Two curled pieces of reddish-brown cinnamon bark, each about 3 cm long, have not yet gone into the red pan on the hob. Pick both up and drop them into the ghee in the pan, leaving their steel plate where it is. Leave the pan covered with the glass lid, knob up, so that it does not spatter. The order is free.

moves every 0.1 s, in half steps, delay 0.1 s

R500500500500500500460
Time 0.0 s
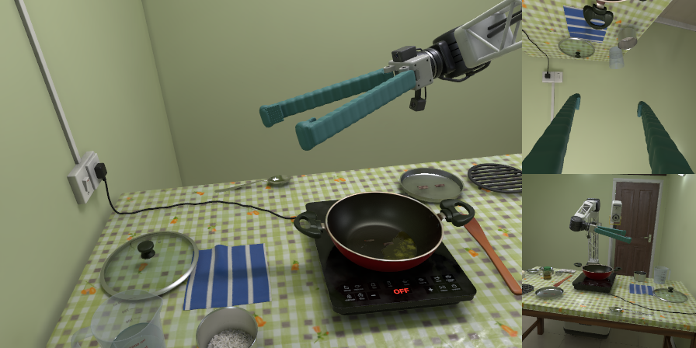C530 R504571419407519467529482406190e604507333

R506502506502500499460
R515506514505500496460
R534512529512500492500
R553520544521498487460
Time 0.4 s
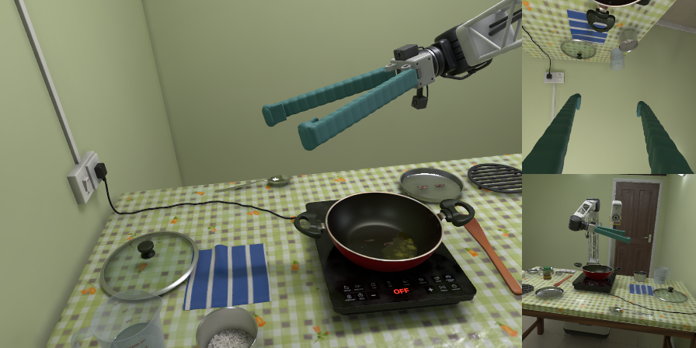C530 R506572421408521468529484406183e604507334

R569524561526498484460
R575528567530496481460
R580530570530494481460
R580532572532494480460
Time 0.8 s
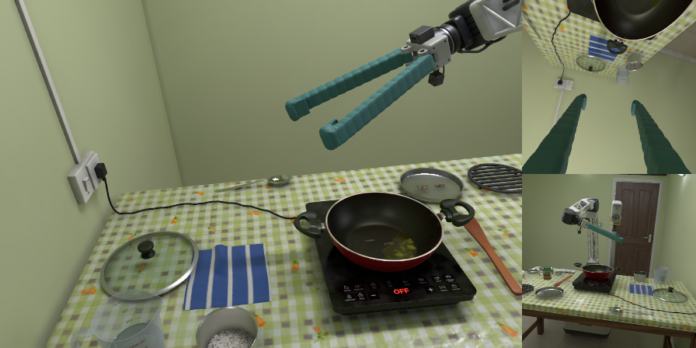C530 R521577434412538471531499405148e606508338

R580532572532494480460
R582530569532492480460
R580532572531490478460
R580530572531488478460
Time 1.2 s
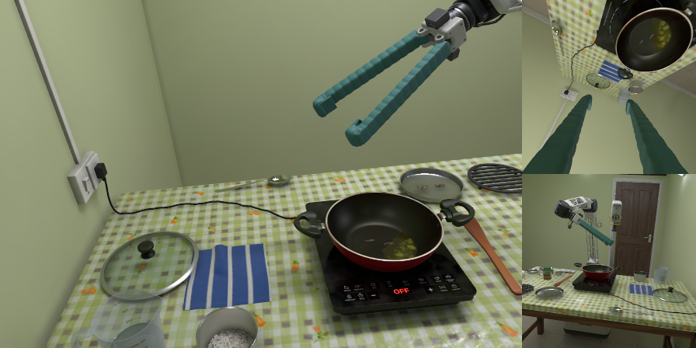C530 R538584449420555477537515408112e609510345

R580530570531488478460
R580532572531486478460
R582532569531484478460
R580534572530484476460
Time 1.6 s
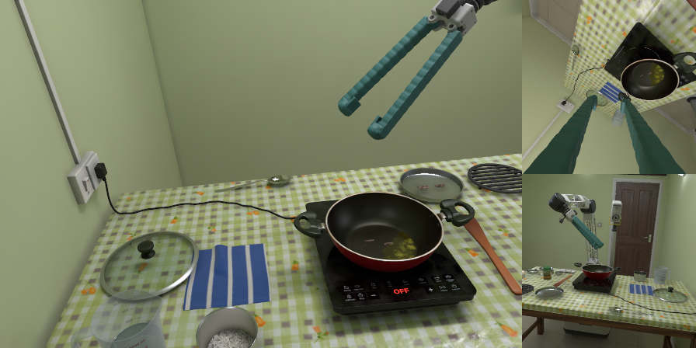C530 R555590463432571483549528417076e611512353

R580536570530484476462
R579536568530482476500
R580540570528480477500
R577542568528480475500
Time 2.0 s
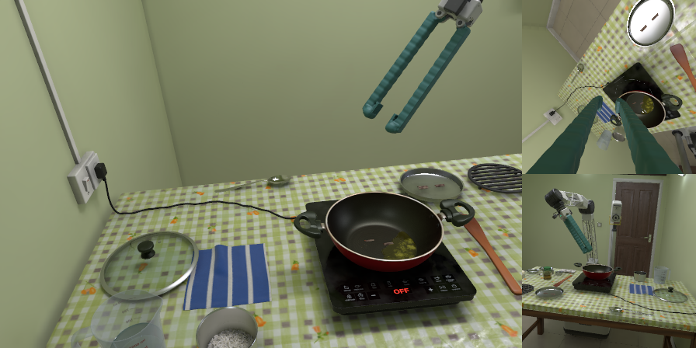C530 R574599480447585492566535433035e613515361

R577544568528478475500
R577546566527478473500
R577552566527478473500
R574554563527476473500
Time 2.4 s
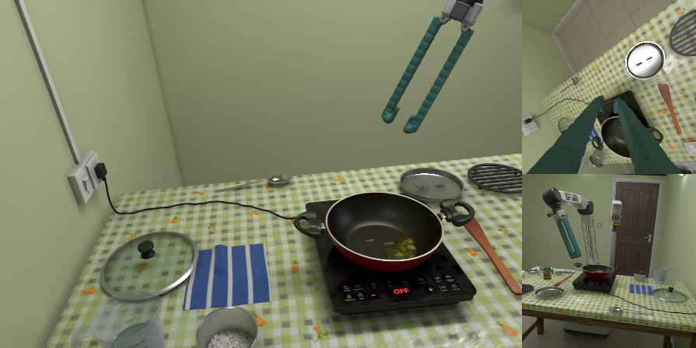C530 R588607492461592499580533449033e613516365

R572558564525474472500
R569562563524474470500
R566568557524474470500
R563572554524472470500
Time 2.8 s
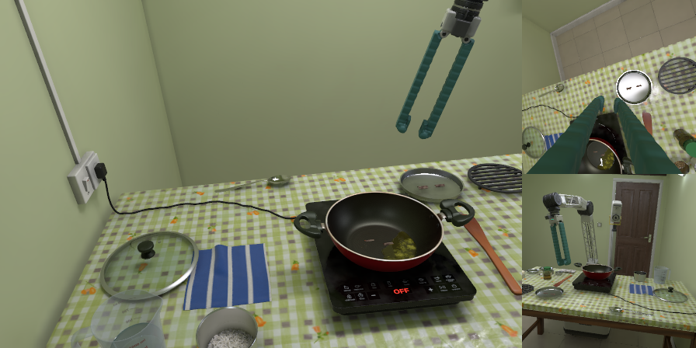C530 R603620505478597509593524471033e612517368

R557580550522472470500
R549586544520472471500
R540586534518474471500
R528580525517476474500
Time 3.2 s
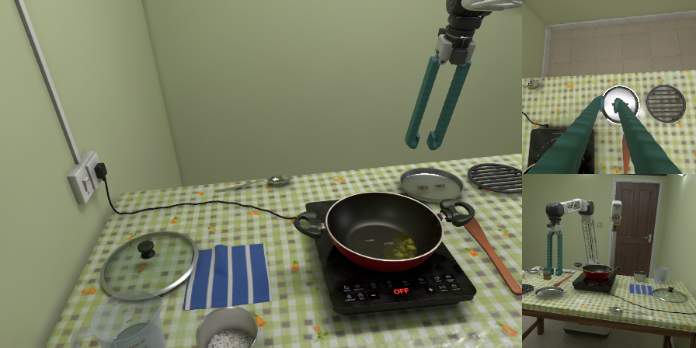C530 R615637515493598519599508493033e611517368

R517566516513484481500
R509552508
R505534503
R502518501
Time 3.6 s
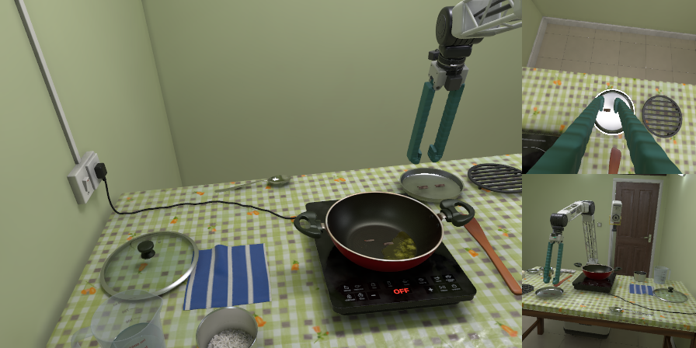C530 R619649518501597526600498503033e609517366

R500508500
R500504500
hold
hold
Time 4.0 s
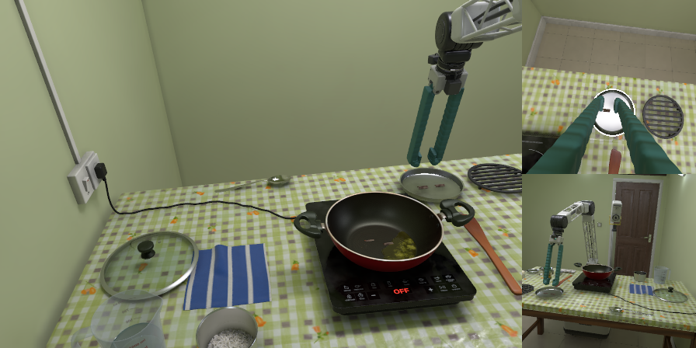C530 R619651518501597526600498502033e609517367

hold
R499506496496498499500
R500514492491498499500
R498528486484498501500
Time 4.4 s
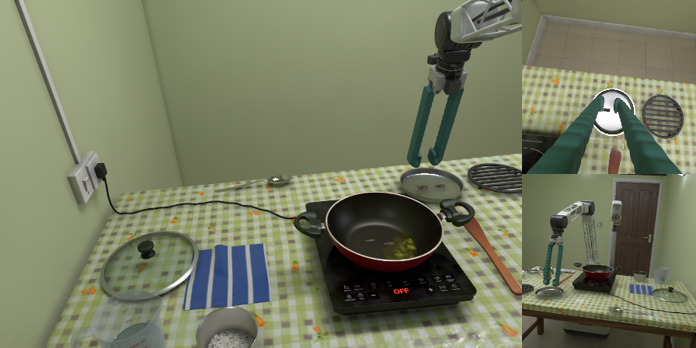C530 R619653517502597523600498503033e609518369

R498538480477496501500
R497550478473496502500
R497548476473496502500
R499546482479496500500
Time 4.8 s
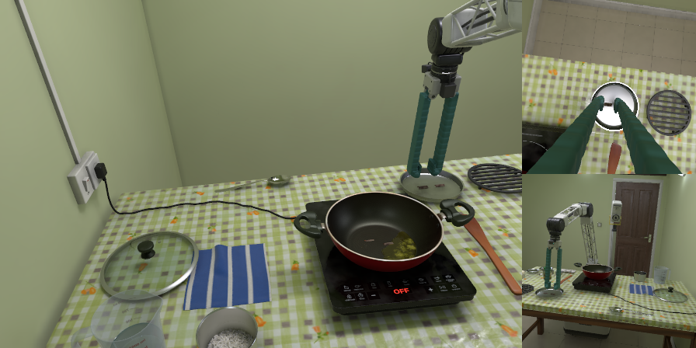C530 R618660514500600509600499506033e610522378

R498542486485496500500
R500532492
R501524498
R500516500
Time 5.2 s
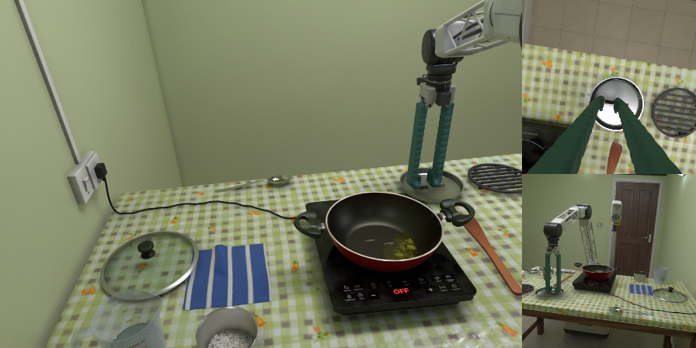C530 R618668511500600500600500508033e610527388

R500514500
hold
hold
R500504500500500500490
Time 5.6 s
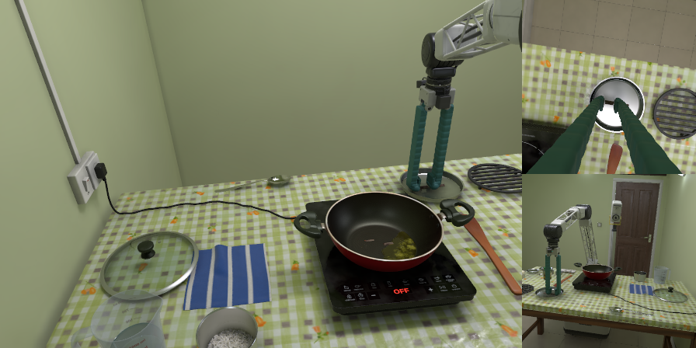C530 R618670511500600500600500508033e610527388

hold
hold
hold
hold
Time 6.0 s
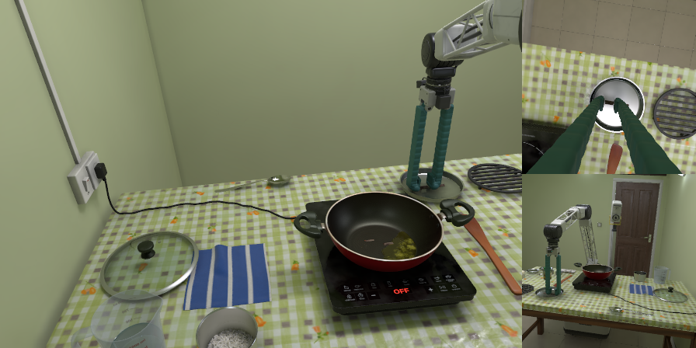C530 R618670511500600500600500508032e610527388

hold
hold
hold
hold
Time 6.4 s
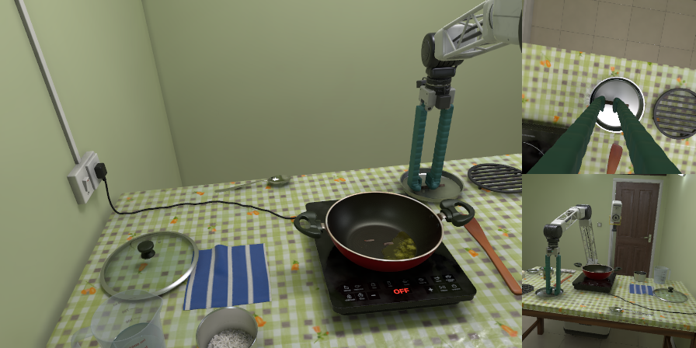C530 R618670511500600500600500508026e610527388

hold
R499496498
R499482496
R497456497504500499500
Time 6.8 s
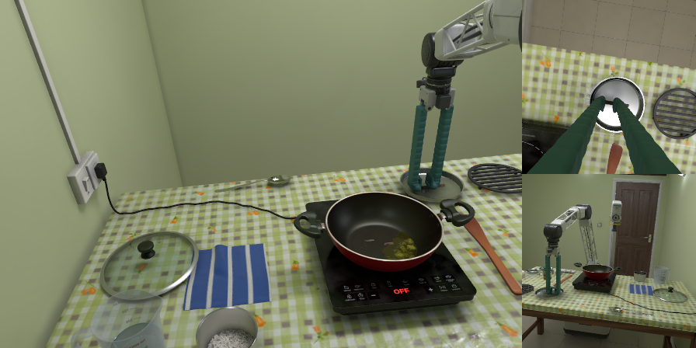C530 R618670511500600500600500508026e610527388

R496434495510500499500
R493414490518496499500
R491404484527494498500
R486404475530494497500
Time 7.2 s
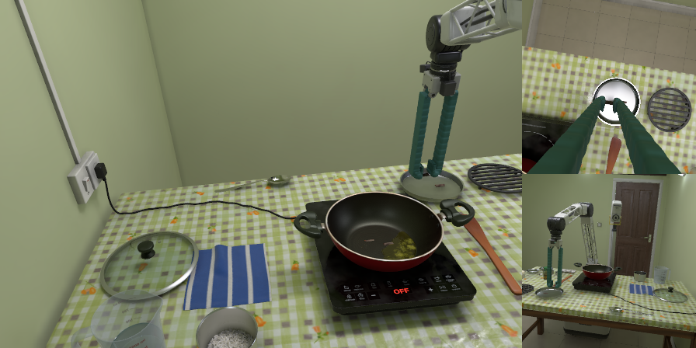C530 R617655510501600509600498510025e609522378

R481412466530494495500
R475422460528494496500
R471432452527496498500
R471442446525496499500
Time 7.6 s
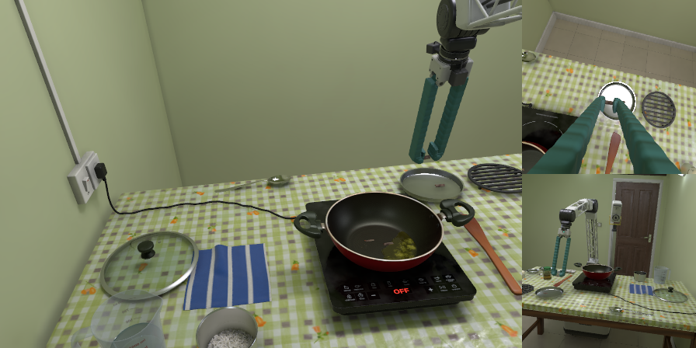C530 R612637502503595531599493513025e606511348

R464452438524494497500
R461462434524494497500
R459470427523494499500
R453480416513492502500
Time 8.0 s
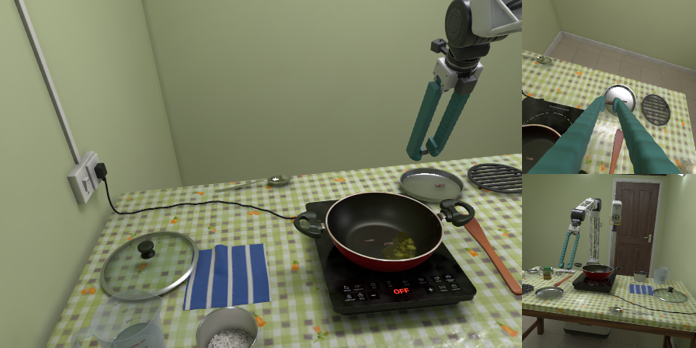C530 R605628489504588548598488514025e604505317

R449486407504492505500
R444496404496492507500
R443500402492490509500
R443502402490490509500
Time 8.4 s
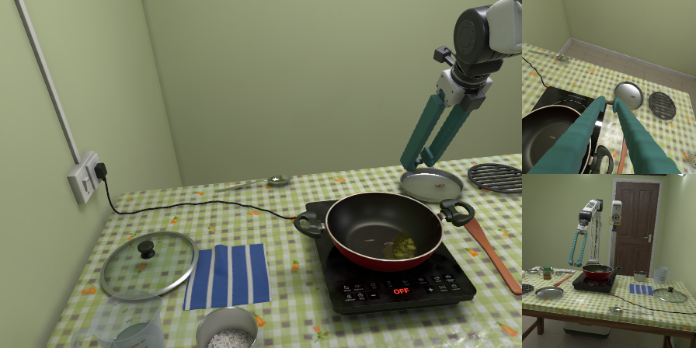C530 R594626470499585552598489519025e605504292

R445506402488490510500
R443510402488490510500
R444522404490490509500
R447534408492490509500
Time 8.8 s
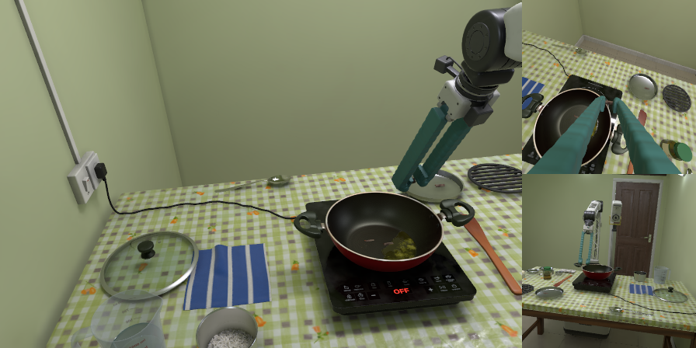C530 R582627449492587548597495525025e608506276

R452548417492492507500
R461562433
R471568452
R483564472
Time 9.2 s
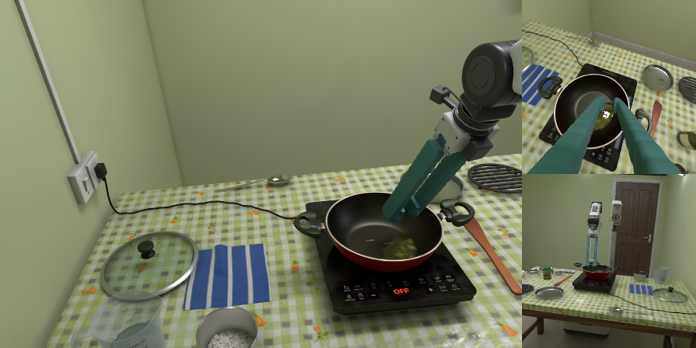C530 R573638433488588546596498529025e612508265

R492550486
R496534495497498503500
R500520500
hold
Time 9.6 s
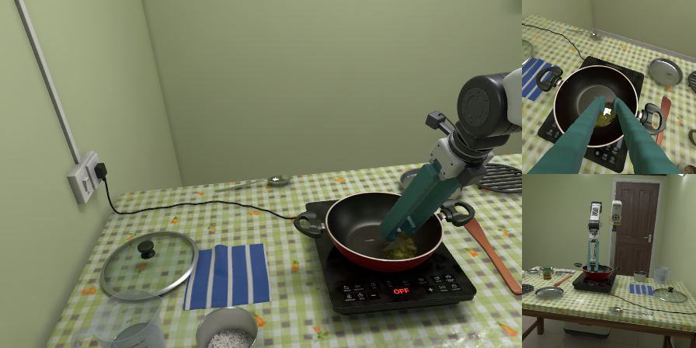C530 R571648431486588545596500530025e613508266

R500502500
hold
hold
R500498500500500500506
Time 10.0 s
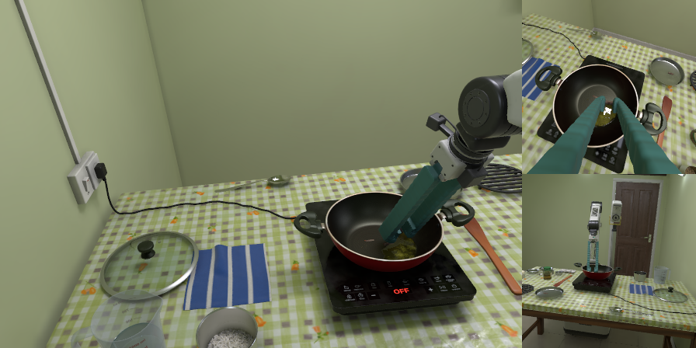C530 R571648431486588544595500530025e612507267

hold
R500496500
R500494500
R500484500
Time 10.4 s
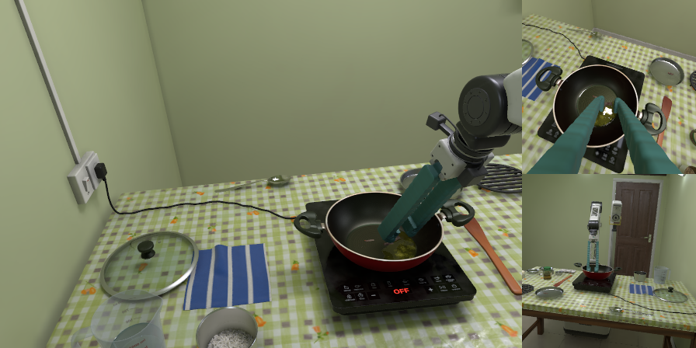C530 R571648431486588544595500530032e612507267

R503472503
R511446515
R522426531
R534424550501506498500
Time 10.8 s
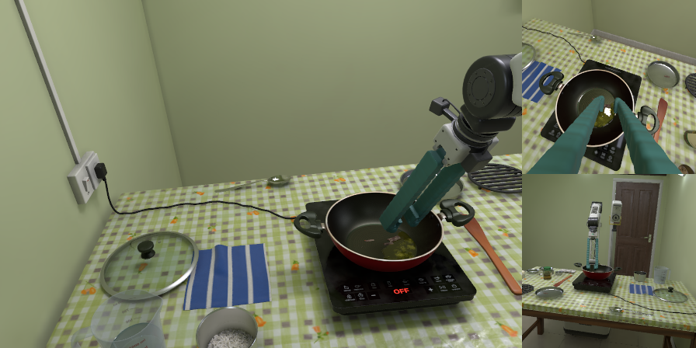C530 R573639433486588544595500530032e612508265

R546436568501510498500
R556452579503514497500
R562466586506516498500
R565480589508516498500
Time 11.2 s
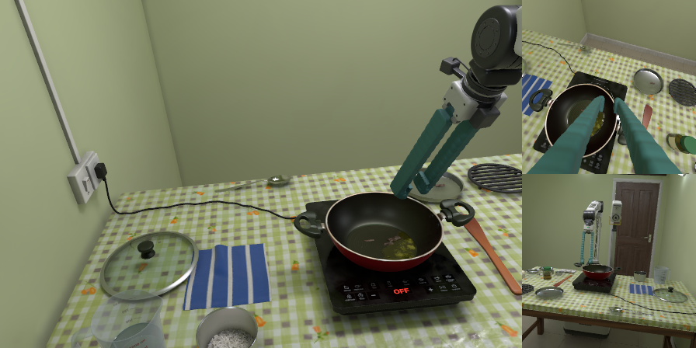C530 R583627447489588545597500523032e608506272

R565488591507516496500
R566496593507516496500
R566500593507516496500
R566500593507516496500
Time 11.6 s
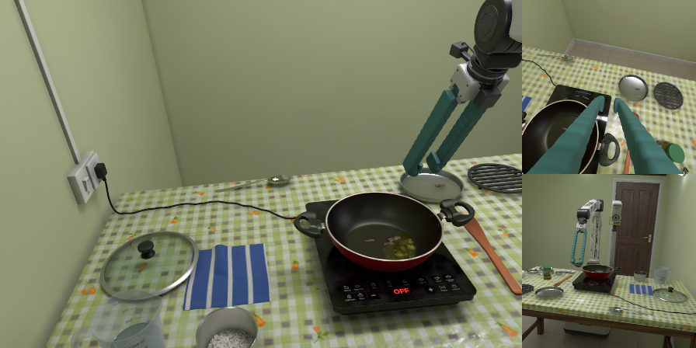C530 R596624466495587549599499513032e605505287

R563500591506516494500
R566502593506518494500
R564504593507516496500
R563510591503514497500
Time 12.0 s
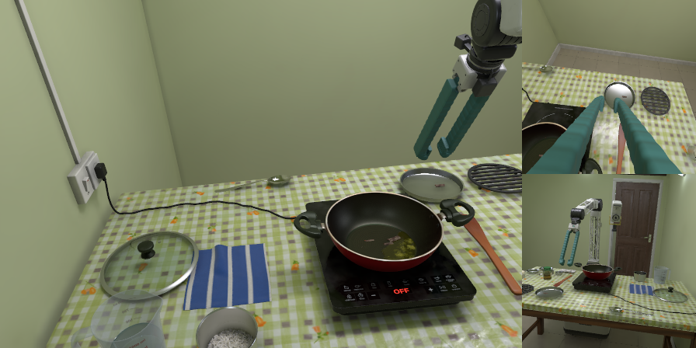C530 R610624485502586551600497502032e605504304

R562518588499510496500
R559532582491504497500
R554540573482498497500
R547556565479494498500
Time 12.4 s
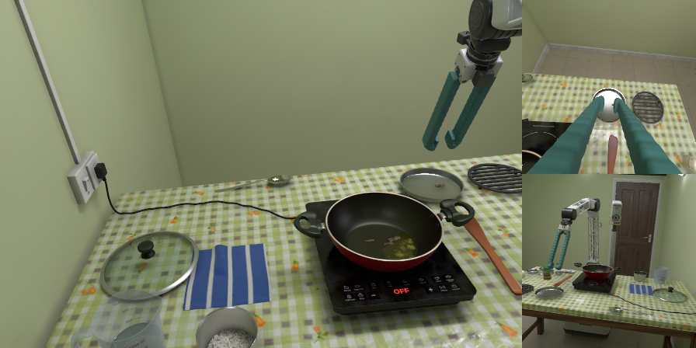C530 R623629503504589545600496498032e607506326

R540570557476494497500
R532578543479494498500
R519578530480496498500
R512564513489498497500
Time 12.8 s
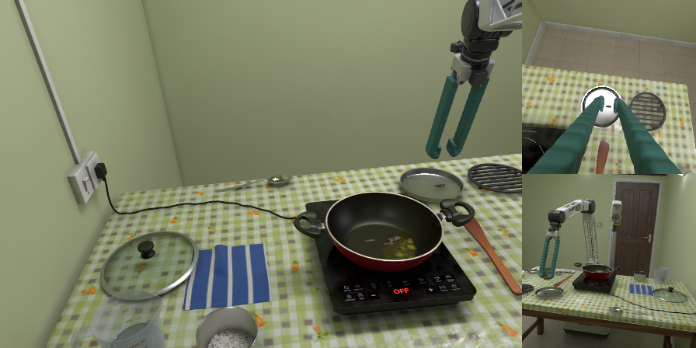C530 R631644513503596529600496504032e611513356

R504550507
R502530501
R501518502
R500508500500500500500
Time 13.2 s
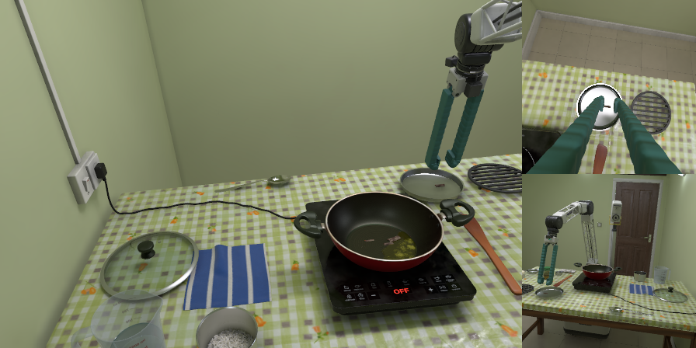C530 R632653515504597526600495504032e613516365

hold
R500500500
hold
hold
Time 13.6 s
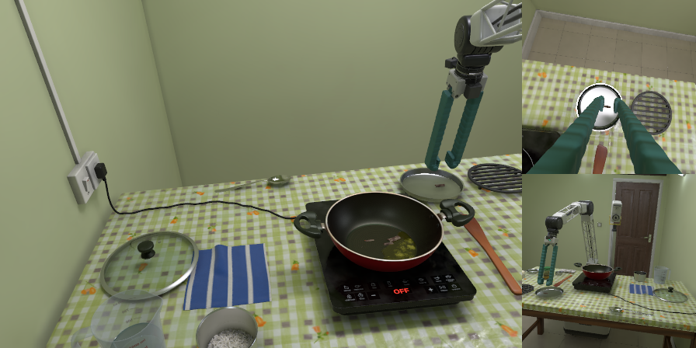C530 R632654515504597525600495504032e613517365

R499506498496498501500
R500516494490498501500
R500534492480496502500
R501546489471496502500
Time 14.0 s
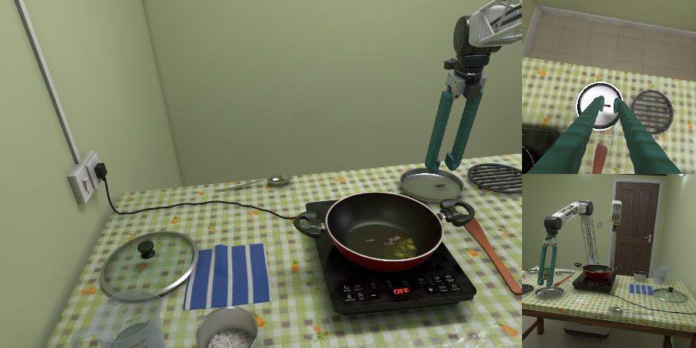C530 R632656514503598521600496506032e613518368

R501550491468496504500
R500542492472496504500
R500538494484496503500
R501534496
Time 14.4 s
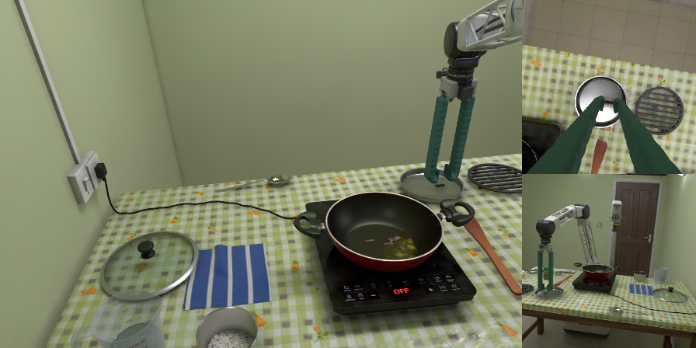C530 R632666512500600501600500509032e616526386

R499524498
R500518500
R500508500
hold
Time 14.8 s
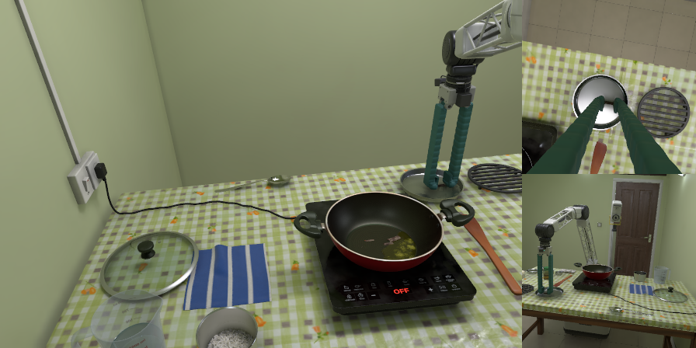C530 R632670512500600500599500510031e616528389

hold
R500504500500500500490
hold
hold
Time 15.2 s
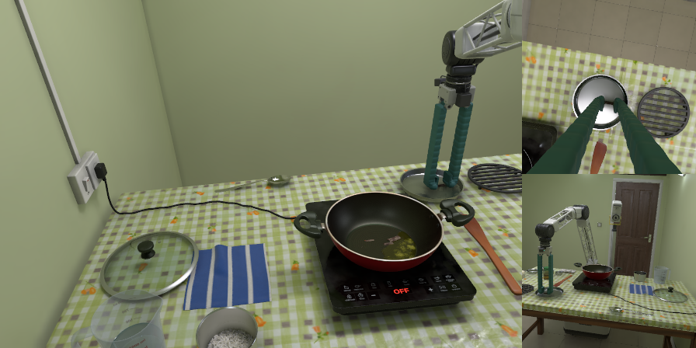C530 R632670512500600500599500510031e616528389

hold
hold
hold
hold
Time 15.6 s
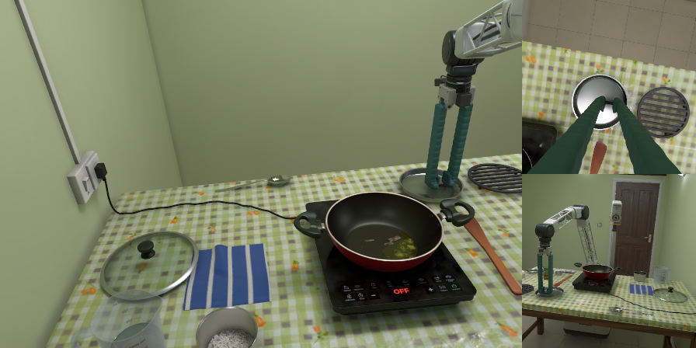C530 R632670512500600500599500510024e616528390

hold
hold
hold
R499494498
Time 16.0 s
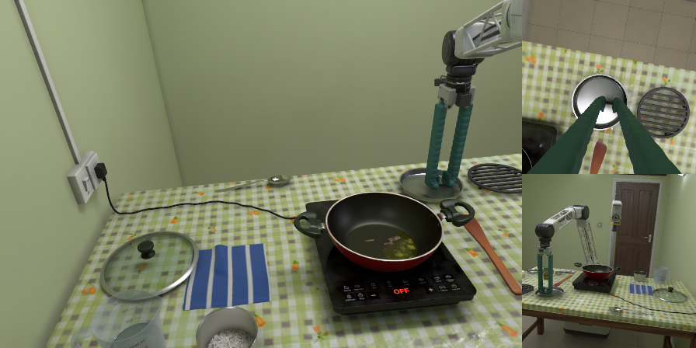C530 R632670512500600500599500510024e616528390

R499482496
R497456497502500499500
R496434495506500498500
R493412490516498497500
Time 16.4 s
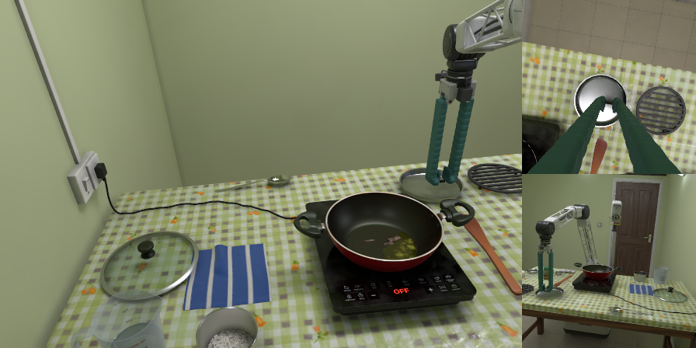C530 R631664512500600501599500510024e616527388

R488400483524496497500
R479396473528494496500
R473406466527494494500
R468418456525494494500
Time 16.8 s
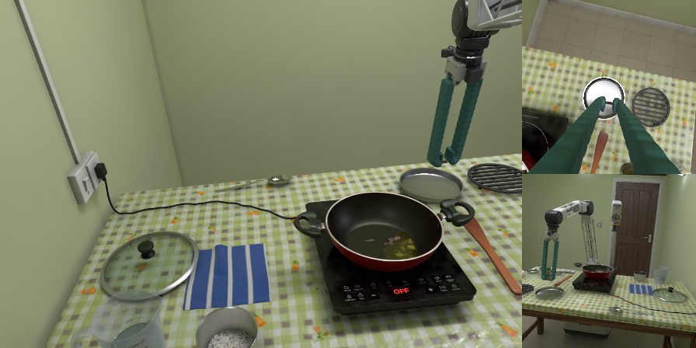C530 R628644507503598518599495513024e612517367

R463430447524494497500
R459444441524494497500
R453454435524496497500
R452466431522496497500
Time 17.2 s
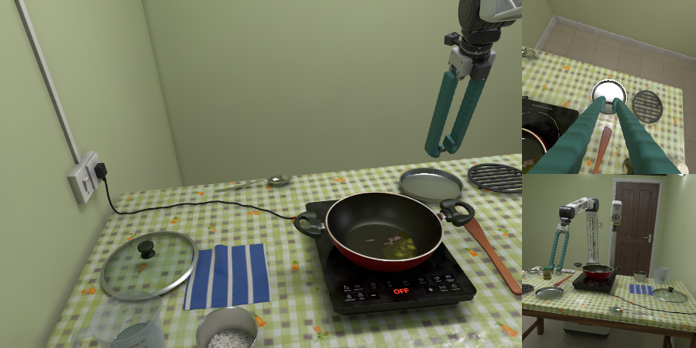C530 R620630496506593536598488515024e607508336

R451476427522494497500
R448486426522494497500
R442492419513494500500
R438496414502492506500
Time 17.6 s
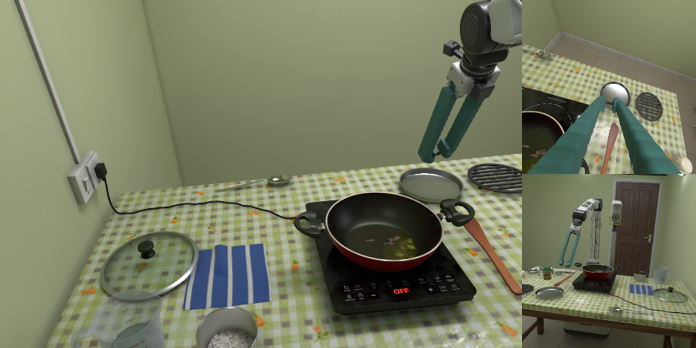C530 R609626481507585552597482516024e604504305

R438500412494492508500
R437500410493490511500
R437502410491490511500
R437500410491490511500
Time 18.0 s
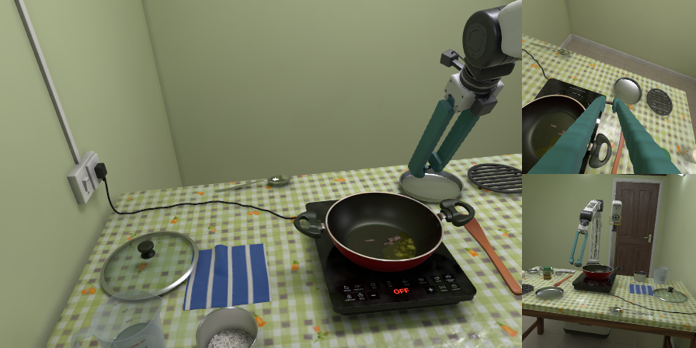C530 R596626462501586552597487521024e606505285

R435502411489490512500
R435502411489490512500
R435508411491492511500
R437516410490490509500
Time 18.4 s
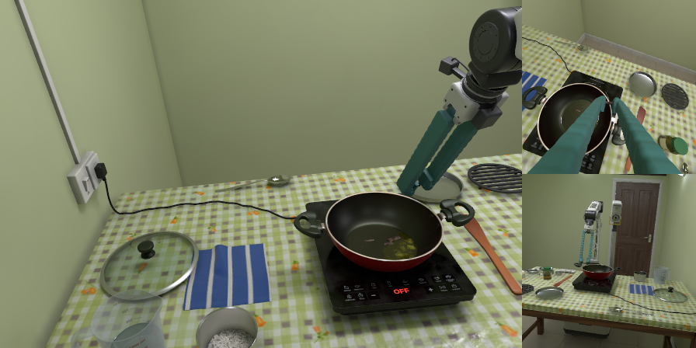C530 R581627441492588548596494527024e610507267

R438530414490492509500
R443542421492494509500
R452556431
R461566449495496504500
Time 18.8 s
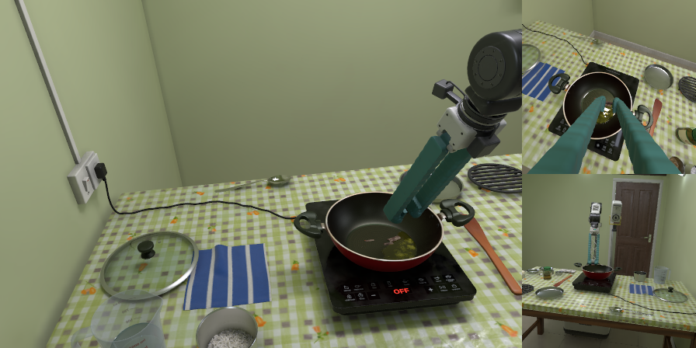C530 R571633426487588545595498531024e615509259

R476566468
R486558481
R495540491
R498524499
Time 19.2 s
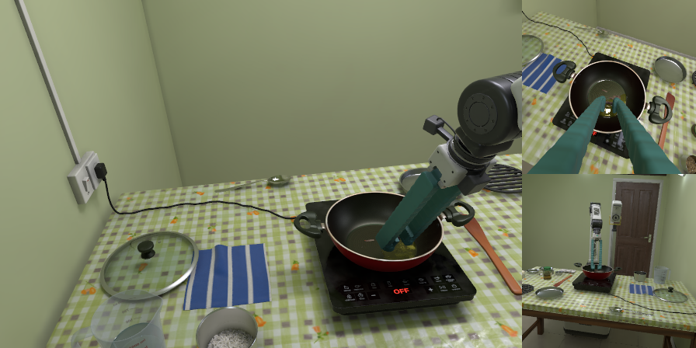C530 R566646420486589544595499532024e618510258

R500510500
R500504500
hold
hold
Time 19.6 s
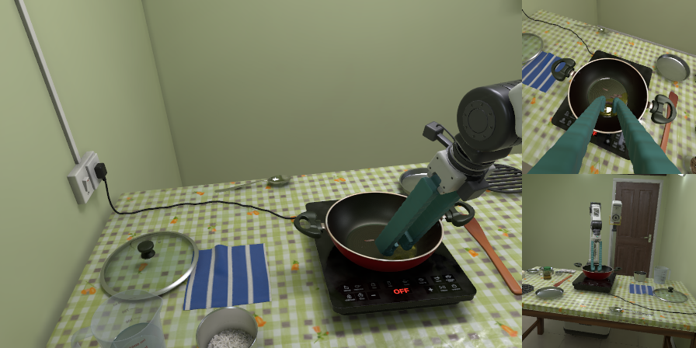C530 R566648420485589543595500532024e618509259

R500498500500500500534
hold
R500498500
R500494500
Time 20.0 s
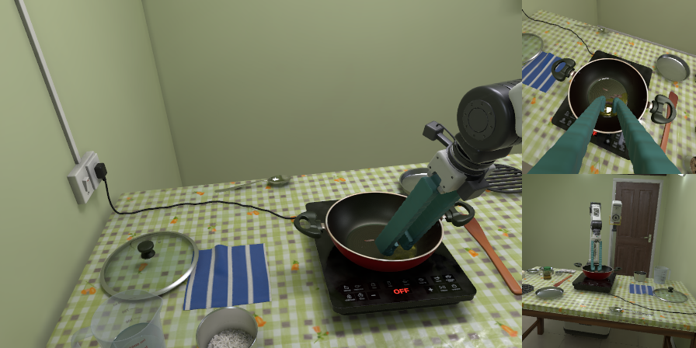C530 R566648420485589543595500532028e618509259

R498484501
R494472500
R482448501
R464428505
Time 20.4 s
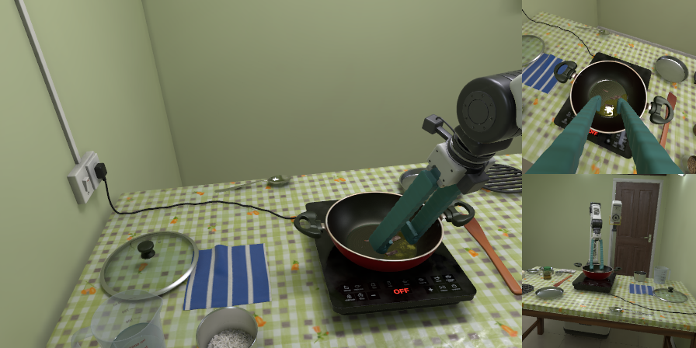C530 R565644420486589543595500532057e618510258

R439428506500496500500
R418440506501492502500
R402456507501486504500
R395468507502480506500
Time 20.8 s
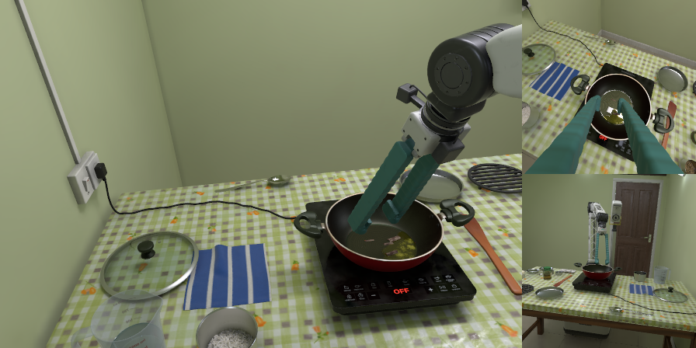C530 R551630421485589543594499535058e623509262

R392482508502478506500
R389490507502478506500
R387498507502478508500
R387500507502478508500
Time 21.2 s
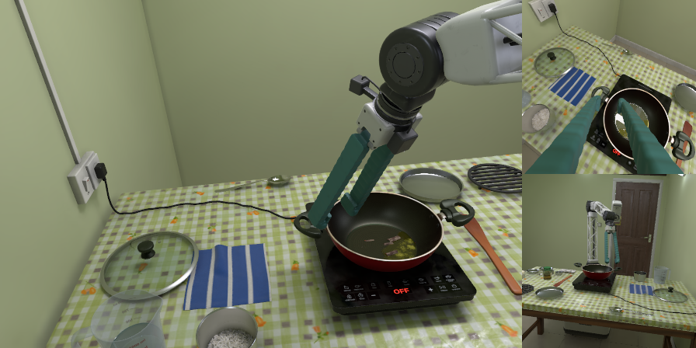C530 R529626423479588542588499547058e623507273

R389502507502478508500
R390502509504478507500
R390502509504478507500
R389502507502478506500
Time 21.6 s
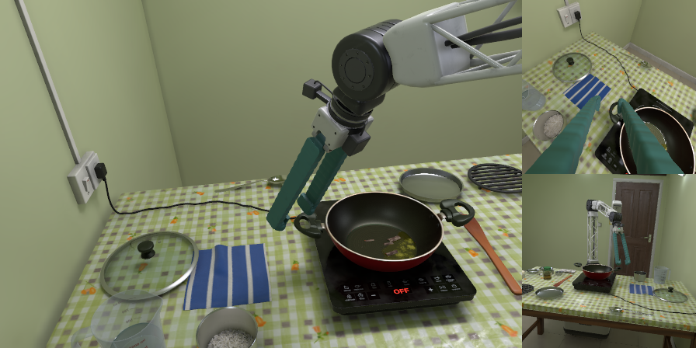C530 R506626425471587541581499559058e618505285

R390502509502476506500
R390502509502476508500
R390500509502478508500
R390502509502478508500
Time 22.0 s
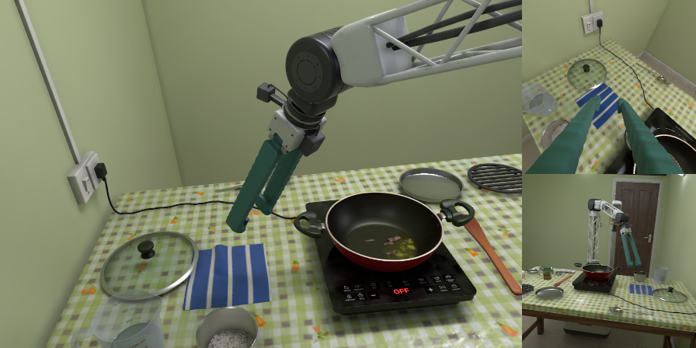C530 R483626426464586537571499571058e609504296

R390502509502480506500
R390506510502482506500
R391512512501488504500
R393516514
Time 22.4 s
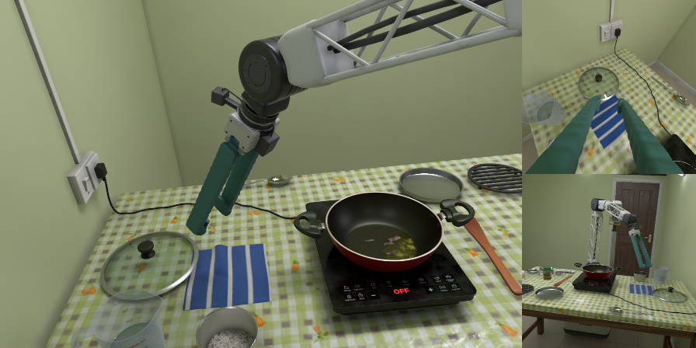C530 R460626428459585533561499579058e597504308

R395524518499498502500
R398532521498498501500
R403542523
R411548525499498502500
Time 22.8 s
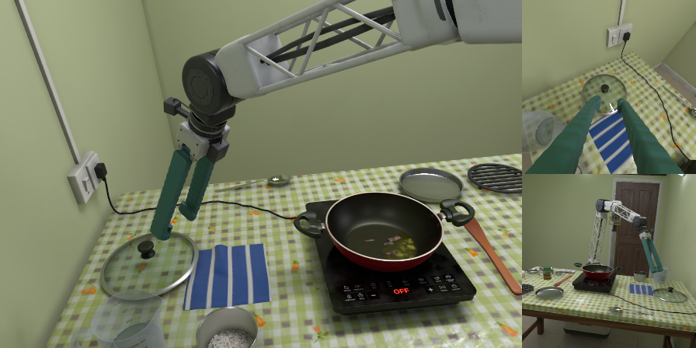C530 R438632432460586531560499580058e580507320

R427552527499500502500
R441552524
R460544519
R473532514
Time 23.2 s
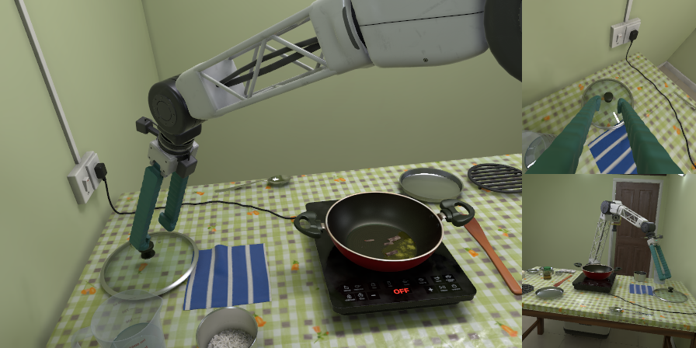C530 R423643437460587530561500580058e564511331

R484520509501498502500
R491512505
hold
hold
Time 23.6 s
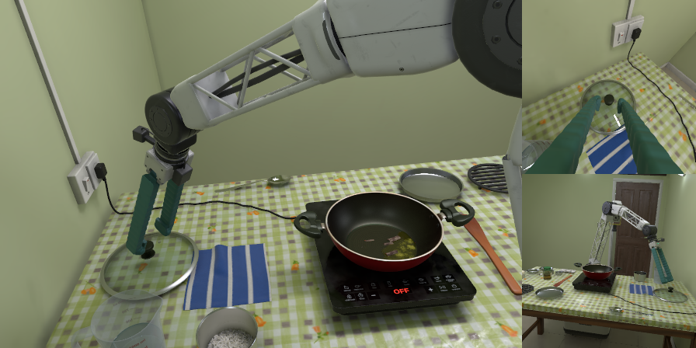C530 R420647439459586530560500580058e560513334

hold
hold
R495508504
R486520510
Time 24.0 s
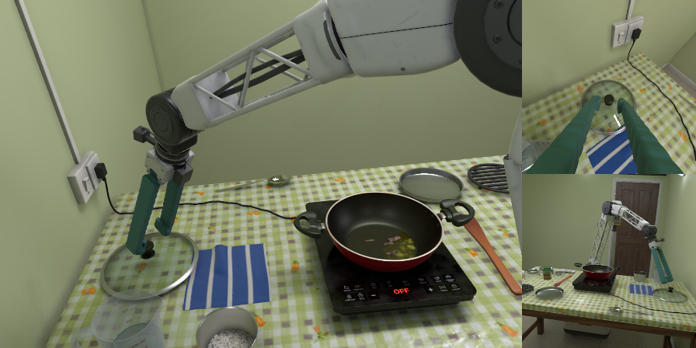C530 R419647440459586530560500580058e559513335

R476538518
R471550521
R470550519
R477538515
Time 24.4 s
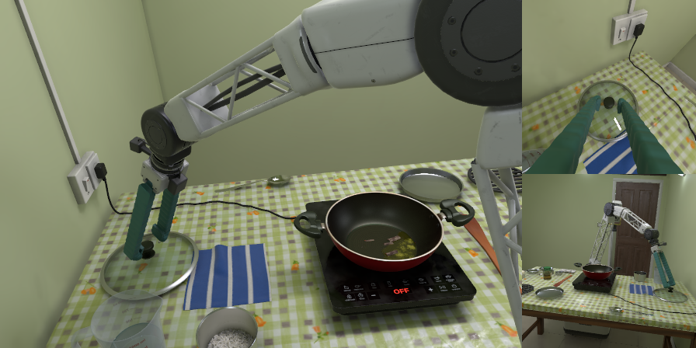C530 R415655443459586530560500580058e554516339

R488526510
R494516506
hold
hold
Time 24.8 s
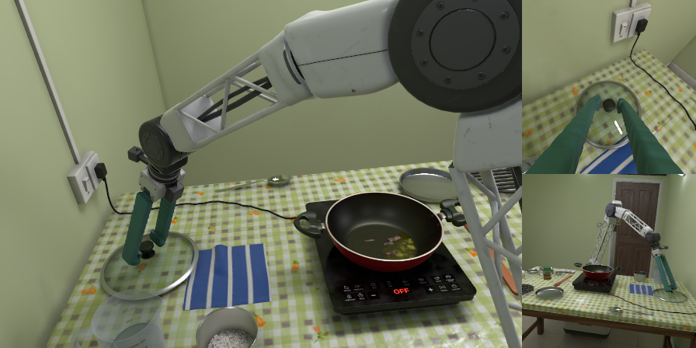C530 R412660445459586530560500580058e549518342

hold
R500500500
hold
R500500500500500500472
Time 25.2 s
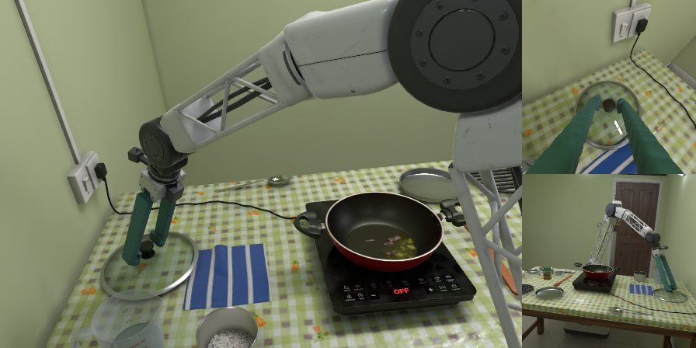C530 R412661445459586530560500580058e549518342

hold
hold
hold
hold
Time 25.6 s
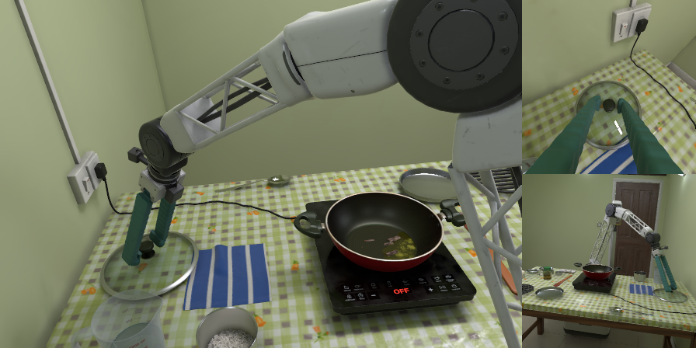C530 R412661445459586530560500580057e549518342

hold
hold
hold
hold
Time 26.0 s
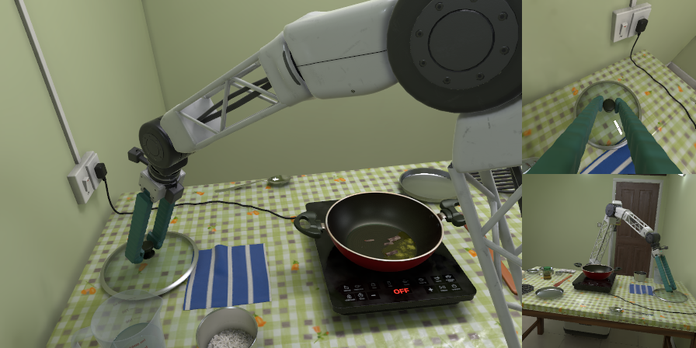C530 R412661445459586530560500580038e549518342

hold
hold
hold
R502488499
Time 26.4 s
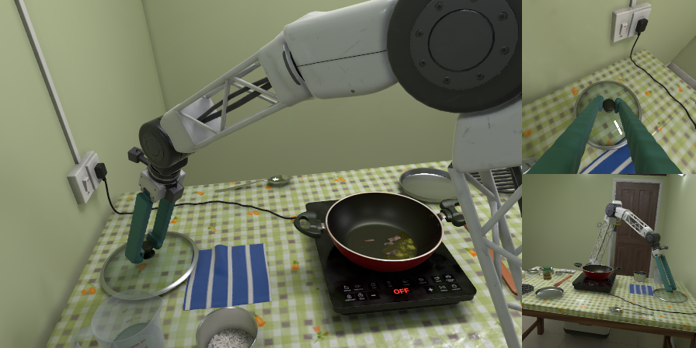C530 R412661445459586530560500580038e549518342

R502474499
R504444499
R506418500
R514394498501504502500
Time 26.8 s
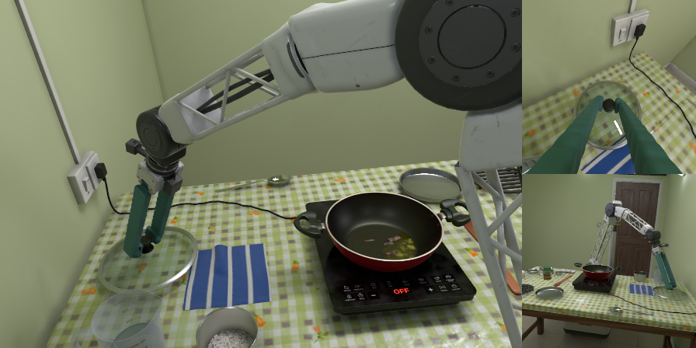C530 R412654445459586530560500580038e551517341

R522388497501508502500
R534388496502512501500
R549398496502512499500
R567410494501512502500
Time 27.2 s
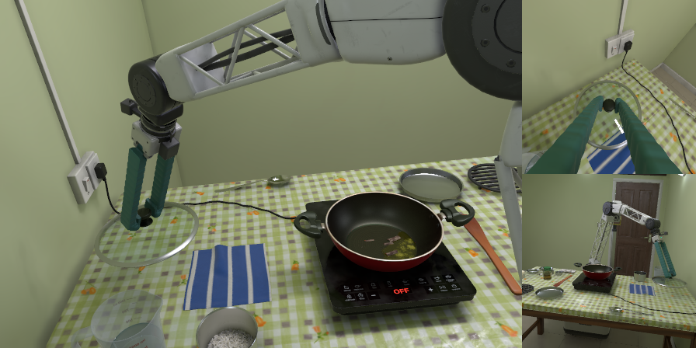C530 R419629444462586533566500575038e561513333

R584424493501512502500
R598444491500512500500
R605460489501514498500
R610478490499514498500
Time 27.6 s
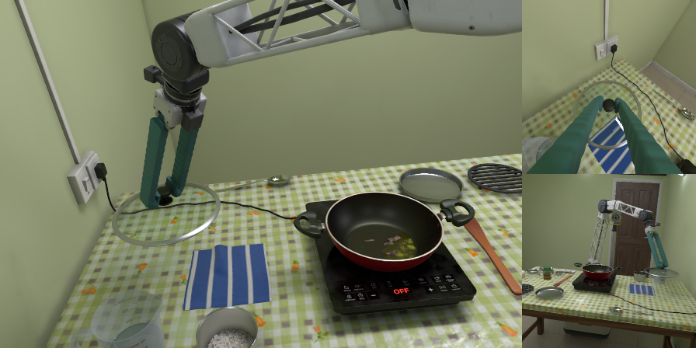C530 R436617443463586536571501570038e572509326

R612484489499512498500
R614492490499512498500
R614496490499514496500
R614496488499514496500
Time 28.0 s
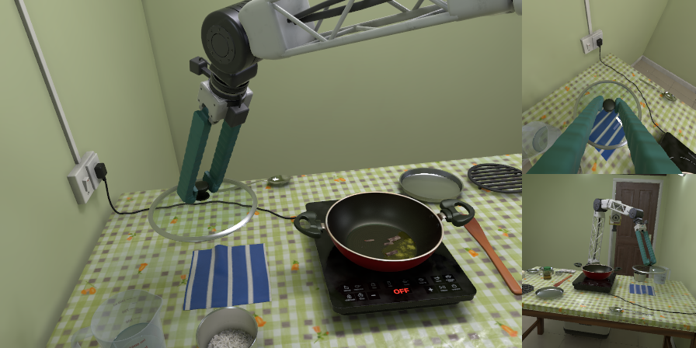C530 R462615440466585540578501563038e592505312

R612498489499514496500
R614496488499514496500
R614496488499514496500
R614496490499514496500
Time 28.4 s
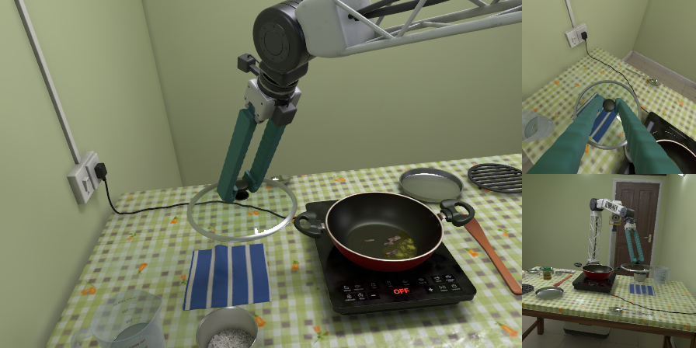C530 R483615438470586542583501556038e601504304

R614498490501514498500
R614496490501514498500
R614496488499514496500
R614496488499514496500
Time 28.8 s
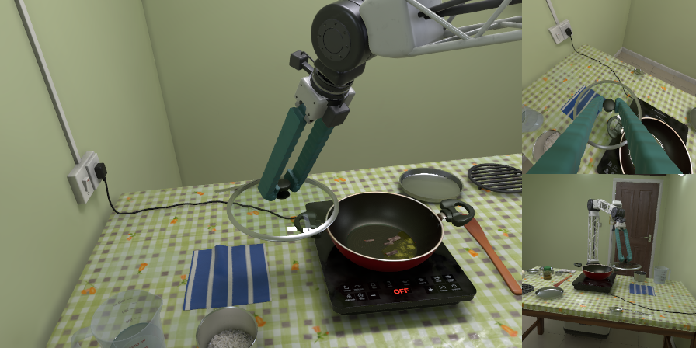C530 R506615436473585545587502549038e613505291

R614498488499514496500
R614496488501514496500
R614500490501514496500
R612500491501514496500
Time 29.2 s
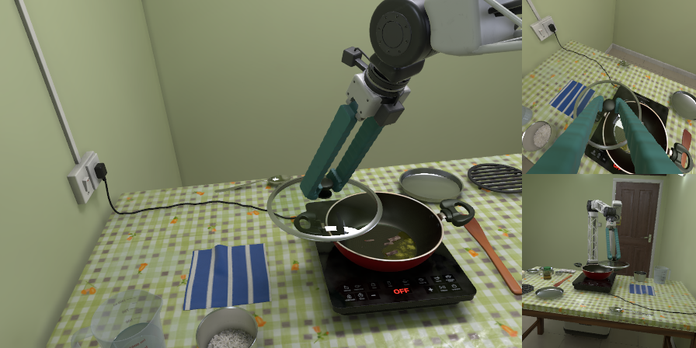C530 R530615433478586547591502541038e620506277

R610504490499514496500
R600504492499512496500
R588508492501510496500
R567508494
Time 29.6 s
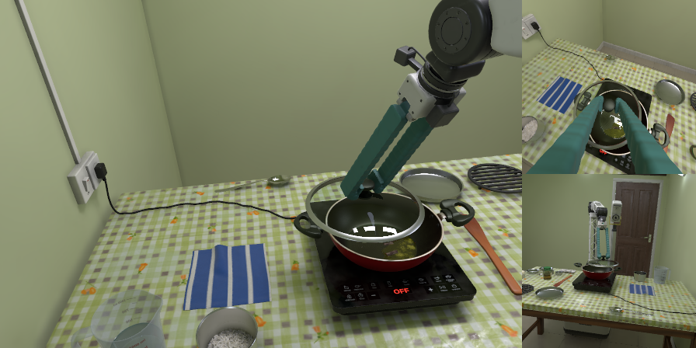C530 R551616431481586548594502534038e621509264

R547508496
R527506498
R515502500
R506500500
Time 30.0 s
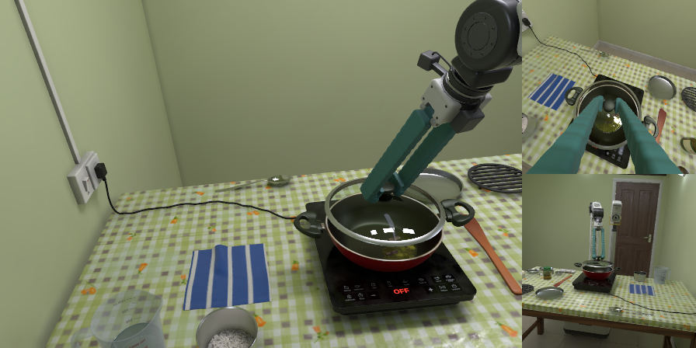C530 R560618430483586549595500532038e619510258

hold
hold
hold
R500508500
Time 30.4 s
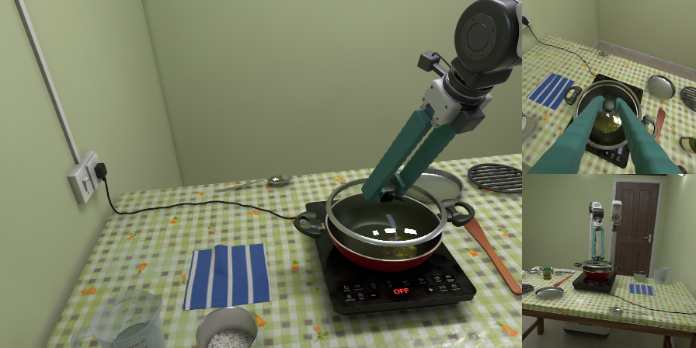C530 R561618430484586549595500532038e619510258

R500518500
R500530500
R501532498
R500528500
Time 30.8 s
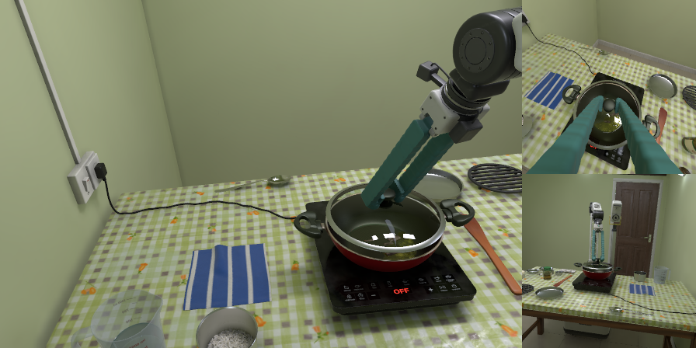C530 R561623430483586549595500532038e619510259

R502520499
R500514500
R499508498
R499504498
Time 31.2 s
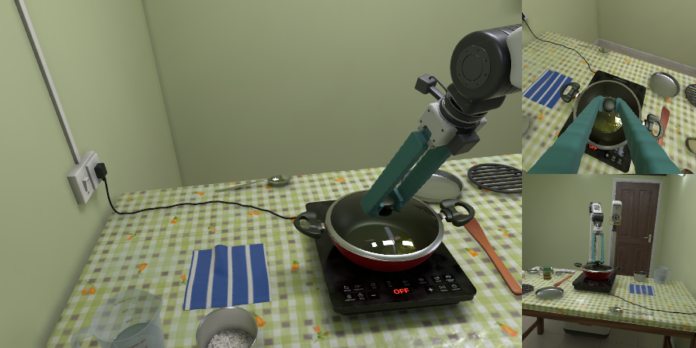C530 R561628430483586549595500532038e618509260

hold
hold
hold
R502502499499500498540
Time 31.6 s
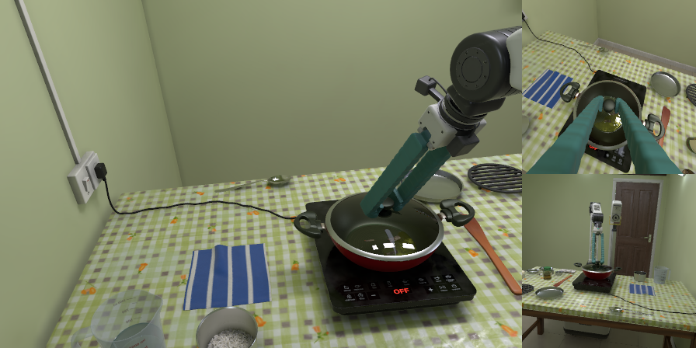C530 R561628430483586549595500532038e618509260

R502502499499500498540
R500502500499500498540
R500502500500500500540
R500500500500500500540
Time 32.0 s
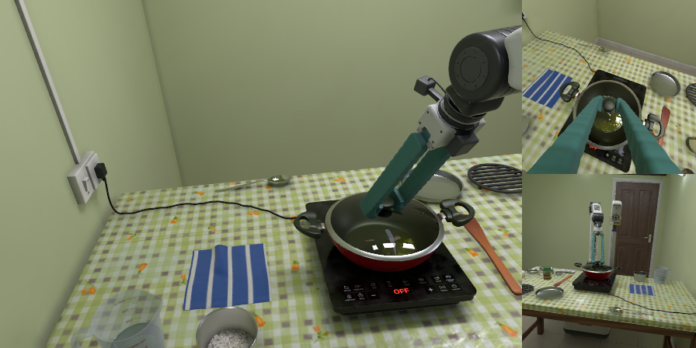C530 R561629430484586548595500532047e618509260

R502498499500500500534
hold
R500500500
hold
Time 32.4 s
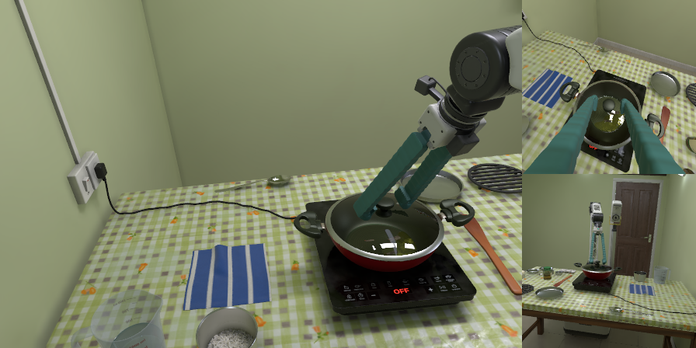C530 R561628430483586548595500532082e618509260

hold
R500498500
R501490496
R503478489
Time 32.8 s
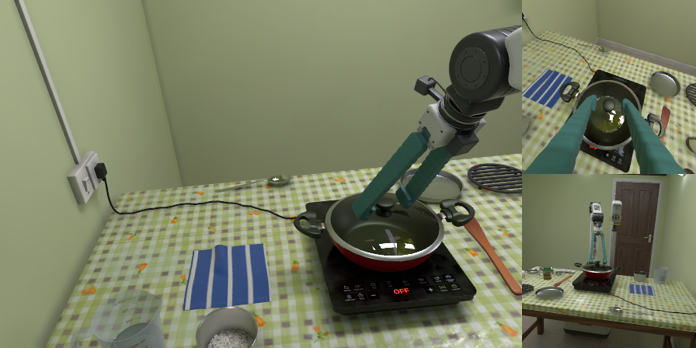C530 R561628430484586548595500532085e618509260

R508456479
R510436472
R514422462
R513416460
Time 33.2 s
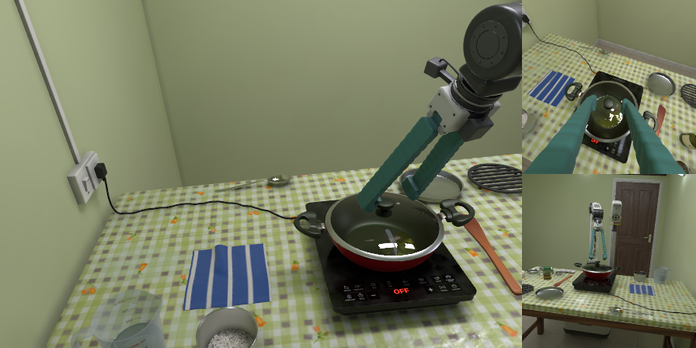C530 R562618425483586549595500532085e620511254

R514418462
R513428467
R510442472
R508454477
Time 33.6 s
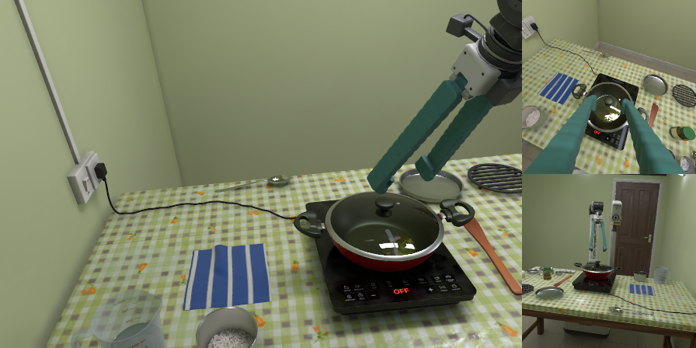C530 R565602417483586549595500532085e623514245

R504470486
R502480493
R501492498
hold
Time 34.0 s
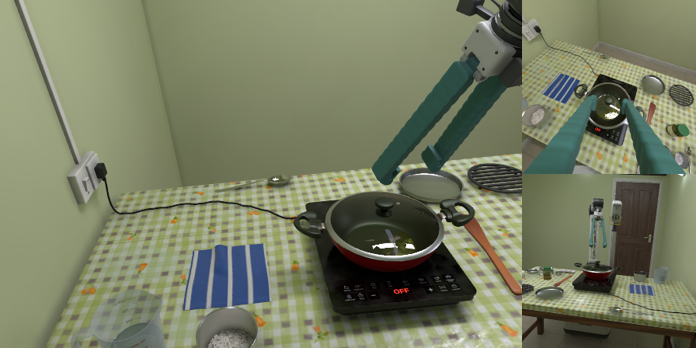C530 R566595415484586548595500532085e624515242

hold
hold
hold
hold
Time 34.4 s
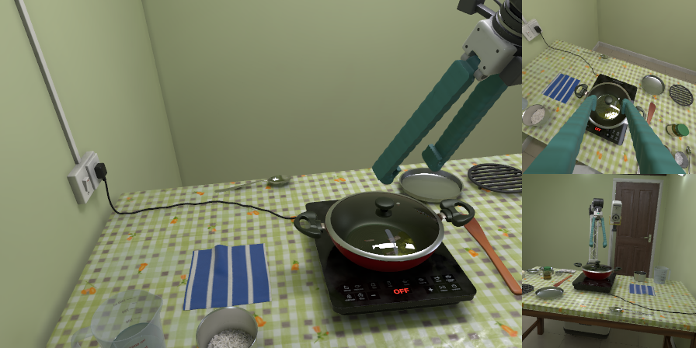C530 R566595415484586548595500532085e624515242

hold
hold
hold
hold
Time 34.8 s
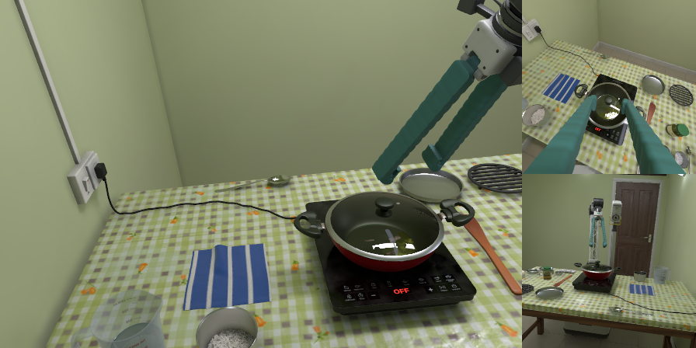C530 R566596415484586548595500532085e624515242

hold
hold
hold
hold
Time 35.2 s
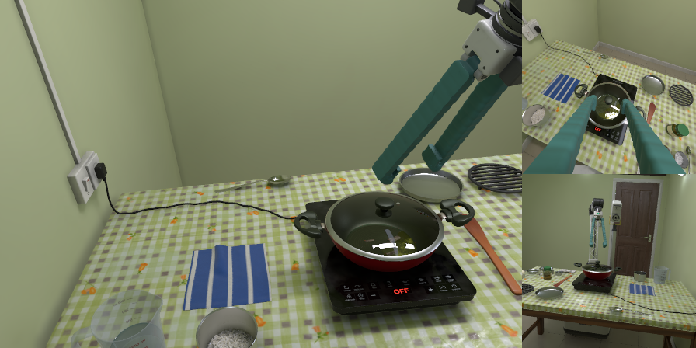C530 R566596415484586548595500532085e624515242

hold
hold
hold
hold
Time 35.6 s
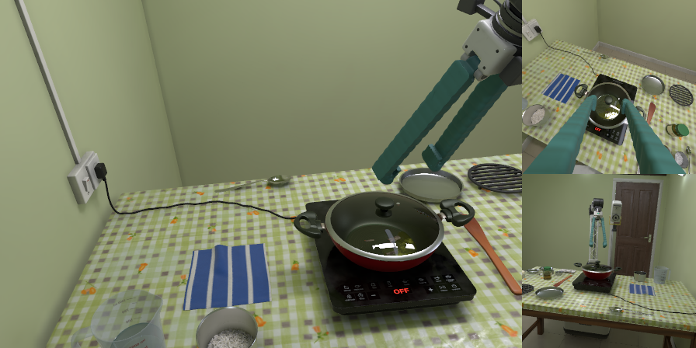C530 R566596415484586548595500532085e624515242

done
